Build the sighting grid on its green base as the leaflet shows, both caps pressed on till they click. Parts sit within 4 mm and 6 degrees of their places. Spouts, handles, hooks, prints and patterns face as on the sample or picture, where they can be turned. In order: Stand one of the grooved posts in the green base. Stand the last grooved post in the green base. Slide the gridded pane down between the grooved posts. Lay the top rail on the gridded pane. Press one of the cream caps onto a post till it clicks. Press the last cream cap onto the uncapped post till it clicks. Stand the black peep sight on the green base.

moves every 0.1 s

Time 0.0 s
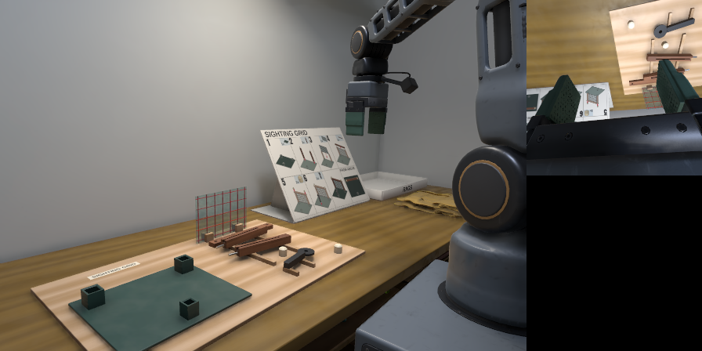C510 R559512459500600499433499426094e581446379

hold
B505500499
B515500496
B524500493
B523500492
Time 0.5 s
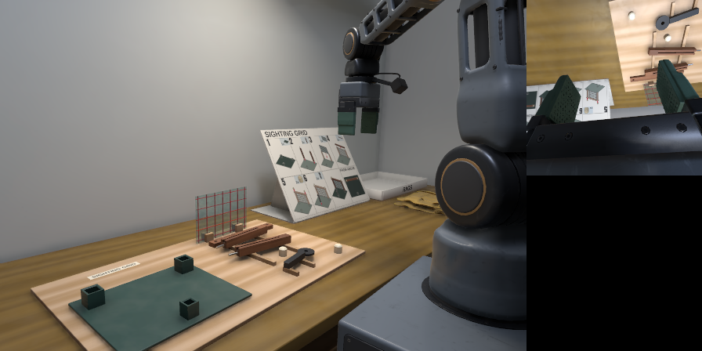C510 R555512464500600499432499427094e576446383

hold
hold
hold
hold
hold
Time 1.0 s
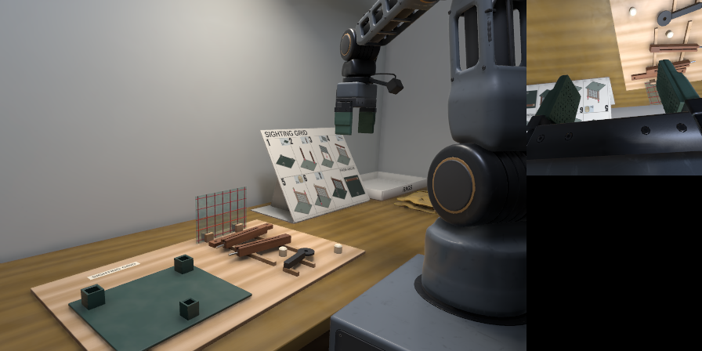C510 R554512465500600499432499427094e575446385

hold
R492505498500498499460
R484512497499495498460
R477517494498490495460
R472521492498484492500
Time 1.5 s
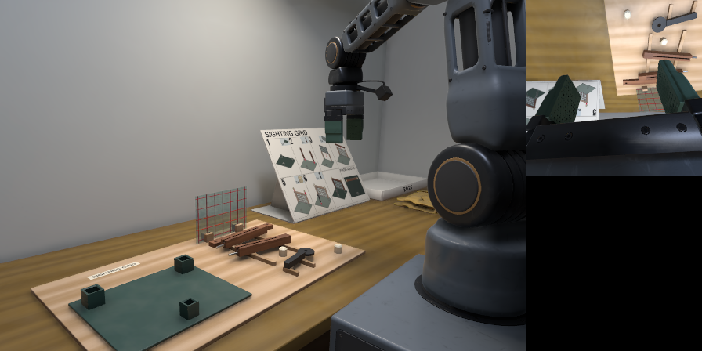C510 R546518463506600498441502420093e573447387

R467524491497480490500
R466525491497478489460
R466525491497476489460
R467526490498476488468
R467527490498476487500
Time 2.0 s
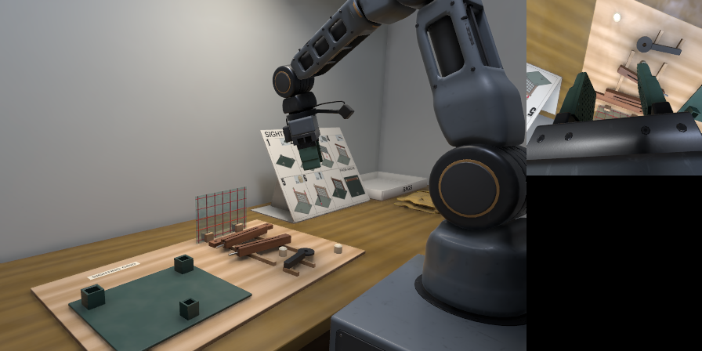C510 R528532458529596501482507402048e562450395

R467528490498477487500
R467529490499477488500
R467530489500477488500
R467530489501478487500
R467531490502479487500
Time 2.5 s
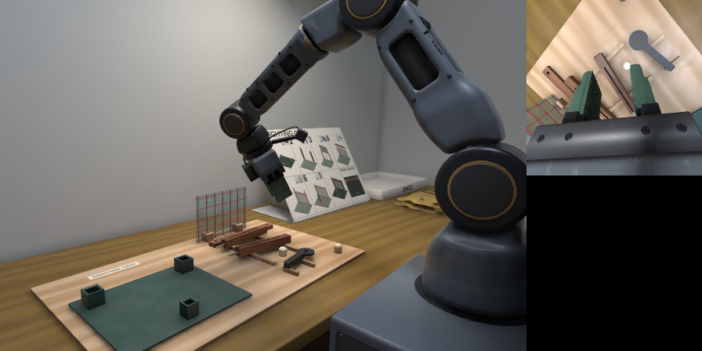C510 R510548452549585518527505404038e544458400

R468533490502479487500
R469533491502479487500
R472531492503482489500
R478528493503486491500
R486522495502490494500
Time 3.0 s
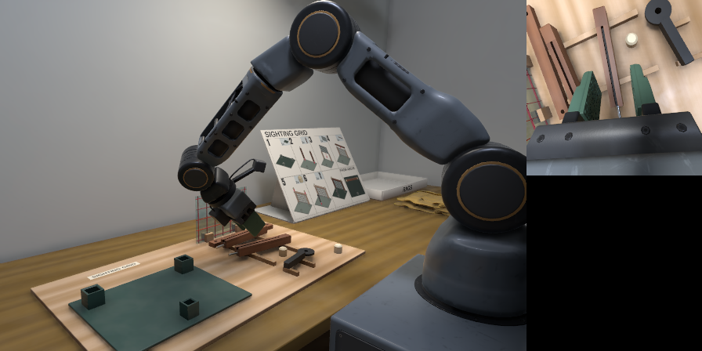C510 R495565447557572540557500418038e524472400

R492516497501494497500
R496509499
hold
R500500500500500500500
hold
hold
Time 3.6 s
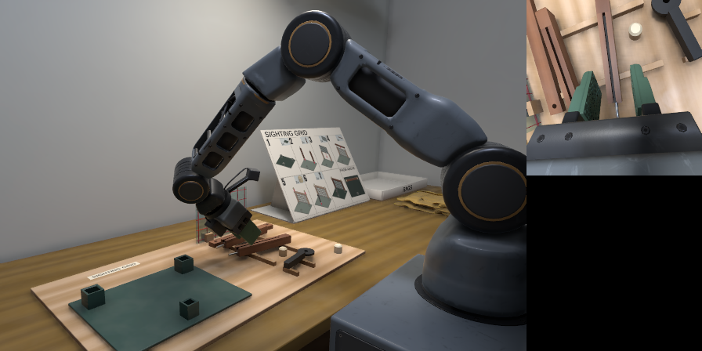C510 R493568447556571542560499420038e521476399

R499504502
R498508503
R498512503501501500500
R499513502
R500512501
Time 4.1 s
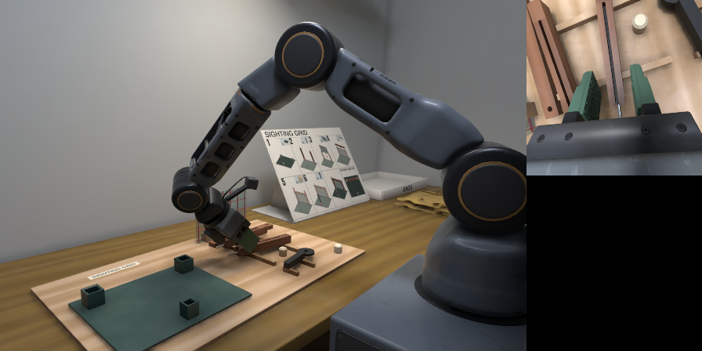C510 R492574448557571542560500420038e519479401

R500510500
R500506500
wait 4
R500500500500500500462
hold
hold
hold
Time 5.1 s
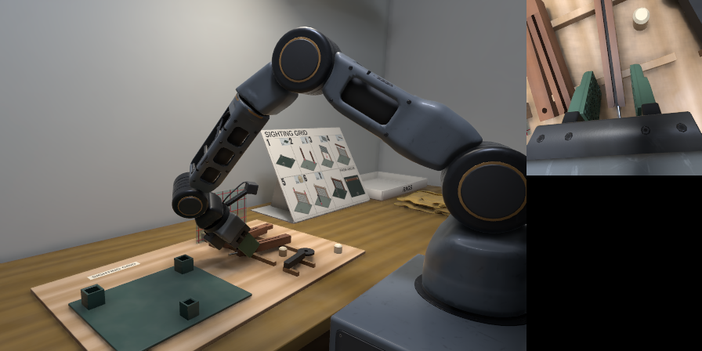C510 R492576448557571542560500420038e518481401

hold
hold
hold
hold
hold
hold
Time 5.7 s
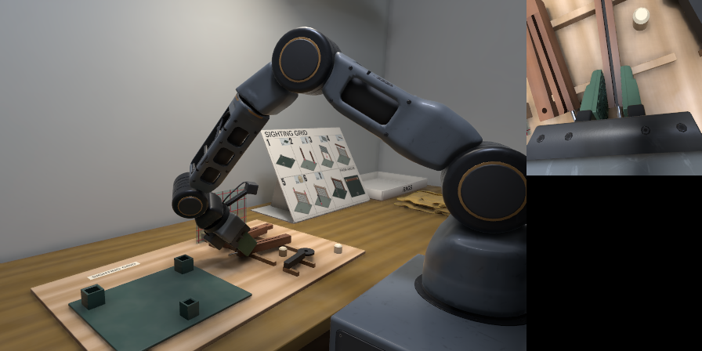C510 R492576448557571542560500420019e518481401

R498492498499500501500
R495483496497500502500
R488478489493500505500
R480475482489500509500
R473471476484499513500
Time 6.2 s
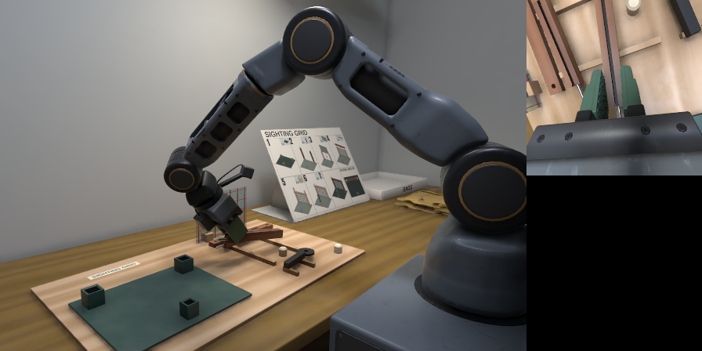C510 R485565442549581532560496420019e521475398

R468468472481499516500
R466469470480499517500
R465471469480499518500
R465473469480498519500
R465475469481498520500
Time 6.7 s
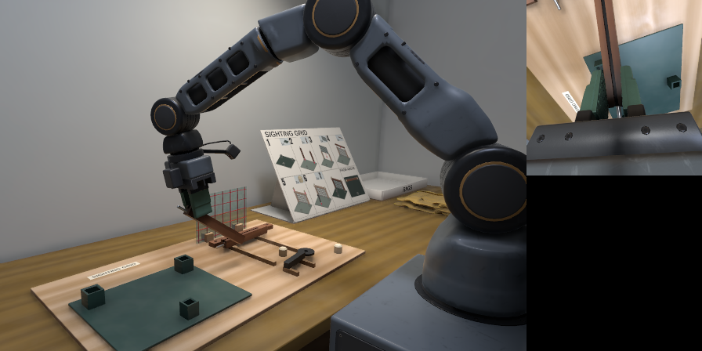C510 R467549424517599499566488426019e528466394

R464478469481499521500
R464480468481499521500
R463483468482498522500
R463486467483498522500
R463490467483499522500
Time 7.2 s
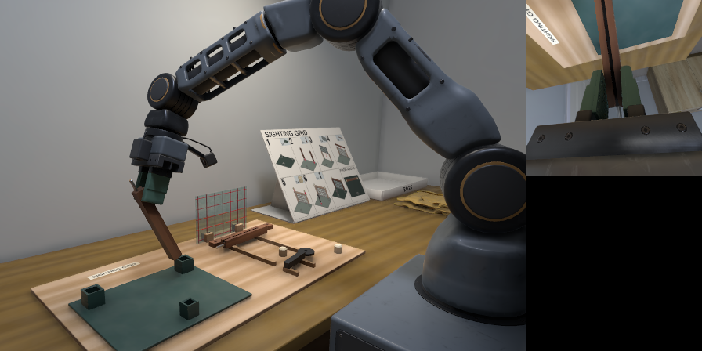C510 R447539406478591465573492432019e531464393

R463494468484500521500
R465498470486500519500
R470501473489500517500
R479505481492500512500
R487508488495500507500
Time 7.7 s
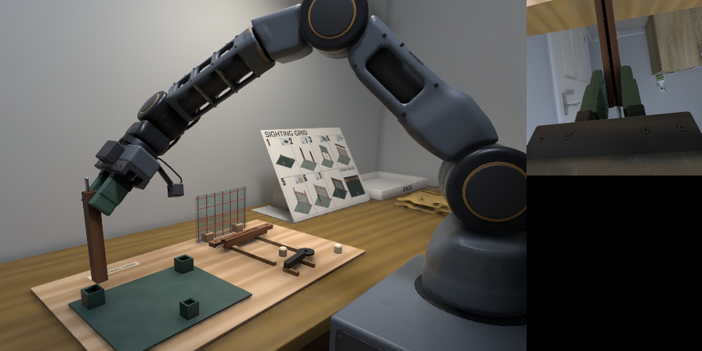C510 R431539392454571447575499434019e526467392

R494506495
R498502499
hold
hold
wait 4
R500501501
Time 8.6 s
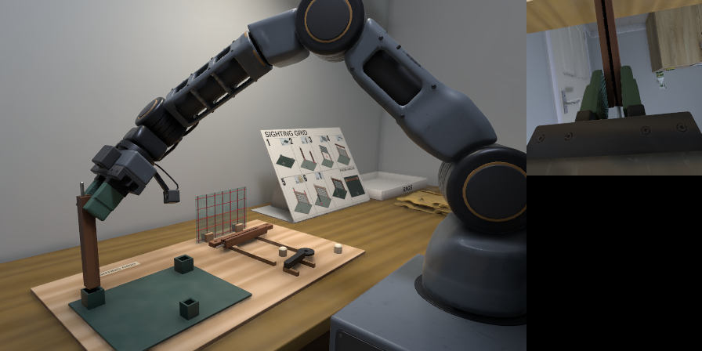C510 R430540391453570447575500434019e525468392

R499502503500501500500
R499503503
R500504502
R500505500
R500505500
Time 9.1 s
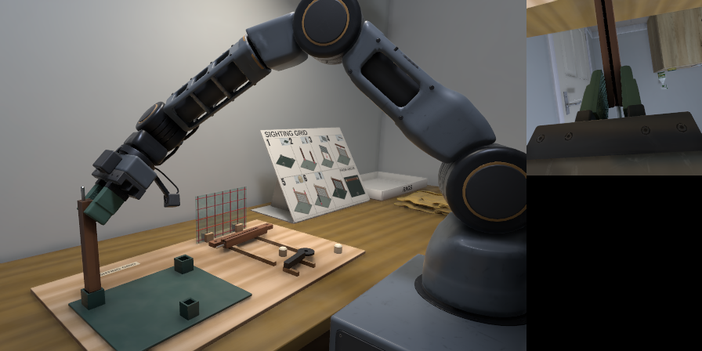C510 R430543392452570447574500433019e524469393

R500505500
R500505500
R500506500
R501507500
R501509500
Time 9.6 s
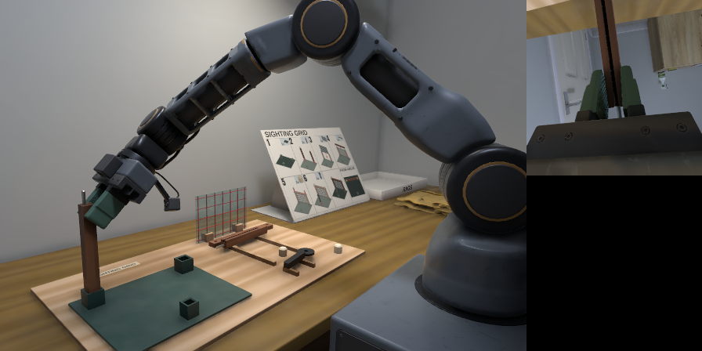C510 R430544393452570447574500433019e524470393

R500510499
R500510499
R500510499501500499500
R500510499
R500511500
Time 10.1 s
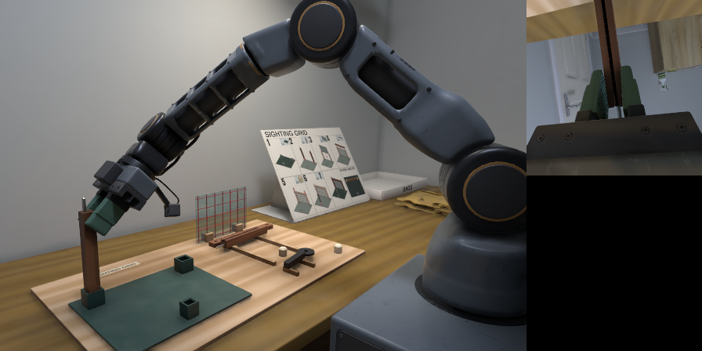C510 R430547392452570447574500433019e523471393

R500510500
R500510500
R500510499
R500510499
R500500500500500500500
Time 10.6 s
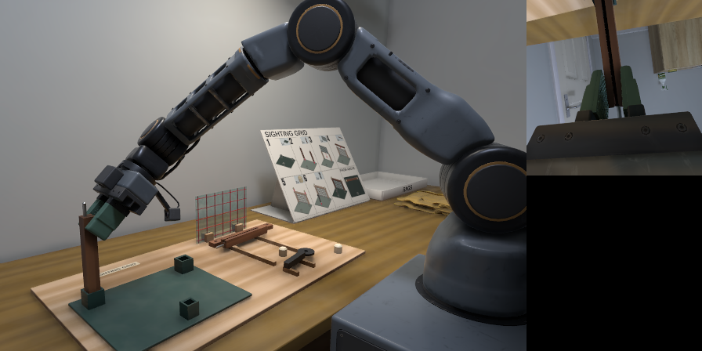C510 R430549392451570447574500433019e522472393

R500500500500500499500
hold
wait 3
R501501500500500500514
hold
hold
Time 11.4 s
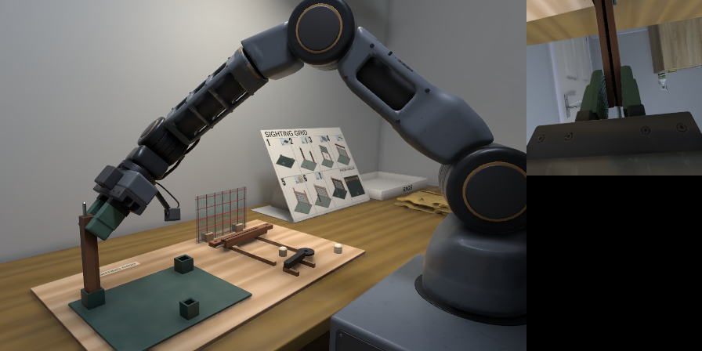C510 R430549392452570447574500433019e522472393

hold
R500500500
hold
hold
hold
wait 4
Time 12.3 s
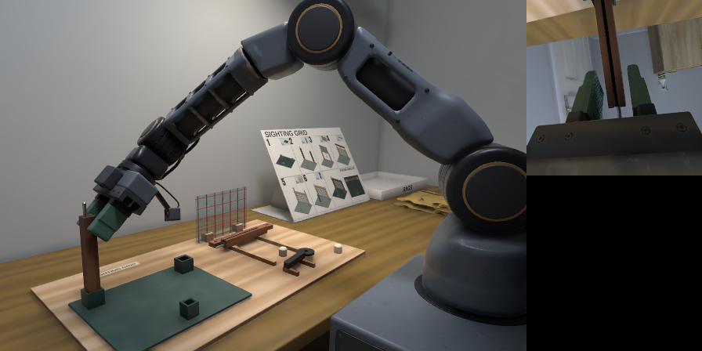C510 R430549392452570447574500433033e522472393

R505492505500500500506
R511485512501500499500
R517485519504500496500
R521489526508500492500
R527494533512500488500
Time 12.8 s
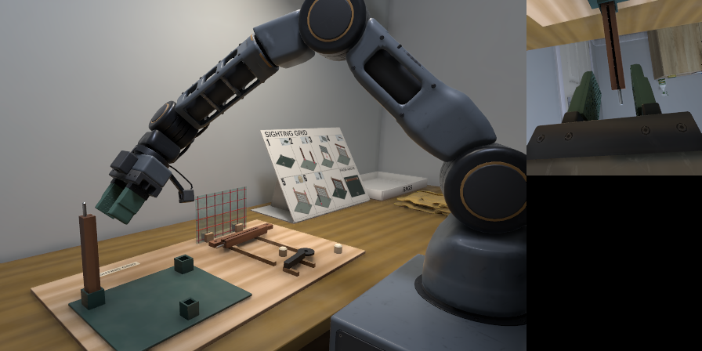C510 R437543400456576452574500433039e527467395

R531498538516499485500
R532503540518499483500
R531507541519499481500
R531510540520499481500
R530513539521499481500
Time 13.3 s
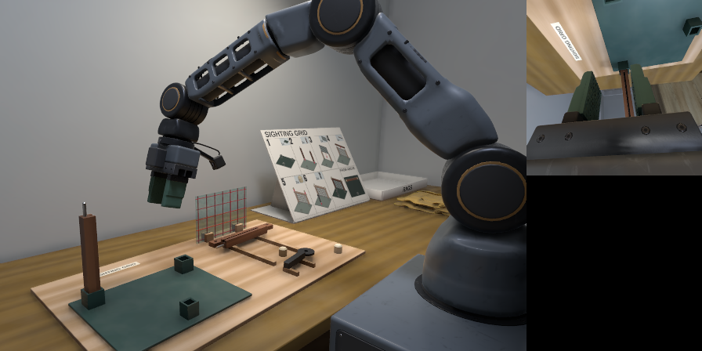C510 R454545422485597481575499433039e531465396

R529515539522499481500
R529517539522499480500
R529519538522499480500
R528521538522499481500
R528523538522499481500
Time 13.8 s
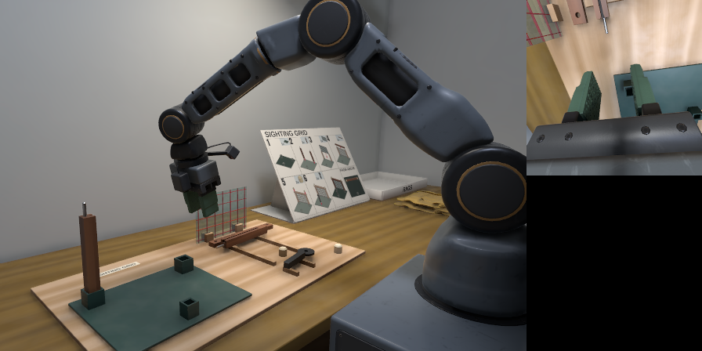C510 R470555444521595522575499434039e527469399

R528523537522499481500
R526522534520498483500
R522521530517499486500
R516519521512499490500
R510515513508499493500
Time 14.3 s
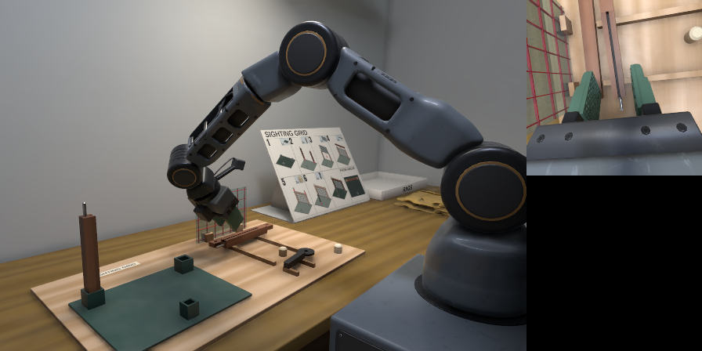C510 R482566461544574551576500435039e520479403

R505509506
hold
hold
hold
R500504500
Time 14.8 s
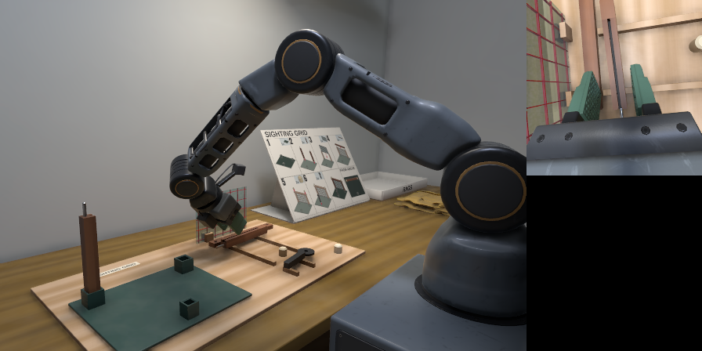C510 R484569463546571554576500435039e519481404

R500508500
R500511500
R500513500
R500512500
R500510500
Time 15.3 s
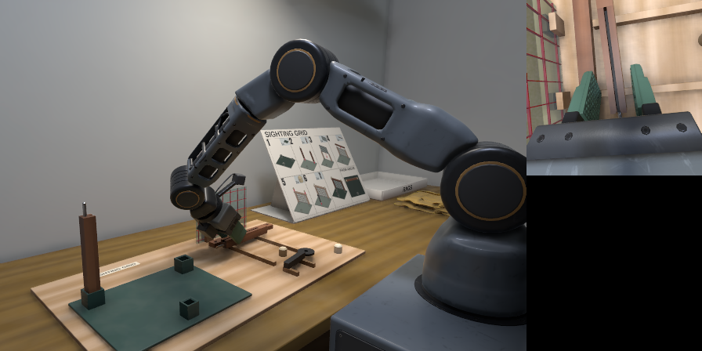C510 R484575463546571554576500435039e517484405

hold
hold
R500500500
hold
R500500500500501500462
hold
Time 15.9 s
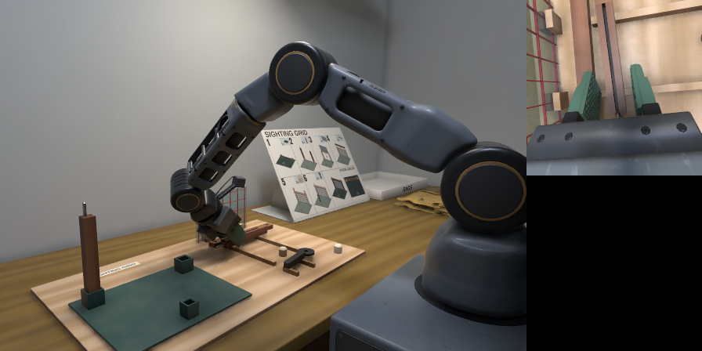C510 R484576463546571553576500435039e517485405

R500500500500500500500
hold
hold
hold
hold
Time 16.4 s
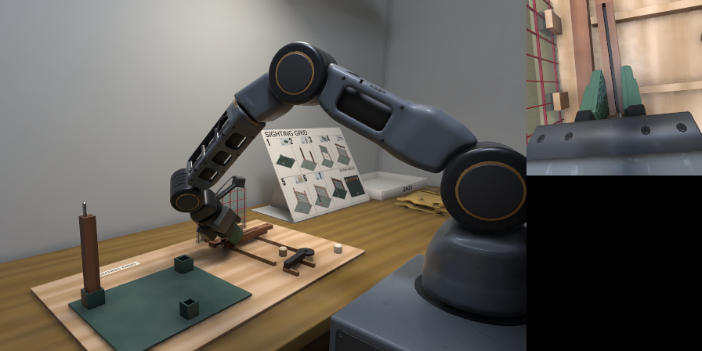C510 R484576463546571553576500435019e517485405

hold
hold
hold
R500490499500501501500
R499479498500503503500
R496472494501509508500
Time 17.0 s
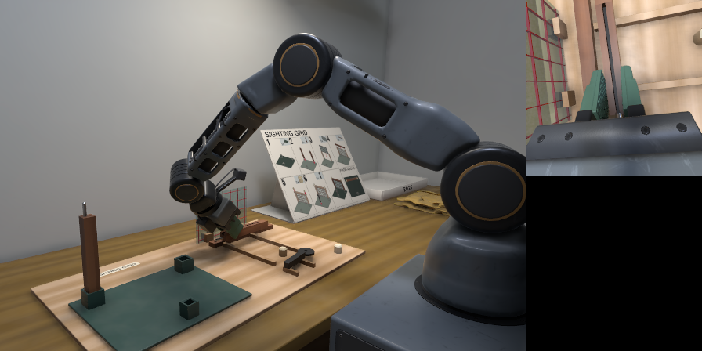C510 R483570462546572552573503432018e518482405

R494471491503516513500
R493471488504521516500
R492474487505523517500
R492477487506524517500
R493480488507524516500
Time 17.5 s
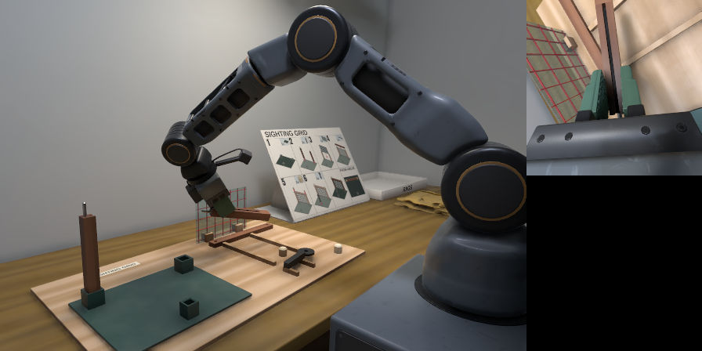C510 R479555455541582541535528410018e524473401

R494483488507525515500
R494485487508525514500
R494486487509525513500
R494487487509526513500
R494489488509526512500
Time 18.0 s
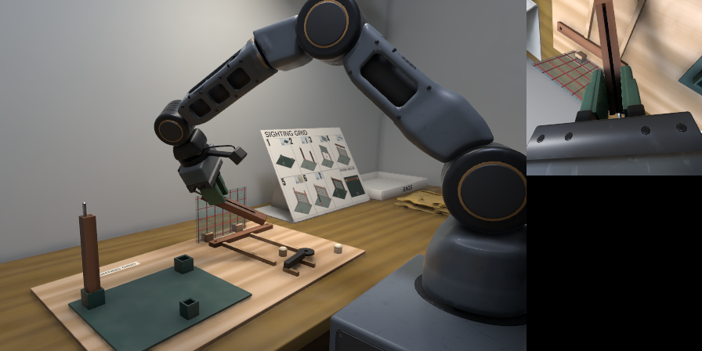C510 R476547448537586536480545413018e526469397

R494490488509526511500
R494492488509526511500
R494493487509526511500
R493493487509526511500
R493494488510526510500
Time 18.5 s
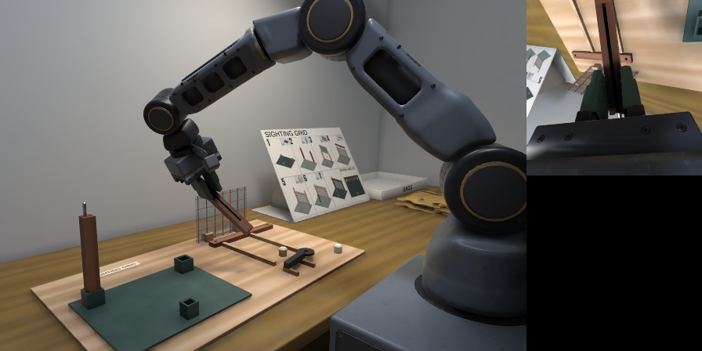C510 R472543441536587533433549444018e526468394

R493495488510526510500
R493496488511526511500
R493496488512526511500
R493497488512525510500
R492498489513524509500
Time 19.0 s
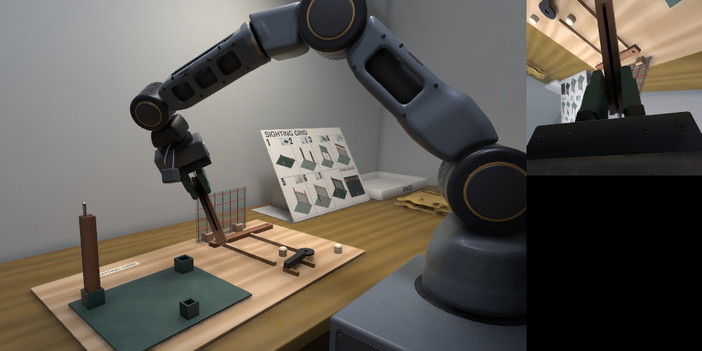C510 R468541434535587535408540495018e526468391

R492499489514524509500
R491500489515524509500
R491500489516524509500
R490500489517523508500
R490500490518522506500
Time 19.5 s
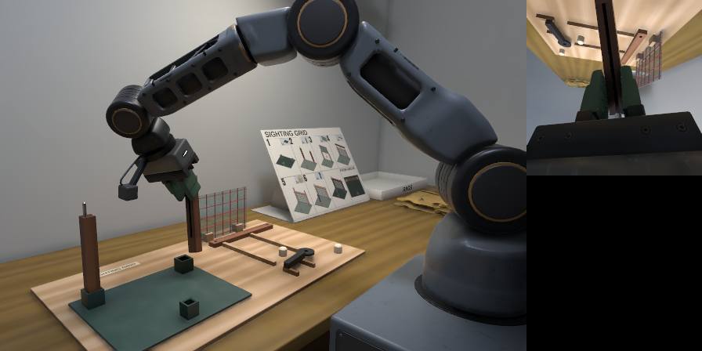C510 R463541428540581544413518545018e521471387

R491501491518520505500
R491502491517517504500
R493503493512513502500
R496505496507508501500
R499504499
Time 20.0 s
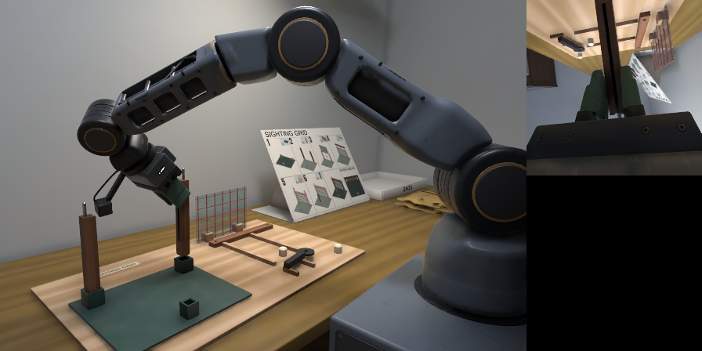C510 R460543424548572551426501568018e514478384

R500502500501501500500
hold
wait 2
R500501500
R499503500500500499500
R500504500
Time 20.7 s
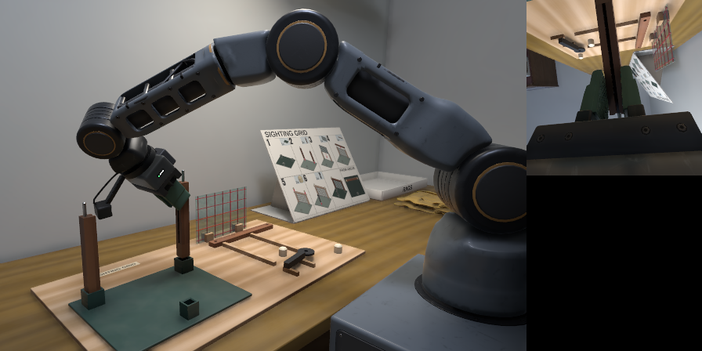C510 R459544424548571551427501568018e513480384

R500504500
R500505500
R500505500
R500505500
R500506500
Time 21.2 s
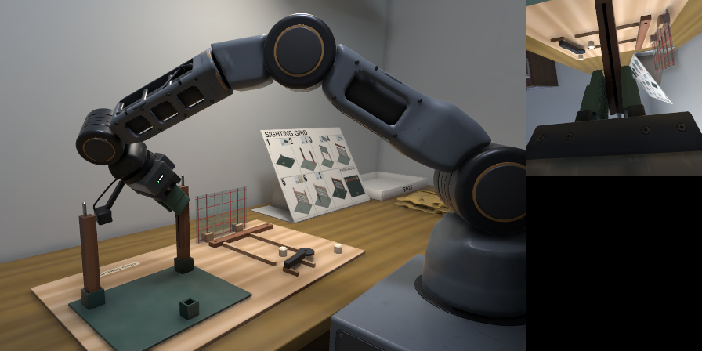C510 R459546424549571551427501568018e513481384

R500507500
R500508500
R500509500
R500509500
R500509500
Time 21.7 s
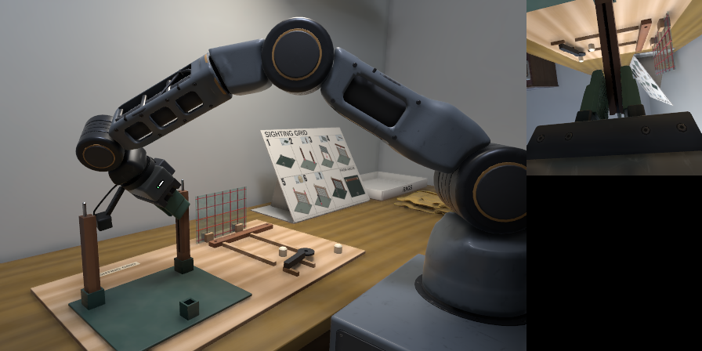C510 R459548424549570552427501568018e512482384

R501509500
R500509500
R500509500
R500509500
R501509500
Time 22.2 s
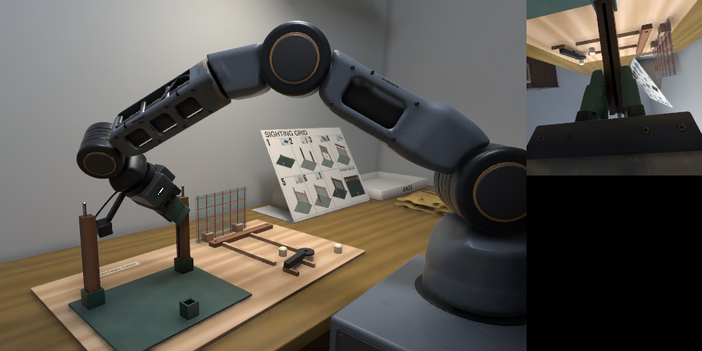C510 R459551424549570552427501568018e511483385

R501509500
R500500500500500500500
hold
hold
hold
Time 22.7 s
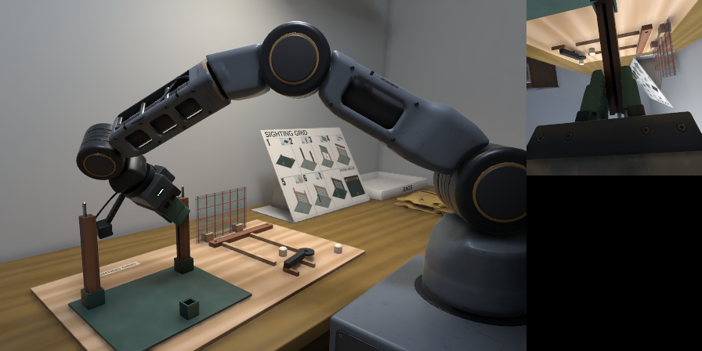C510 R459551424549570552427501568018e511483385

hold
hold
R501500501499500501500
hold
hold
R500500501
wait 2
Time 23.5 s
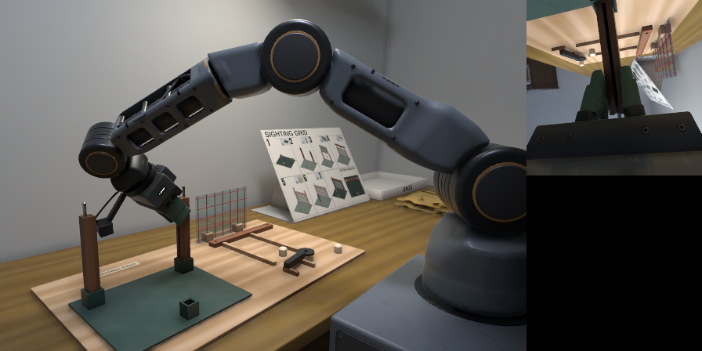C510 R459551424548571551427501568018e512482385

R500501500500500500514
hold
hold
hold
hold
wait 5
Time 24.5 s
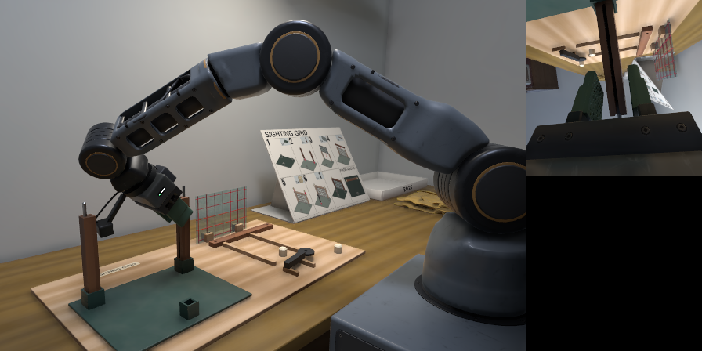C510 R459551424548571551427501568032e512482385

R500488500500500500506
R500474501
R501459503
R501448506499500501500
R504443512497500502500
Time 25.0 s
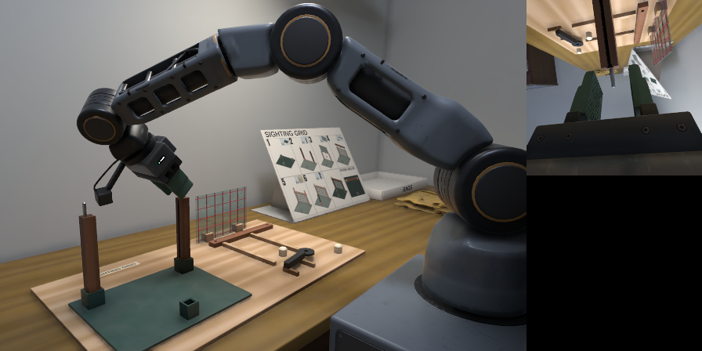C510 R460535426548572550427501568039e516476385

R507446521495500503500
R510461533492501506500
R512479543489501509500
R513499550486501511500
R513514552484501513500
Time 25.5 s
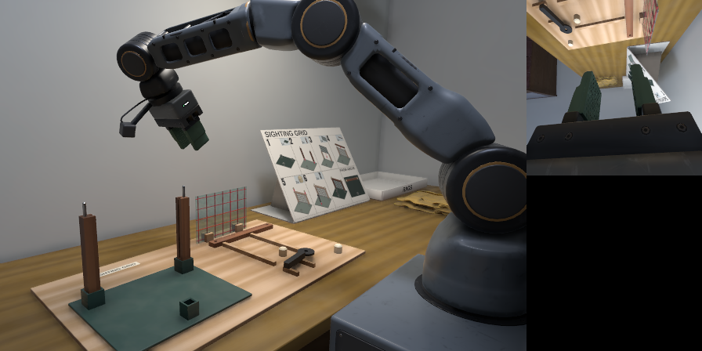C510 R465518445537586535427503568038e524470395

R512524551484500514500
R512529549484500515500
R511533547484500516500
R510536545486500516500
R509537540489500513500
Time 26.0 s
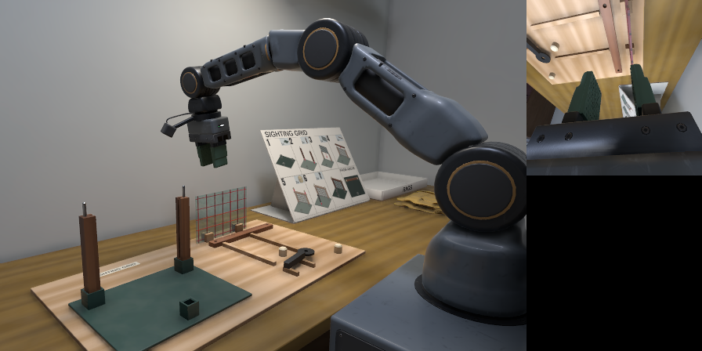C510 R471534472510599506426503567038e530476414

R508536533493500510500
R507531522497500507500
R505523512499500504500
R502512505
hold
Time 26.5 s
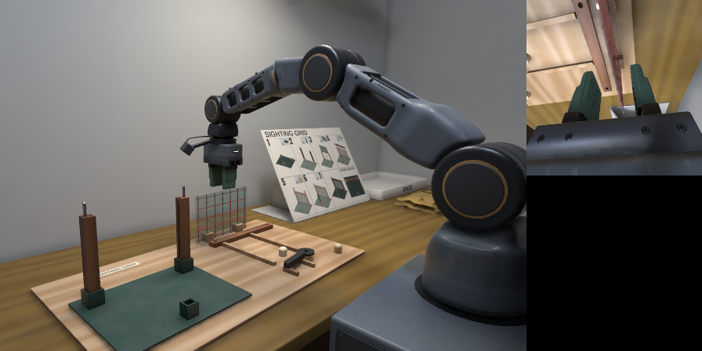C510 R474549483499600499426500567038e531483422

hold
hold
R500504499500500499500
R500508499
R500512500
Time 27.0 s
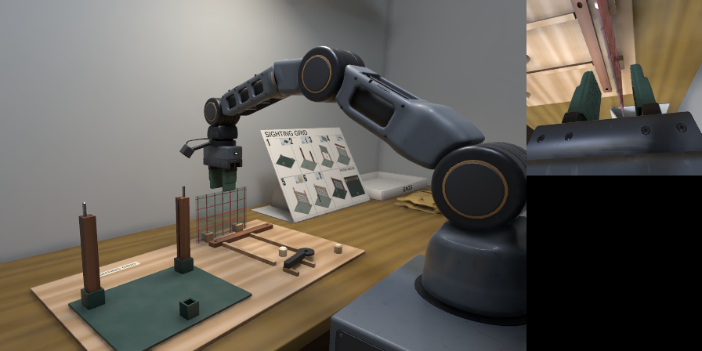C510 R474550483500600499426500567038e531484423

R500514500500501499500
R501513500
R500510500500500500500
R500505500
hold
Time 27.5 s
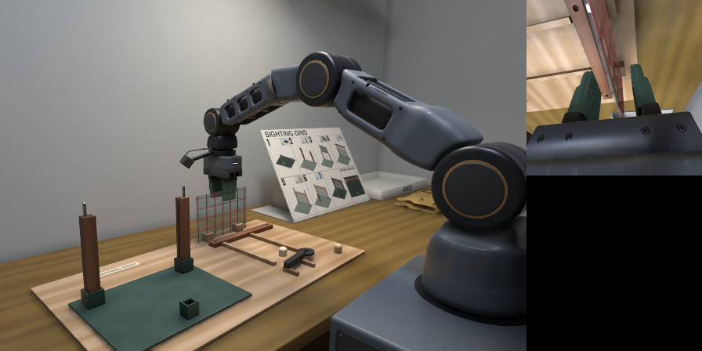C510 R474556483500600499427501568038e530486423

hold
R500500500500500500462
hold
hold
hold
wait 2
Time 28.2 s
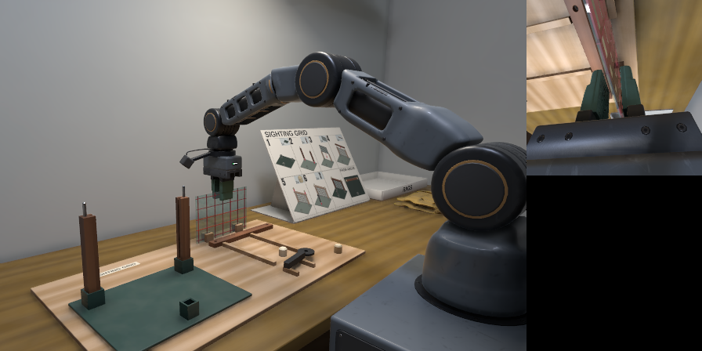C510 R474556483500600499427501568014e530486423

hold
hold
hold
hold
R500490500
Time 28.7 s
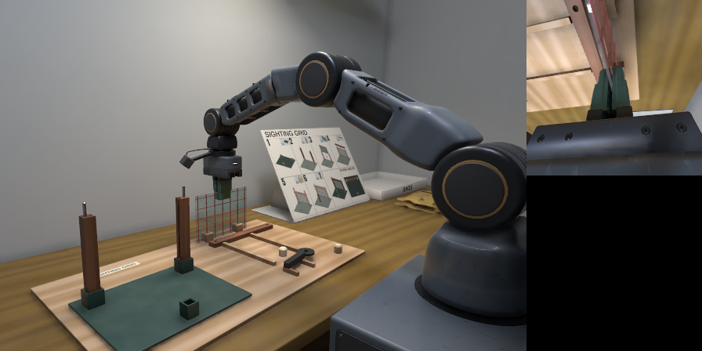C510 R474556483500600499426501568002e530486423

R500481499
R498476495
R495475489
R491471480
R487466471500500499500
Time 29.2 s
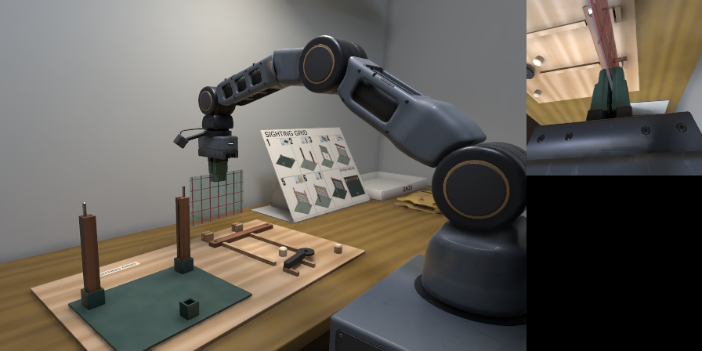C510 R471541476500600499427501568002e531480419

R483463464501500499500
R481463461501500499500
R480464458
R479467457
R479471455500500499500
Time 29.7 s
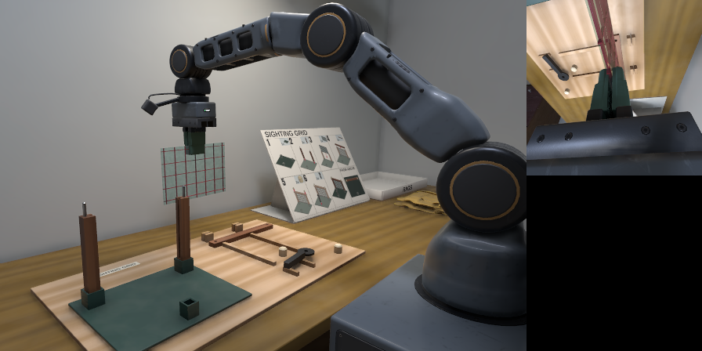C510 R461522453502600501427501568002e530471407

R479473453501500499500
R479476451
R479478450
R480482449
R481485448
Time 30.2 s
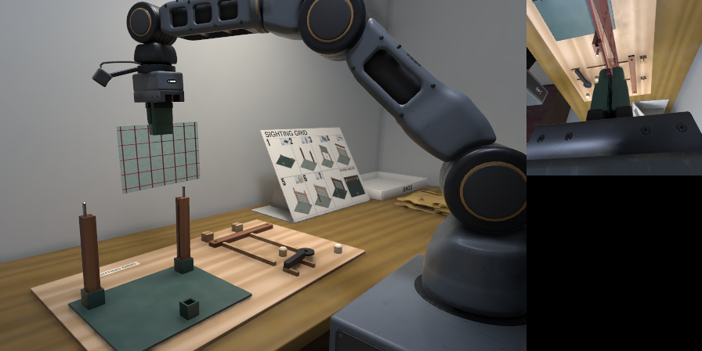C510 R450511428503600502427501568002e527468394

R484488452
R488491459
R492497471
R495501482
R498502492
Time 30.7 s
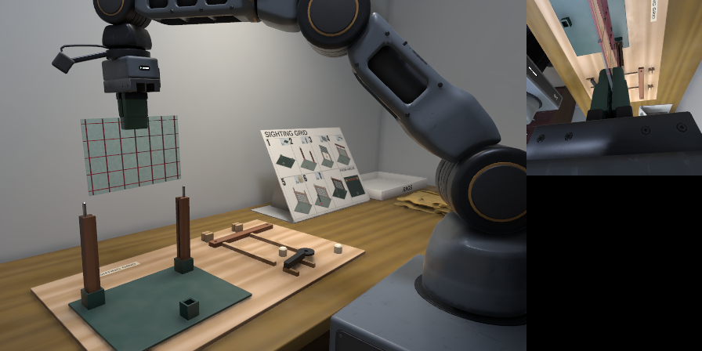C510 R444508408503600502426501568002e525467387

hold
hold
R500500501
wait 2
R500501500
R500502500
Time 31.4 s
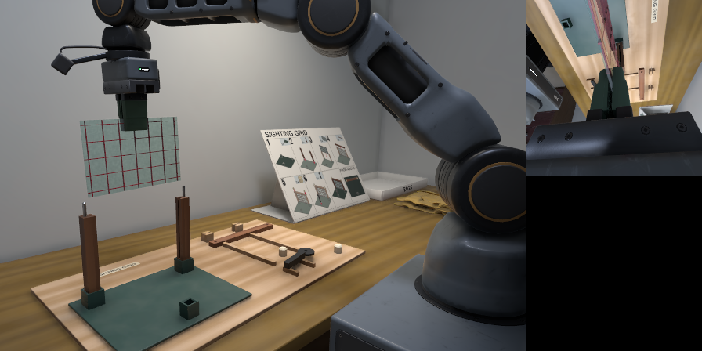C510 R445508408503600501426501568002e525467387

R500503500500499500500
R501504500
R501505500
R500506500
R500506500
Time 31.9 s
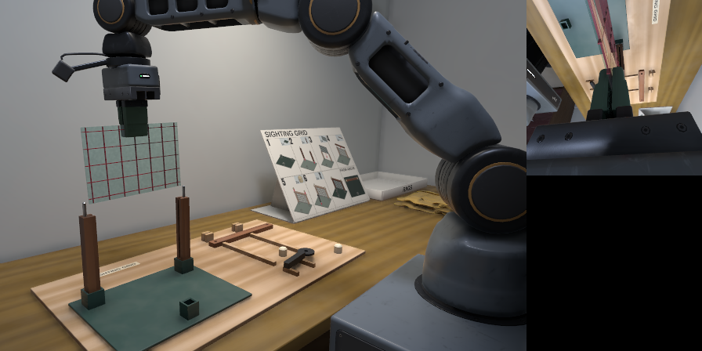C510 R445511408503600501426501567002e525467386

R500505500
R500505500
R500505500
R500505500
R500505500
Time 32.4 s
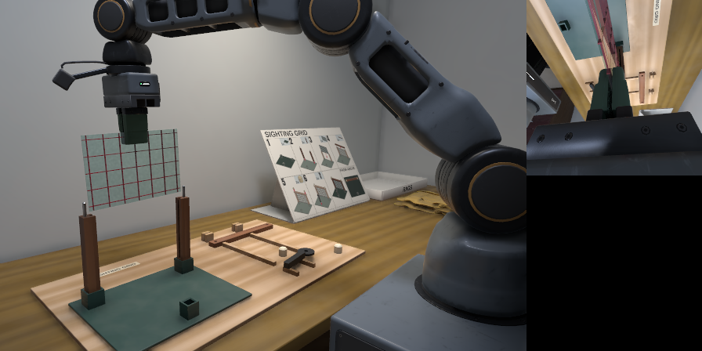C510 R444514408503600501426501567002e525467386

R500505500
R501505500
R500504500
R499502499
R499503499
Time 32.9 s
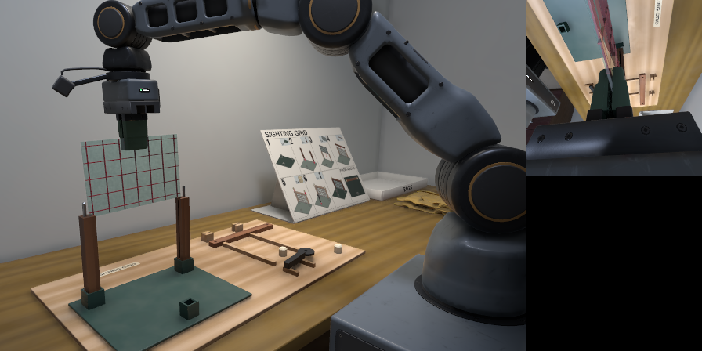C510 R444516408503600502426501567002e525467386

R500504500
R501505501499500501500
R501505501
R501503501499500501500
hold
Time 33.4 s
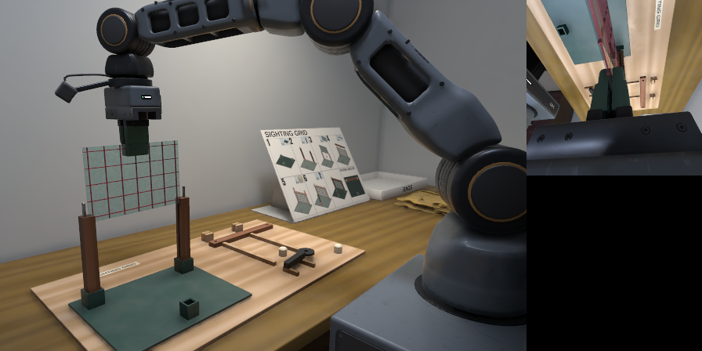C510 R445519408502600500426501567002e525466387

hold
hold
R500505500
R501510500
R500516500
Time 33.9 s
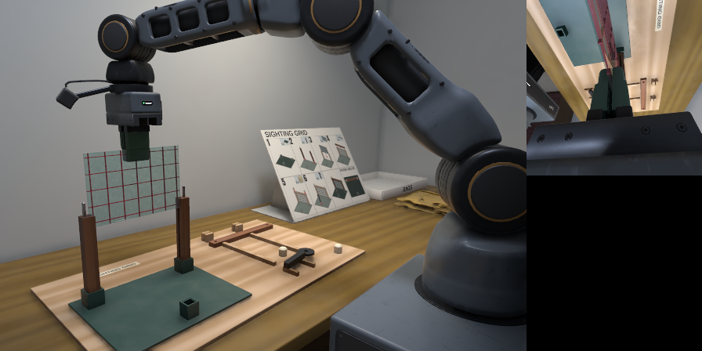C510 R445521408501600500426501567002e526466387

R500520500
R500524500499500500500
R501526501
R501526501
R500526500
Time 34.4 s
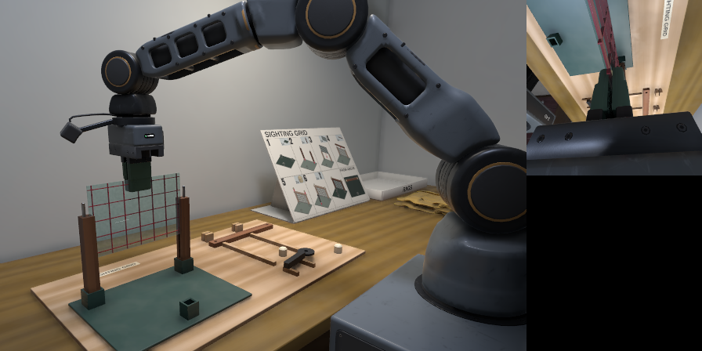C510 R445536408501600499426501567002e524468387

R500524500
R500522500500500501500
R501517500
R501513500
R500509500
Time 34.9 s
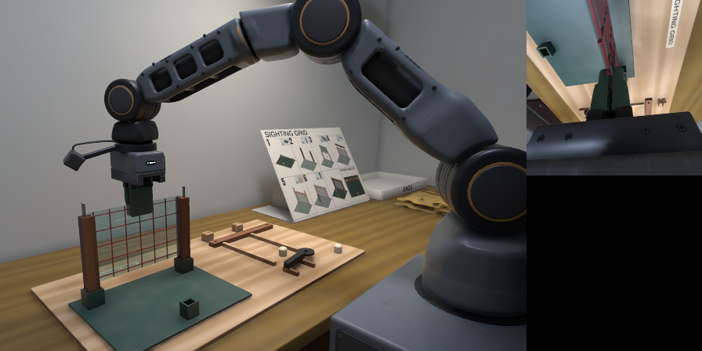C510 R445546408500600499426501567002e522470388

R500507500
hold
hold
hold
R500500500500500500513
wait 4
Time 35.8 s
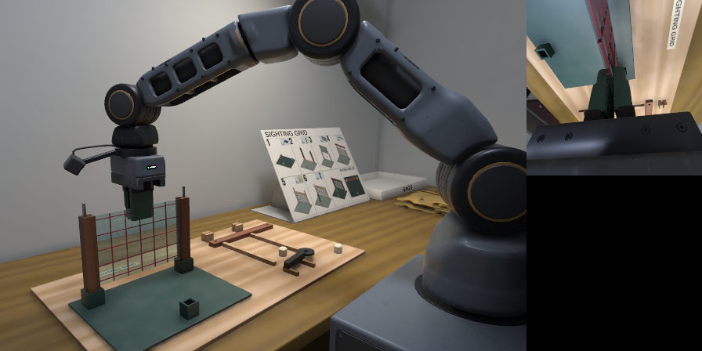C510 R445547408500600499426501567010e522470388

hold
hold
hold
hold
hold
R500491500500500500526
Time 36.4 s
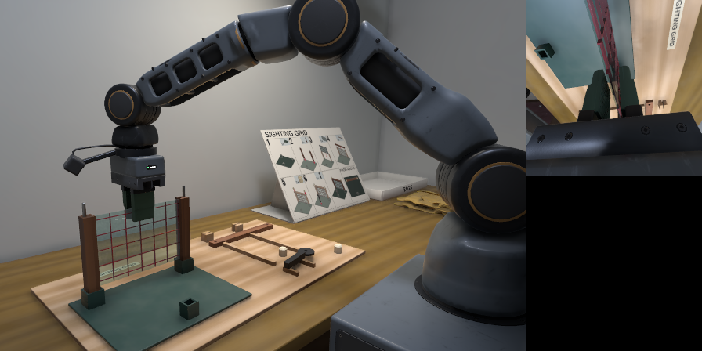C510 R445547408500600499426501567015e522470388

R501482501
R507480506
R514483514
R523484524
R530483533
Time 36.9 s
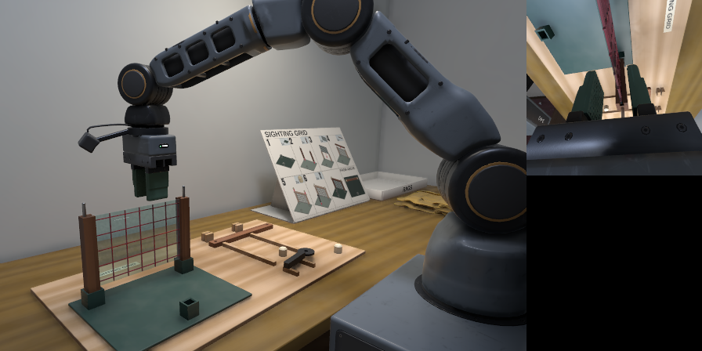C510 R451538414500600499426501567037e528465389

R534487539
R535493543
R534502547
R531510548
R526520547500501499500
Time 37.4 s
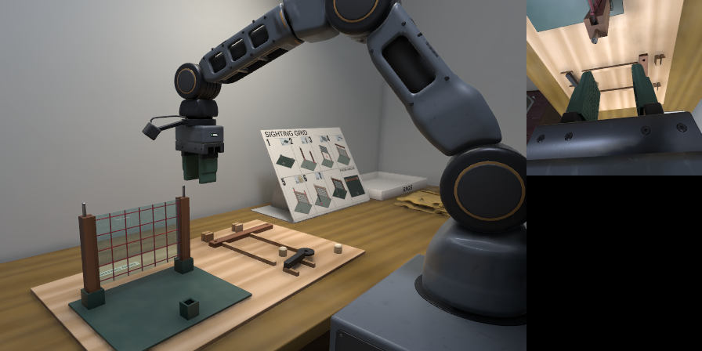C510 R469536439500600499426501567041e537461397

R522528546
R519533544501500500500
R516537541
R513540539
R511542538
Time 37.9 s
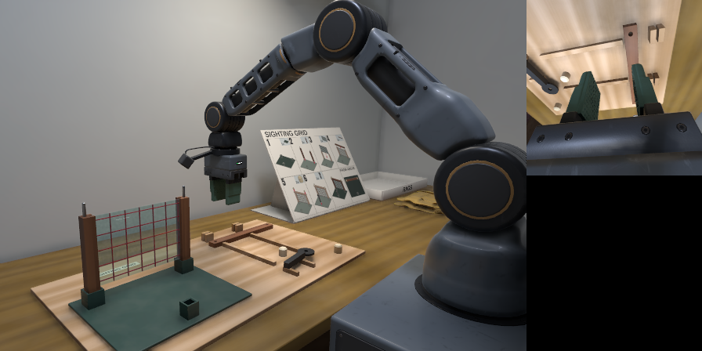C510 R479555463500600499426501568041e535470411

R510541534
R508537528
R505530519
R502522510
R501512504
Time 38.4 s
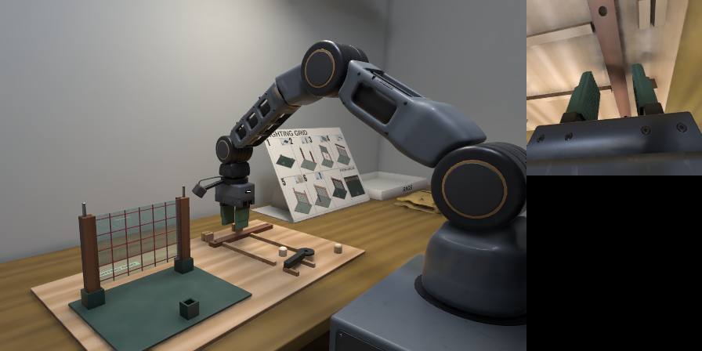C510 R482574476500600499427501568041e532482422

hold
hold
hold
R500503500
R500508501500501500500
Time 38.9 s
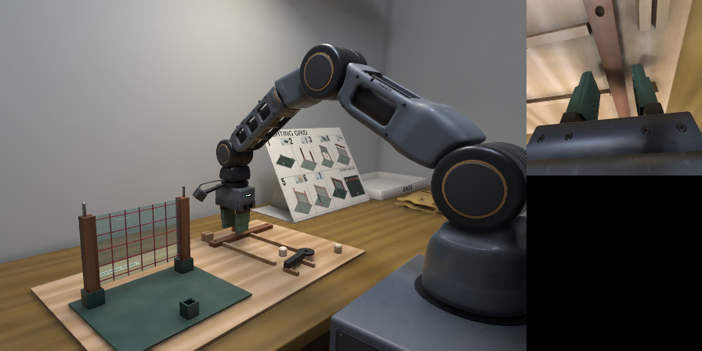C510 R483576476500600500427500568041e532483423

R500512501
R500513500
R501512500
R500509500
R500505500
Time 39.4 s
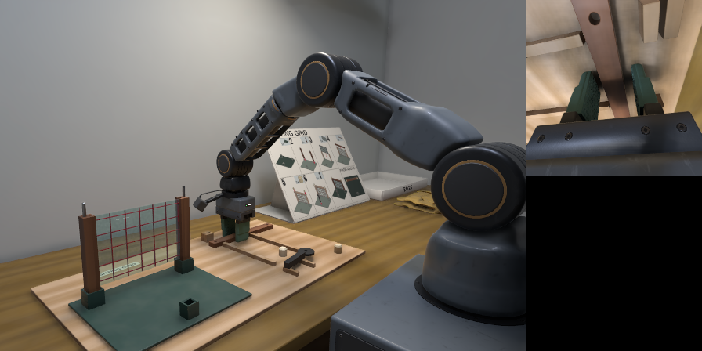C510 R483581477500600500427500569041e530486424

hold
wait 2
R500499500500500500460
hold
R500500500
hold
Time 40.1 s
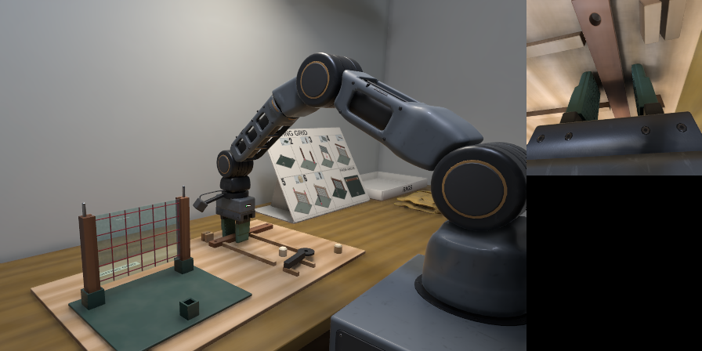C510 R483582477500600500427500569041e530486424

hold
hold
hold
hold
hold
hold
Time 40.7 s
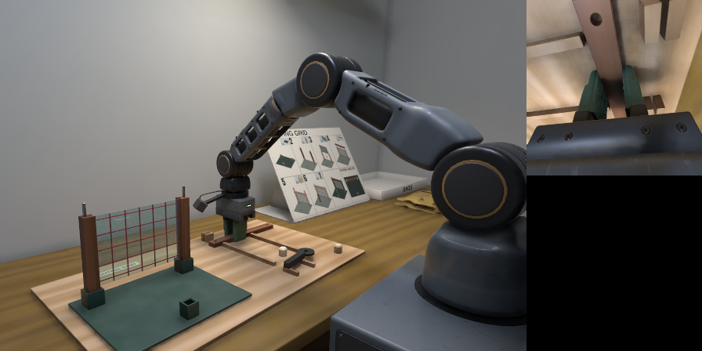C510 R483582477500600500427500569022e530486424

R499492499
R496483496
R491475489
R486469481
R481463475
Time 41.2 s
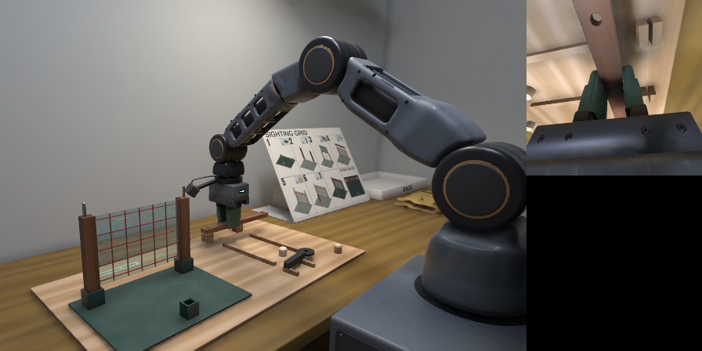C510 R478569470500600500427500568022e531480419

R478459470
R477458466
R477459465
R476460463
R476462462
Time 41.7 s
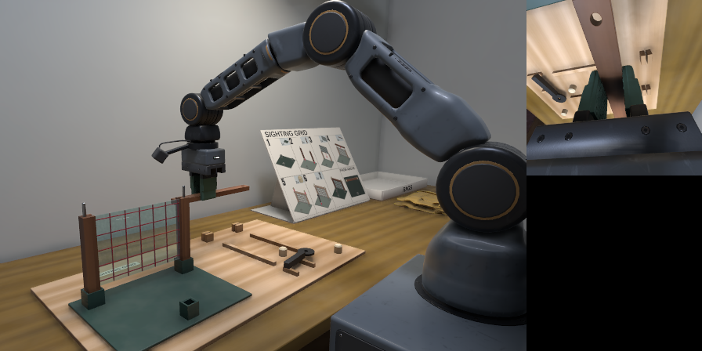C510 R465547451500600500427500568022e531470406

R476465459
R475469457
R474473455500499500500
R474478453
R473485451
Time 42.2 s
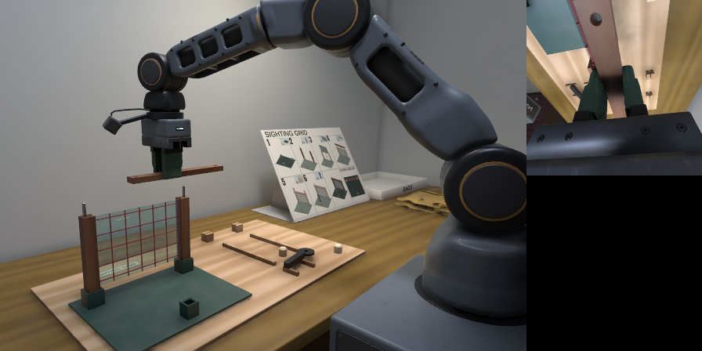C510 R453532428501600500426500568022e528466395

R473492450
R476500453
R479506460499500500500
R485509472
R491511483
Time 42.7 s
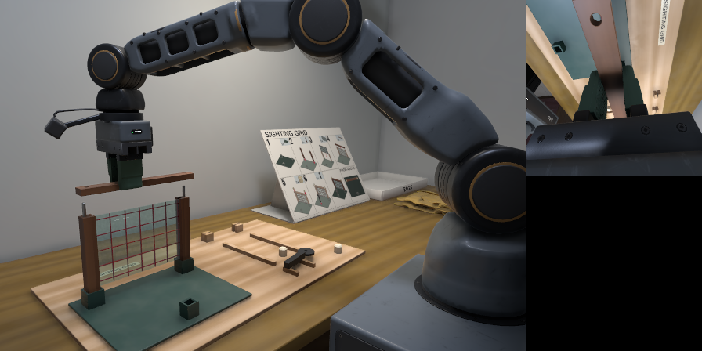C510 R440533404501600500426501568022e522470386

R497506493
R499502499
hold
hold
R501500500
R501502500
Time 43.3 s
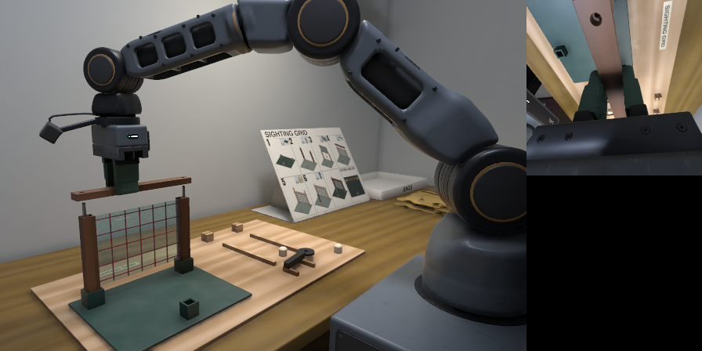C510 R440534403501600499426501568022e521471385

R501504500500499500500
R501505501
R500504501
R500504500
R500505500
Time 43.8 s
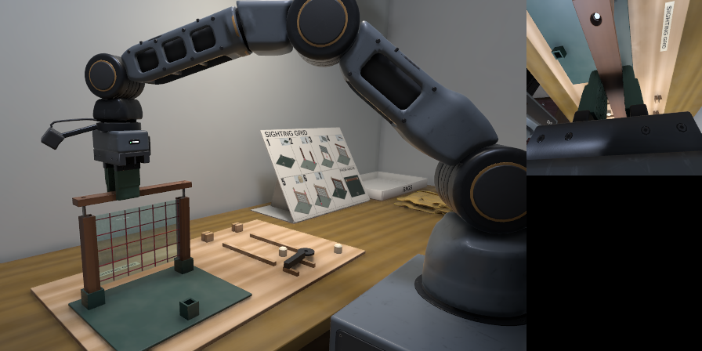C510 R440537403501600499426501567022e521471386

R500505500
R500505500
R500505500
R501505500
R501505500
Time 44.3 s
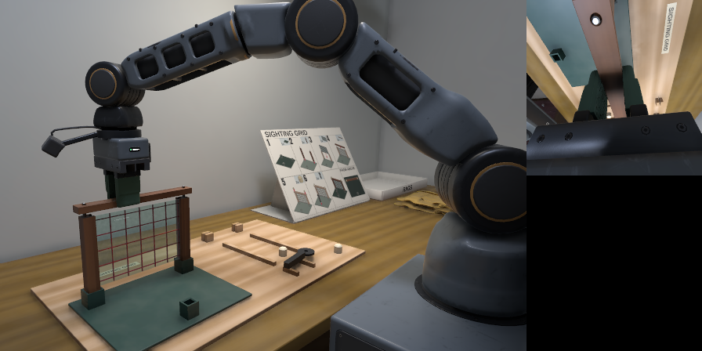C510 R440540403501600499426501567022e520471386

R500504500
R500503500
R500502500
R500501500
hold
hold
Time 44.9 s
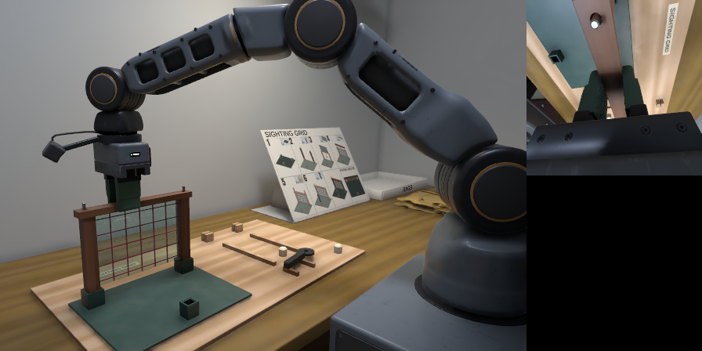C510 R440541403501600500426501567022e520472386

R500500500500500500514
hold
hold
hold
hold
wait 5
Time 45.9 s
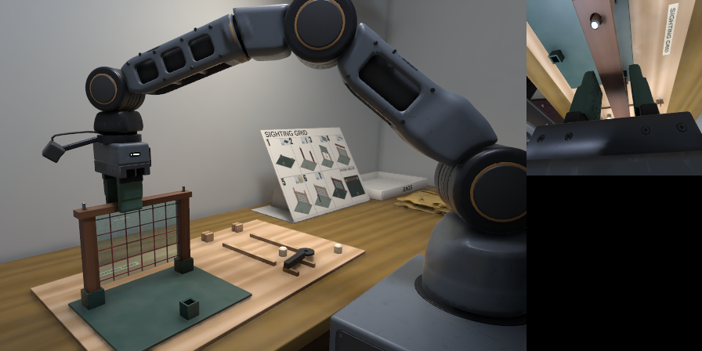C510 R440541403501600500426501567036e520472386

R502492501
R505485503
R515482507499499500500
R526485513499498499500
R537486519500497498500
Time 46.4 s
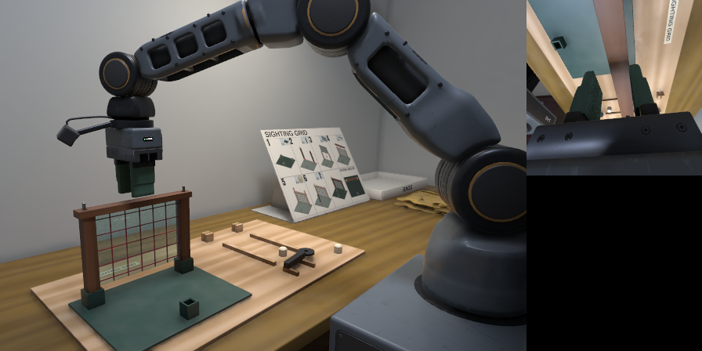C510 R447535406501600499425502566036e526466386

R544488523500496498500
R548493526499495498500
R549501528499494498500
R548510530500494499500
R547517530500495499500
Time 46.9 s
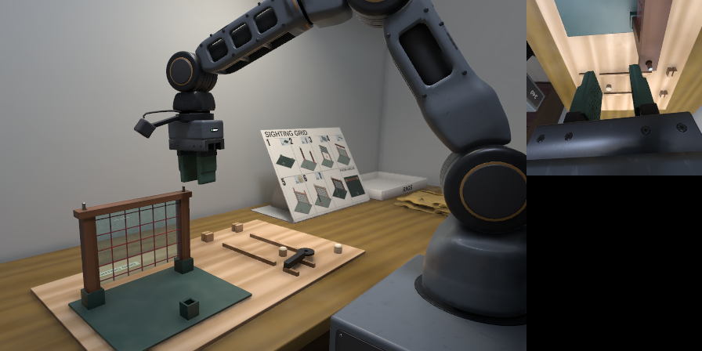C510 R470533419504600498420504559036e543455389

R545524530500495499500
R543530529500494500500
R540534528501495501500
R538537528501496501500
R536539527500496501500
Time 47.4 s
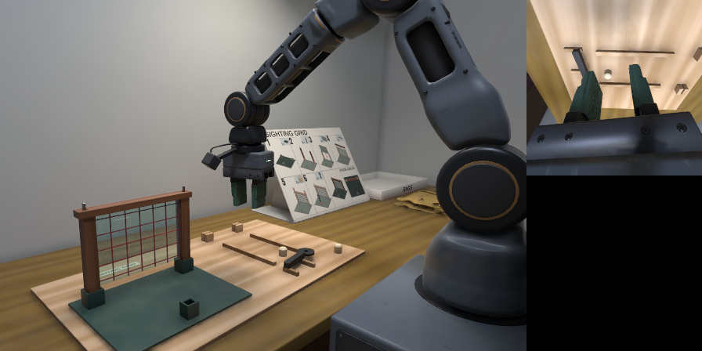C510 R495551437503600499414503551036e549454395

R535540525500496501500
R532539523501497501500
R527535520501498501500
R519528514
R512520508
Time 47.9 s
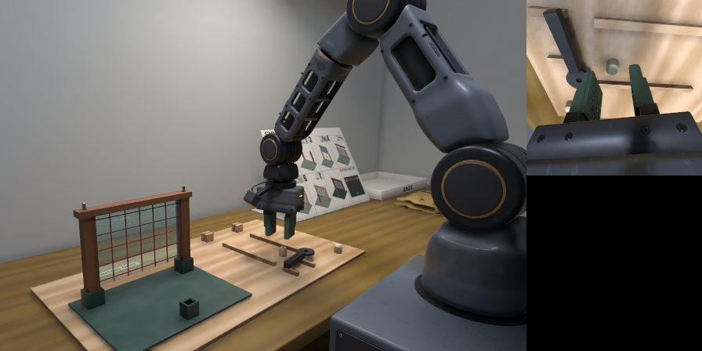C510 R511571449501600499411501546036e548459406

R506510504
R502503501
hold
hold
R499504500500499501500
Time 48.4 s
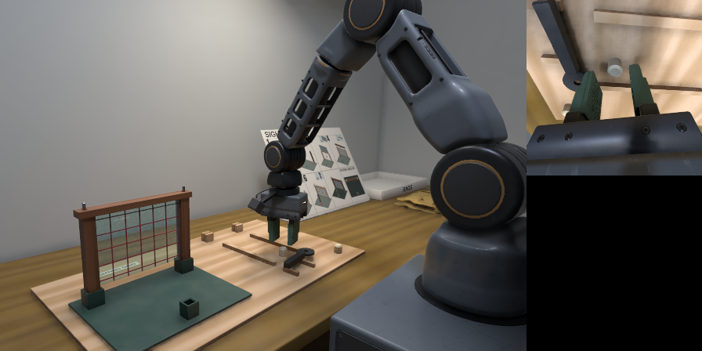C510 R512574450501600499411501546036e548460408

R499508500
R500512500
R500514500
R500512500
R500509500
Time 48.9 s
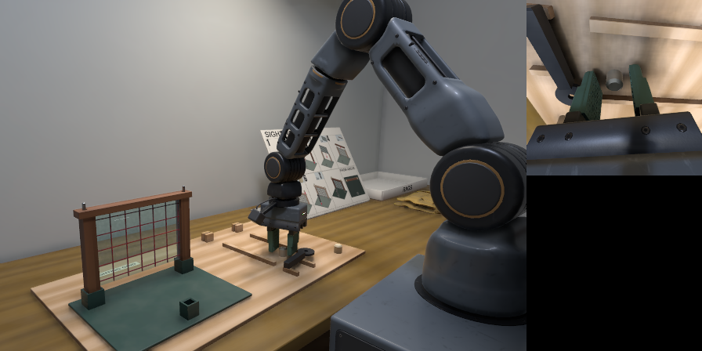C510 R512580450500600499411500546036e545463411

R500505500
hold
hold
R500500500500500500464
hold
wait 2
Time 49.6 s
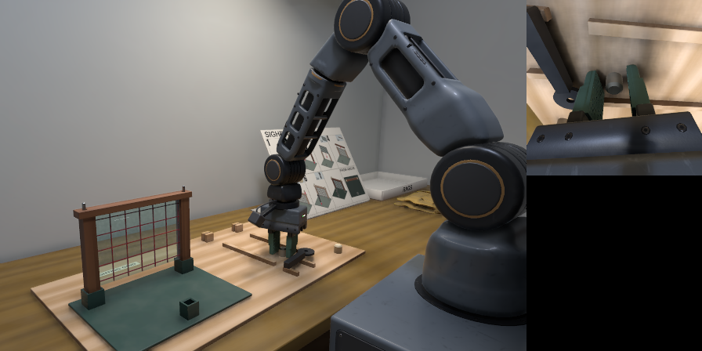C510 R512581450500600499411500546026e545463412

hold
hold
hold
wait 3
R499491500
R497480499
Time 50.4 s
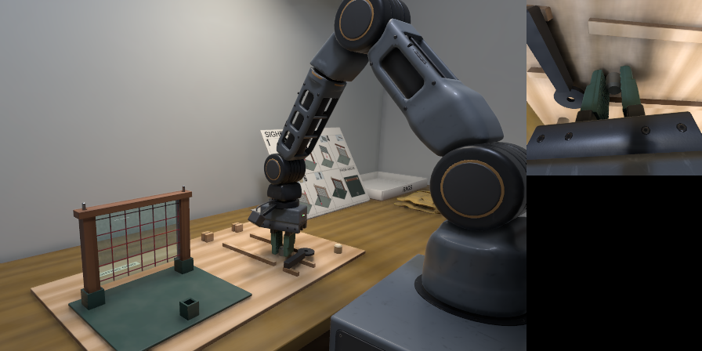C510 R512580450500600499411500546018e545463411

R489471496
R481465493
R474458491
R470453489
R466452488
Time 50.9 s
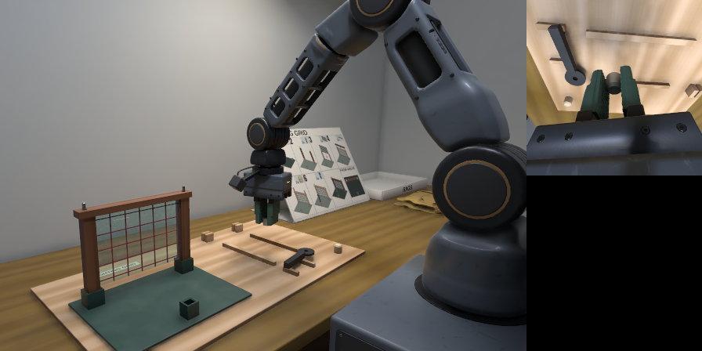C510 R501558446500600500411500546018e549456401

R465455486
R462459484
R459462482
R456469479
R455477477500501500500
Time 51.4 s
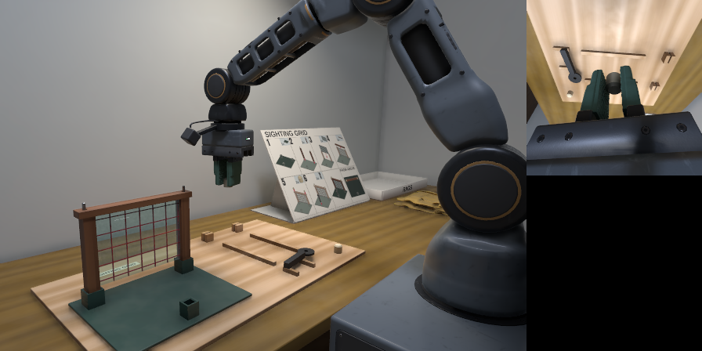C510 R479536436500600499411500546018e545455394

R456486477
R461494479
R472501485
R483505491
R492504496
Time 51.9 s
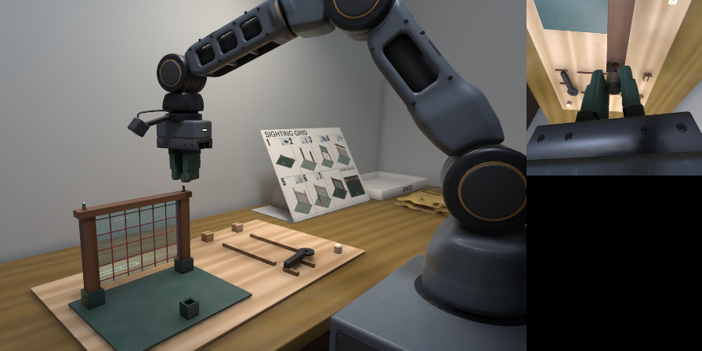C510 R461533426501600500411501546018e535460393

R498502499
hold
hold
R500501500
R500503500
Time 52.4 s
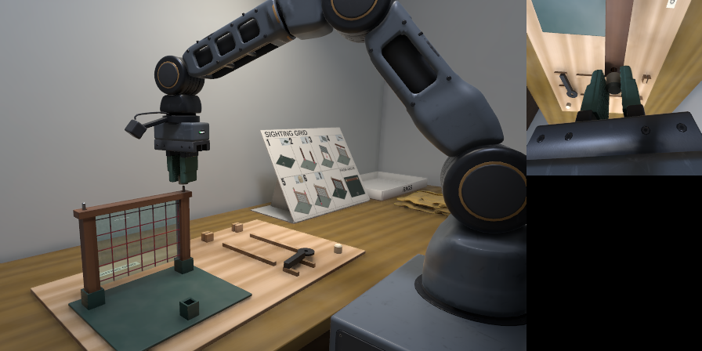C510 R461534426500600499411500546018e535461393

R500504500
R500505500
R501505500
R501506500
R500506500
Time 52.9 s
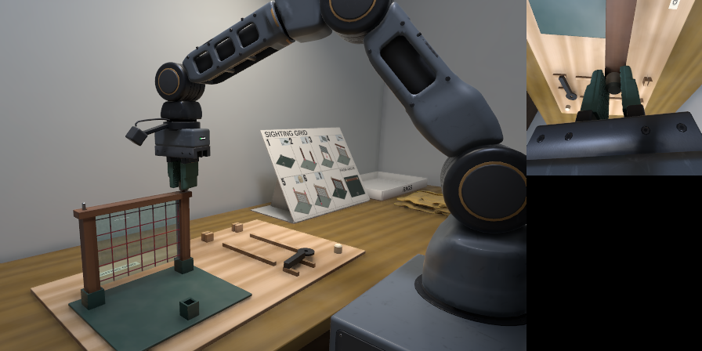C510 R461537426500600499411501546018e534461393

R500506500
R500506500
R500507500
R500508500
R500507500
R500505500
R500502500
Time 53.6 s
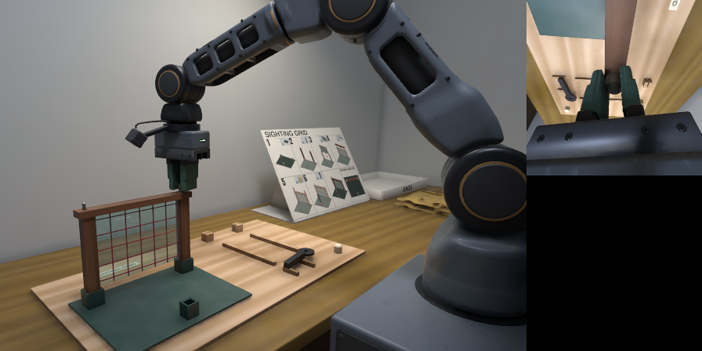C510 R461538426500600499411500546018e534461393

hold
hold
R500500500
hold
hold
hold
R500500500500500500514
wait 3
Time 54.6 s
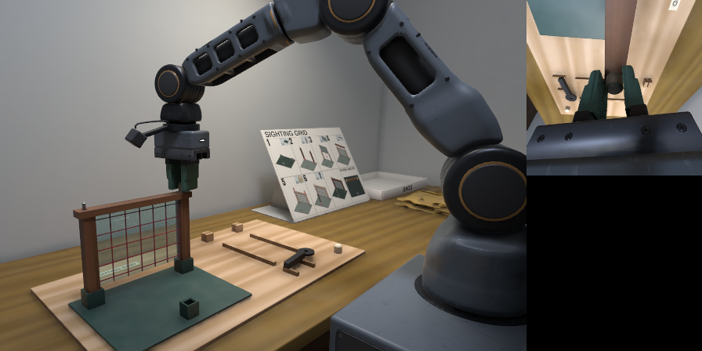C510 R461538426500600499411500546027e534461393

hold
hold
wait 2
R501491501500500500505
R503483502
R512479507
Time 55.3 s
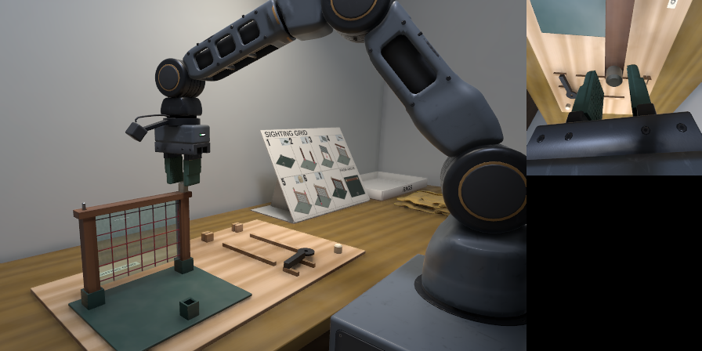C510 R461534426500600500411500546033e535460393

R523480512
R537484518
R548492522
R553504522
R553514521
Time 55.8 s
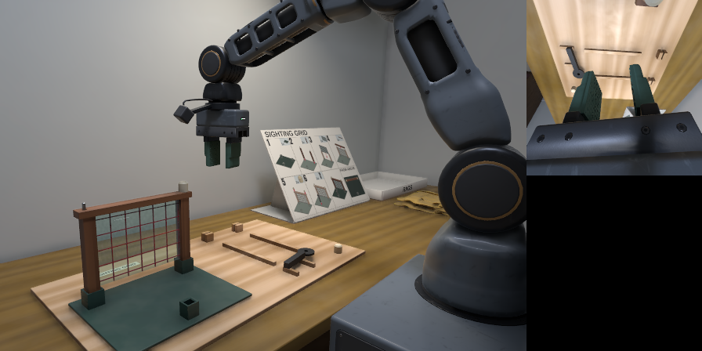C510 R482528436500600499411500546037e550453392

R552523519
R552528517
R551532516
R549535515
R548537514
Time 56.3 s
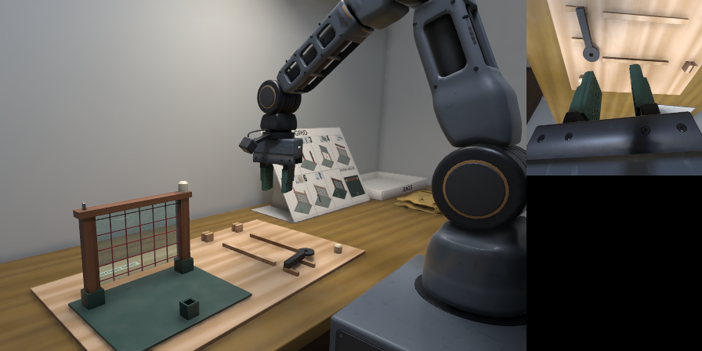C510 R511544446499600499411500546037e559450393

R547538513
R547538513
R547538513
R545536512
R540532510
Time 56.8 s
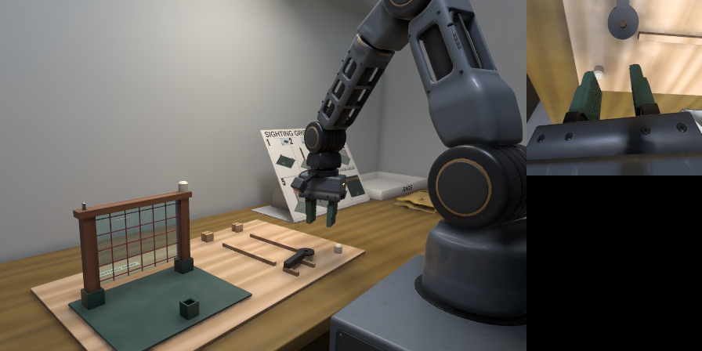C510 R536565453499600499411500546037e562453403

R529525508
R518518505
R508510503
hold
R500500500500499500500
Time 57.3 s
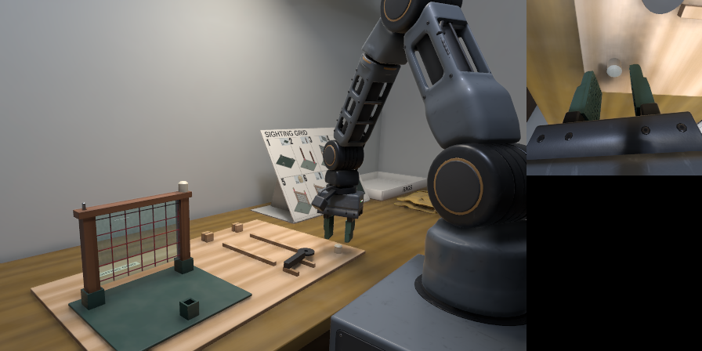C510 R546573456500600499411500546037e563455409

R500500500
hold
hold
R500504500
R500508500
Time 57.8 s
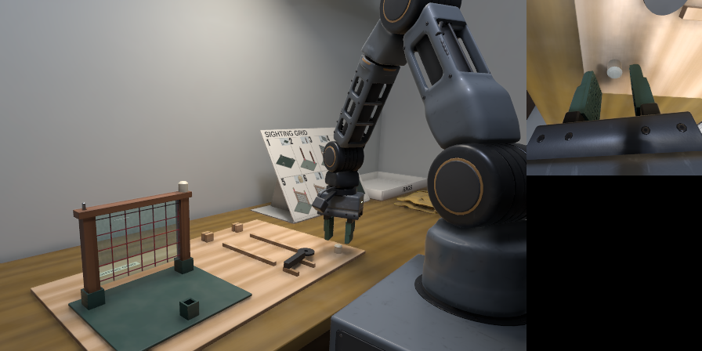C510 R546575456500600499411500546037e563456410

R500512501
R500513501
R500512500
R500510500
hold
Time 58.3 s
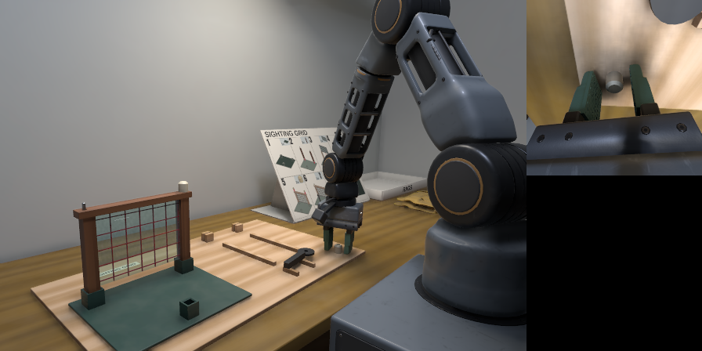C510 R546581456500600499411500546037e561459415

R500501500
hold
hold
R500500500500500500463
hold
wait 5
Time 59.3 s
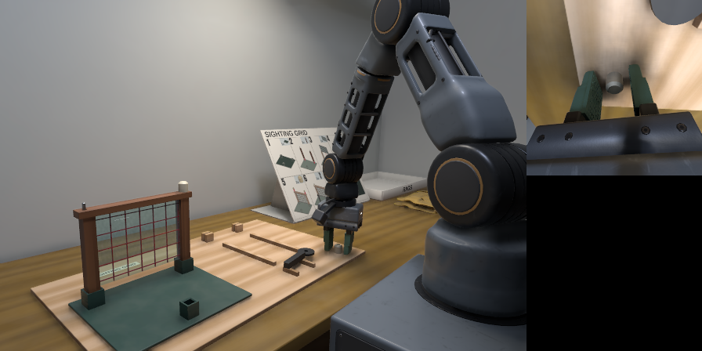C510 R546581456500600499411500546031e561459415

hold
hold
hold
hold
hold
R498492499
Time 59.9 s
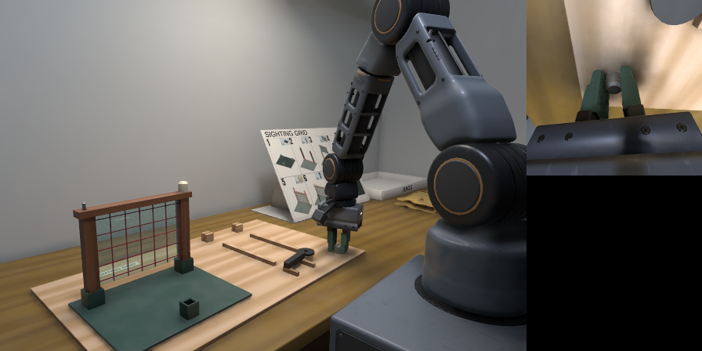C510 R546581456500600499411500546018e561459415

R494485498
R485481494
R474479489
R464476484499500499500
R458473481
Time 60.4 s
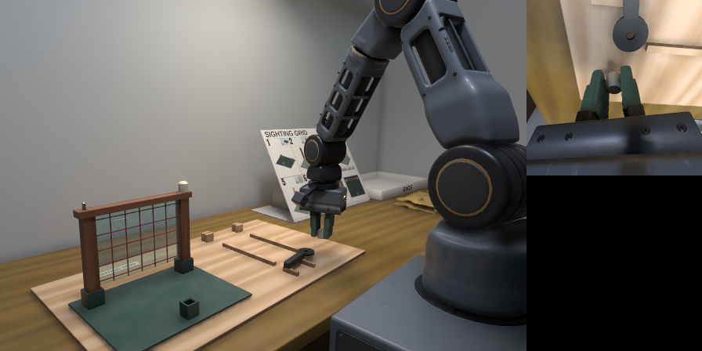C510 R532569450501600499411501546018e560454405

R455472479499500499500
R454473478498500498500
R453474477498500498500
R452475476498500498500
R452475475498500498500
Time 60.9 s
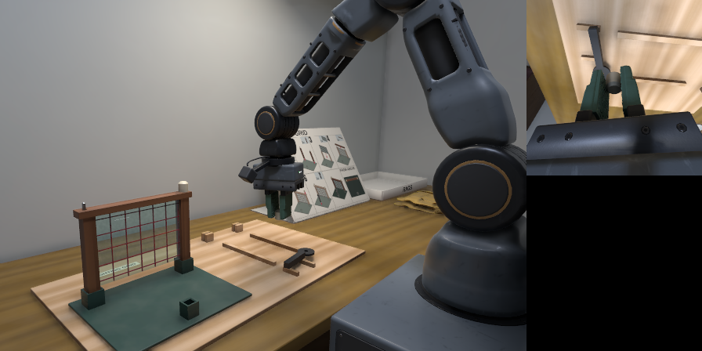C510 R507554437505600497411506546018e555452395

R452477475498500498500
R452478474498500498500
R452479474
R452480474499501499500
R451482473
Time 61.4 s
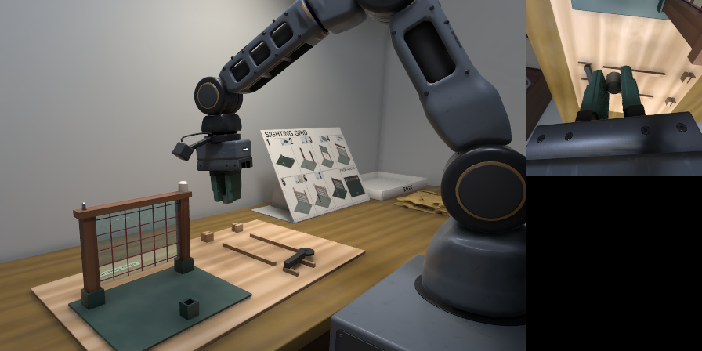C510 R480541422509599495412510546018e545454391

R451484473
R452485473500500501500
R453487473500500502500
R453489473501500502500
R455491474501500503500
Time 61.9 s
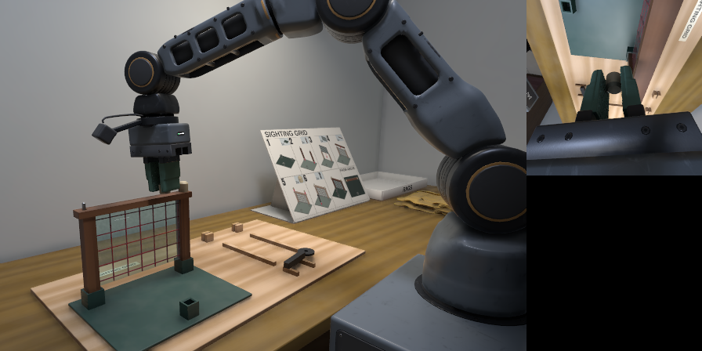C510 R454534406507600496412508546018e531462387

R456493474501500503500
R458495476502500503500
R461497477502500503500
R466499480501500503500
R472500484501499503500
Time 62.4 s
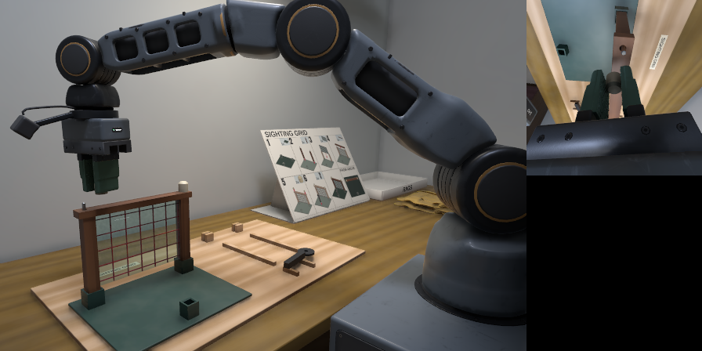C510 R433532394502600499411502546018e517475382

R481504490
R489506494500500501500
R495504497
hold
hold
hold
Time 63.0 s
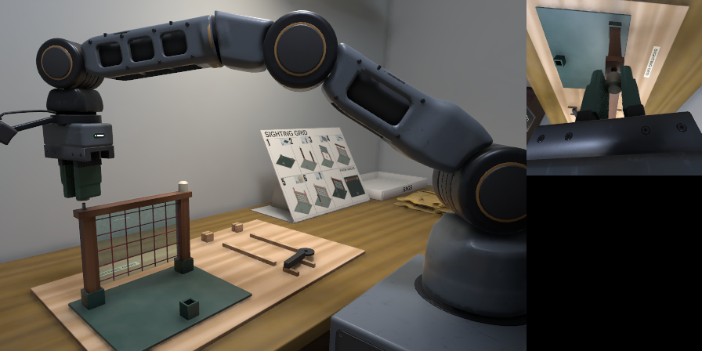C510 R429533391501600499411501546018e512481381

R500502501
R500503501
R501504500
R501504500
R500505500
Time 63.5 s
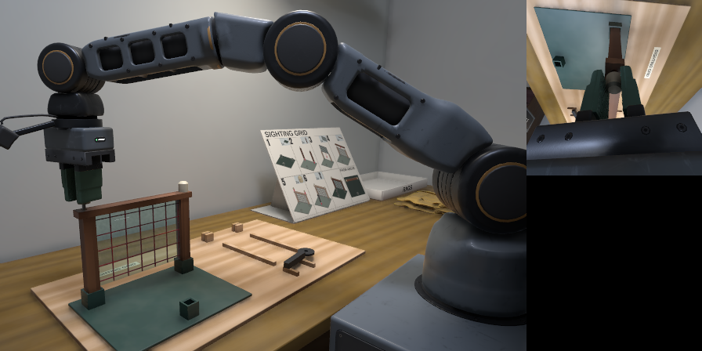C510 R429535391501600499411501546018e512481381

R500506500
R500506500
R500506500
R500507500
R500508500
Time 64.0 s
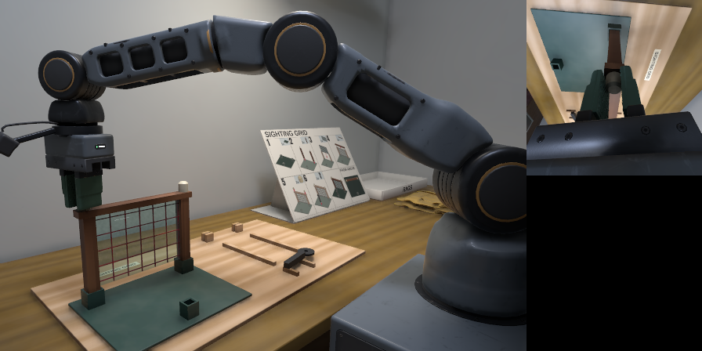C510 R429537391500600499411500546018e512481381

hold
hold
R500505500
R500503500
R500502500
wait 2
R501502500500500500514
hold
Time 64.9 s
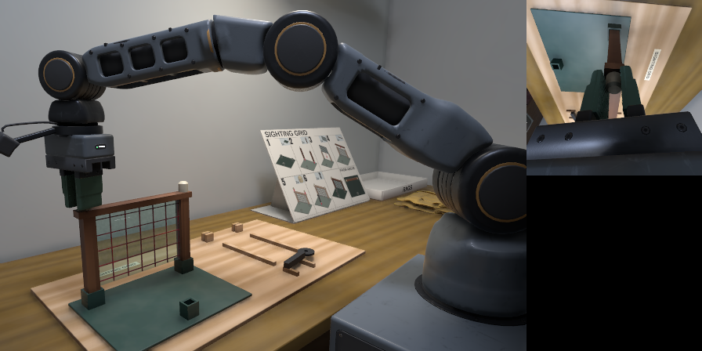C510 R429538391500600499411500546020e512481381

hold
hold
hold
hold
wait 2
R500491500500500500503
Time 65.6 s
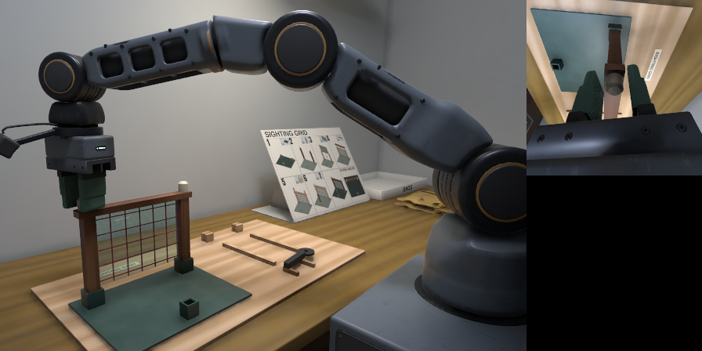C510 R429538391500600499411501546032e512481381

R501482502
R509480506498500500500
R518483512496500499500
R529484518492501499500
R536485521489501499500
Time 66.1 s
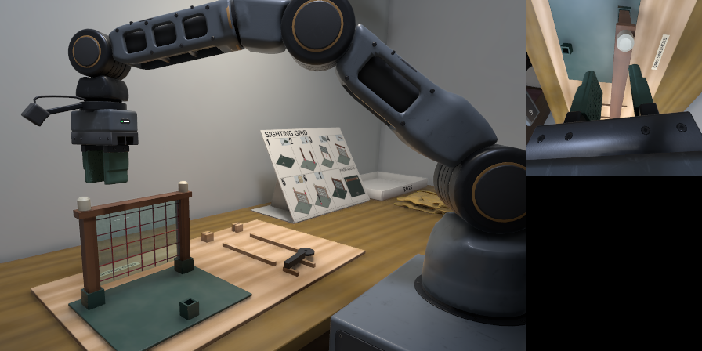C510 R438528397501599490412506546035e519473384

R541490523487501499500
R543496524485502499500
R543503523485502500500
R544509523486502501500
R544514522487502502500
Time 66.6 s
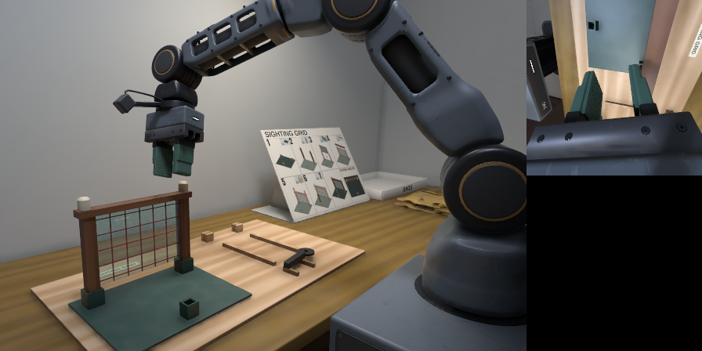C510 R462529410499593464413517546035e535461392

R544517521487502504500
R544521520489503505500
R543525520490503506500
R543528519491503507500
R542530519492503507500
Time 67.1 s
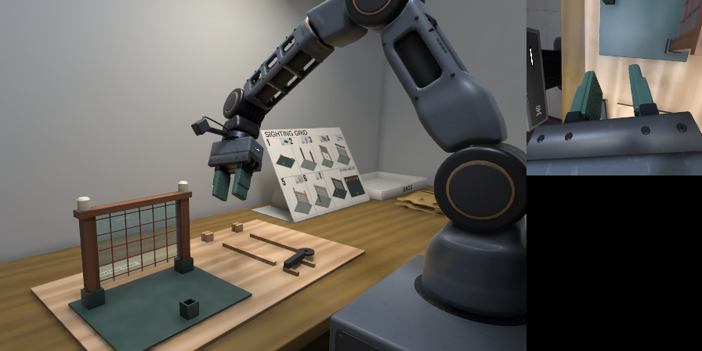C510 R484540420487584447413517547035e546457400

R542531518494503508500
R542532518495504509500
R542532517496504509500
R540532516497503509500
R536529515498503509500
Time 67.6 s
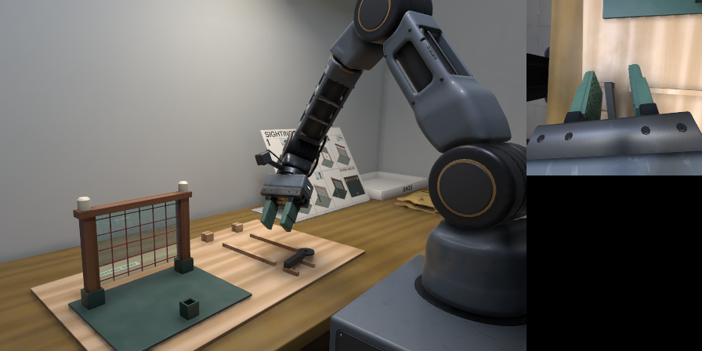C510 R508560431467574441415505553035e553459411

R532525513498503508500
R523520509499502505500
R514515505500501503500
R506508502
R502503501
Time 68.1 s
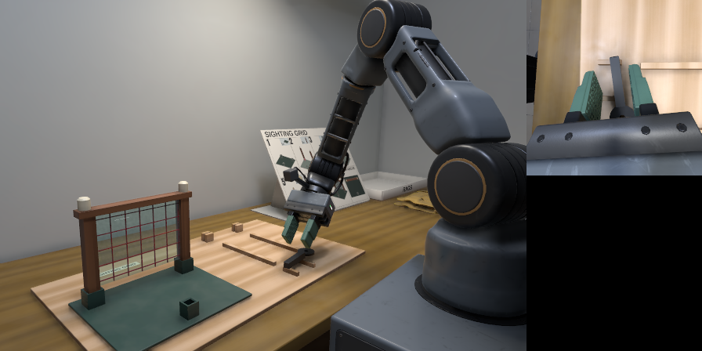C510 R518568435460570441417499555035e557464420

hold
hold
R500503500
R500508500
R500512500
R500514500
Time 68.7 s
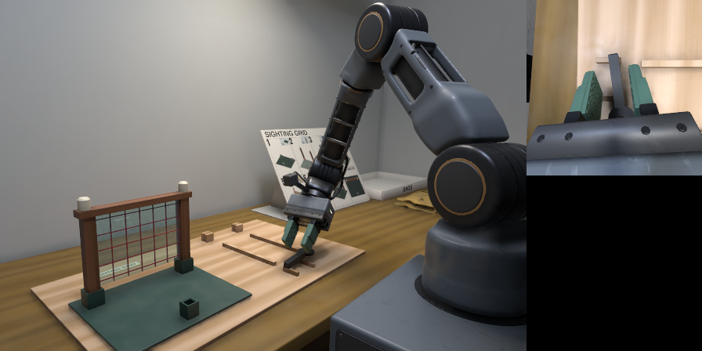C510 R518571435460570441417499555035e556466422

R500512500
R500509500
R500505500
R500502500
hold
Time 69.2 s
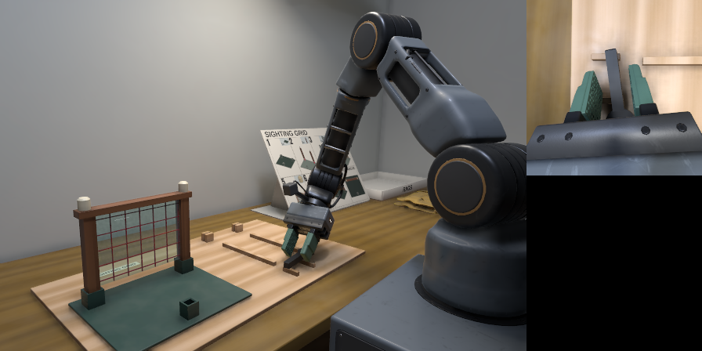C510 R518576435460570441417499555035e555468425

hold
R500500500500500500465
hold
hold
hold
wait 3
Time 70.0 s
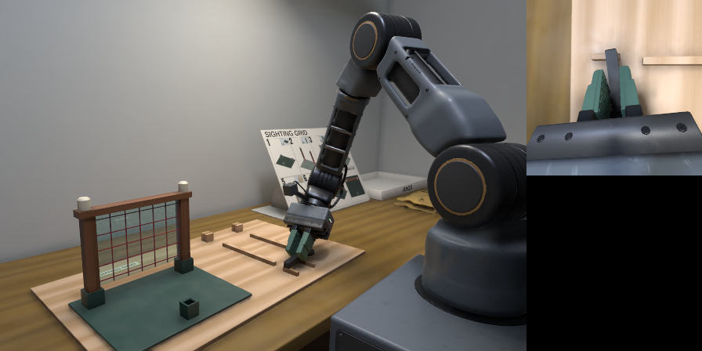C510 R518576435460570441417499555013e555468425

hold
hold
hold
R498493499502499499500
R496486497505498498500
R492485492511495495500
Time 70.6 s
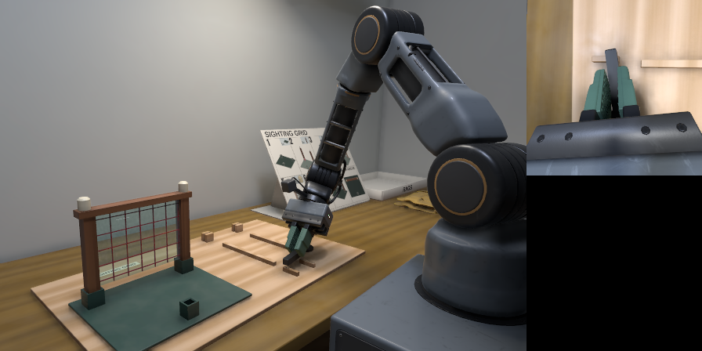C510 R517573435462573443416499554012e555465421

R488487488516491491500
R486487484520488490500
R484486483522486491500
R484486483522486492500
R483486483522486493500
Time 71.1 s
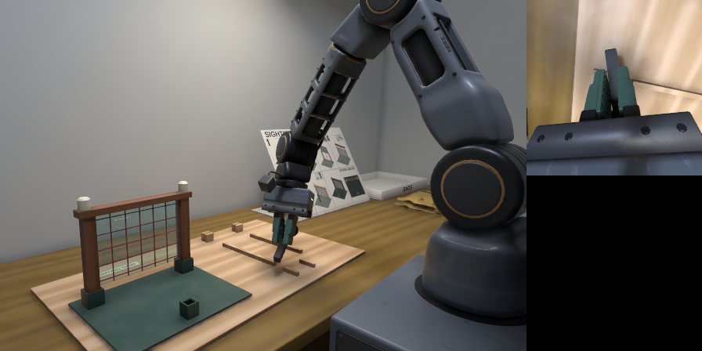C510 R509565426486594469406497533012e553454400

R484487482522486495500
R484488482521486496500
R483488482520486498500
R482489482520485499500
R483490481519485499500
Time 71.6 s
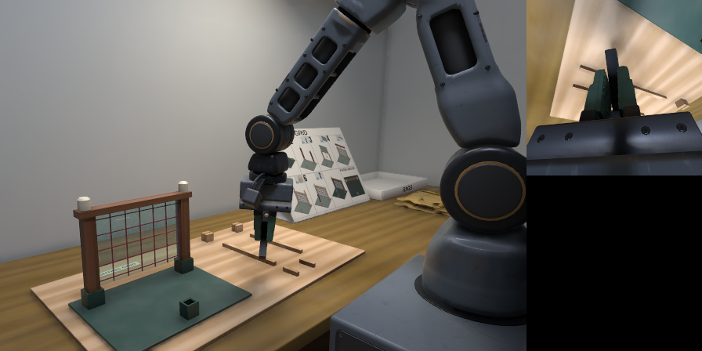C510 R500559416496600508400495504012e555449385

R483490481518485500500
R482491480518485502500
R481493479518484503500
R481495478517483503500
R480496477516483503500
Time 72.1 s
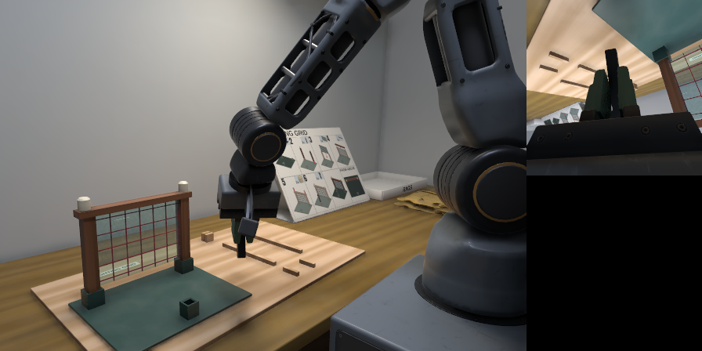C510 R490554404485591539404496473012e556448377

R479497476515482504500
R478500475514481505500
R478504474512480506500
R479508474511480506500
R480512476509482505500
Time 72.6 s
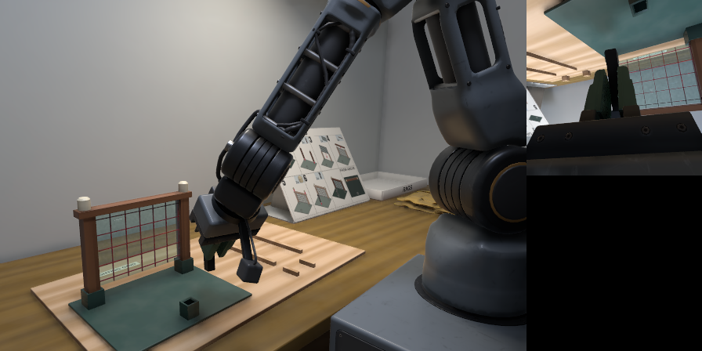C510 R478555390460576552420499440012e549451370

R483515479506485504500
R488516486503489503500
R494515493501494501500
R498509498
R499503500500499500500
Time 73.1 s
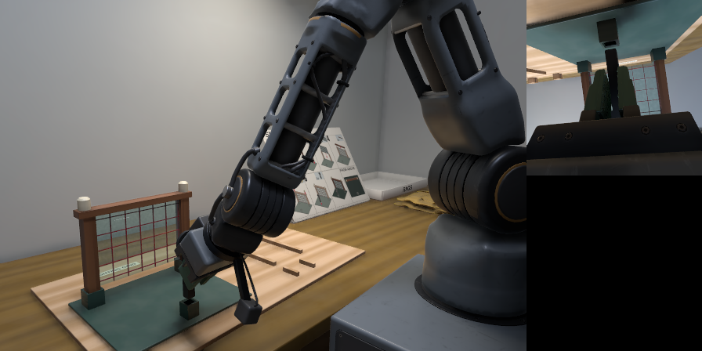C510 R472563383448571548432500427012e540455367

hold
hold
R501500500501500500500
R501501500
R500503500
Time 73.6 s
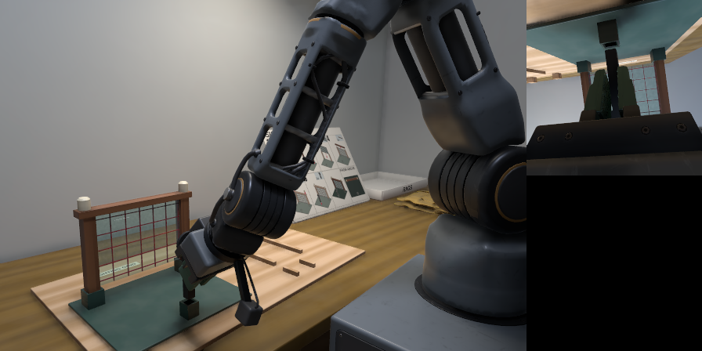C510 R472563383448570549432500427012e540455366

R500504500
R500504500
R500504500
R500505500
R500505500
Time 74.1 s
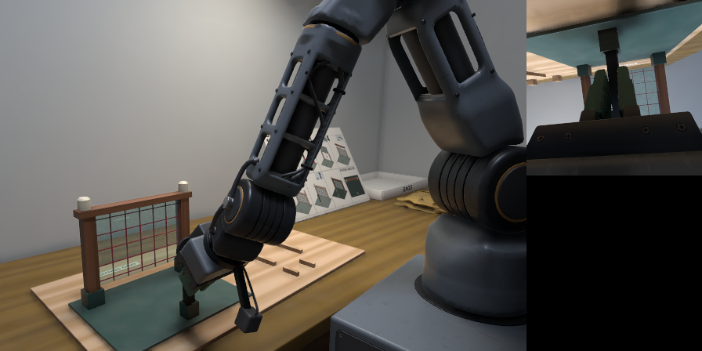C510 R472566383448570549432500427012e538456366

R500506501
R500507501
R500507500
R500508500
R500508501
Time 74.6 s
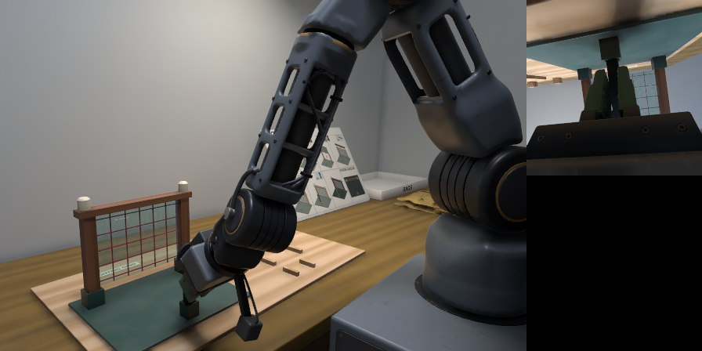C510 R472568383447569549432500427012e536458365

R500508501
R500508501
R500508501
R500508500
R500508500
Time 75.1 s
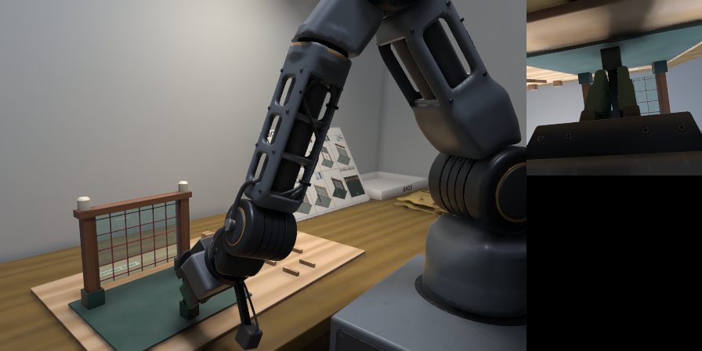C510 R472571383447569549432500427012e533460365

R500500501
hold
hold
hold
hold
hold
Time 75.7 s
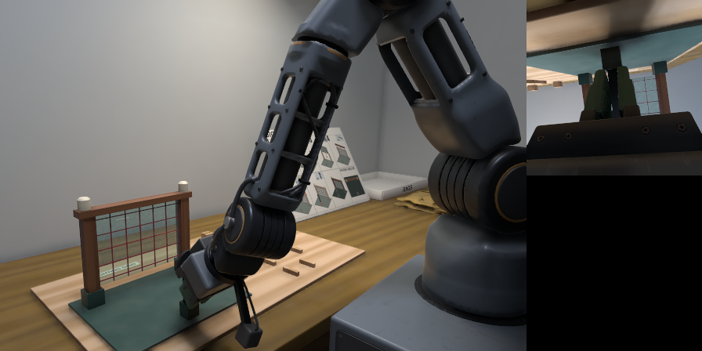C510 R472571383448570549432500426012e534459365

R500500500500501500514
hold
hold
hold
hold
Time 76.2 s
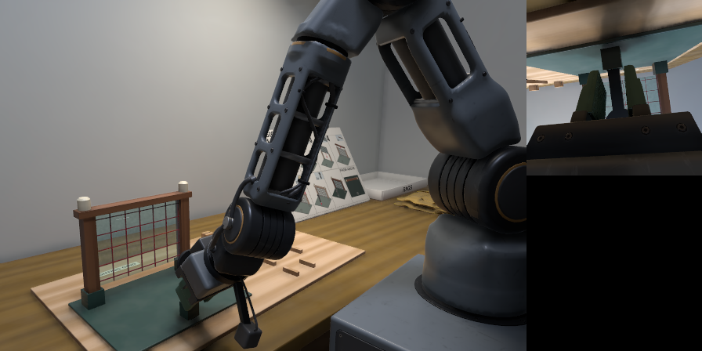C510 R472571383448570549432500427026e534459365

hold
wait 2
R506493495500500500532
R512484489
R514473480
R513466473
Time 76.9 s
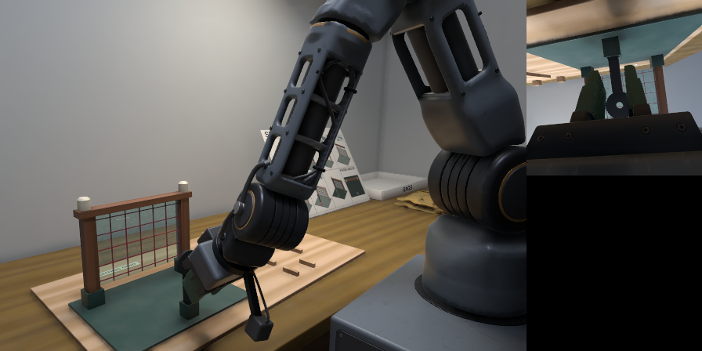C510 R476564378448570549432500427030e542455364

R511463468
R507463467
R504470473
R502479481
R500489490
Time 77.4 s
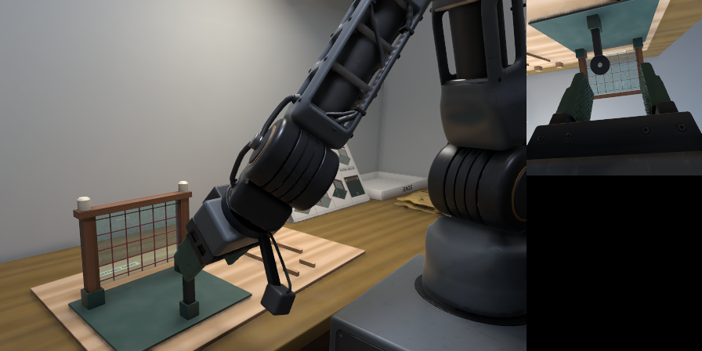C510 R481547363449570549431500427058e557449364

R499496497500501500500
hold
R500500500
hold
hold
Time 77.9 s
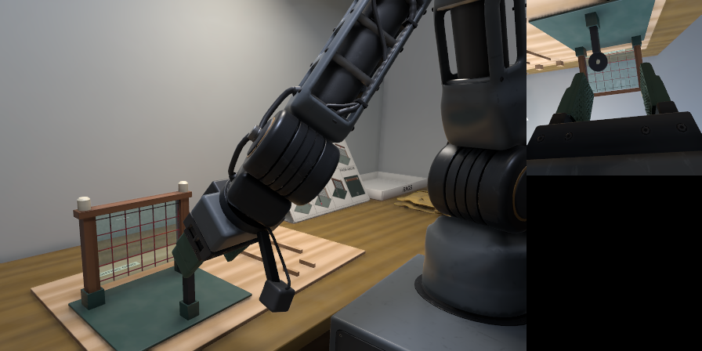C510 R481546362449571549431501428058e557449363

hold
hold
hold
hold
hold
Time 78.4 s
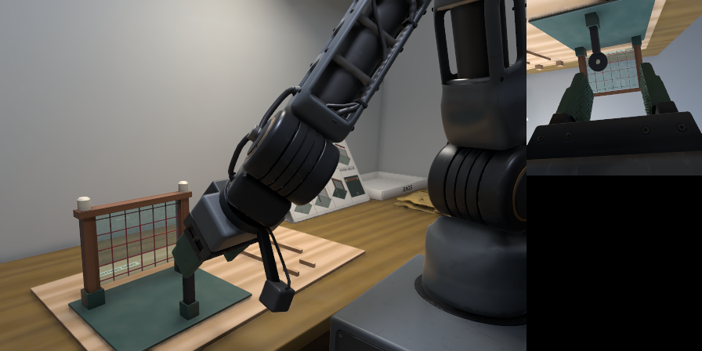C510 R481546362449571549431501428058e557449363

done
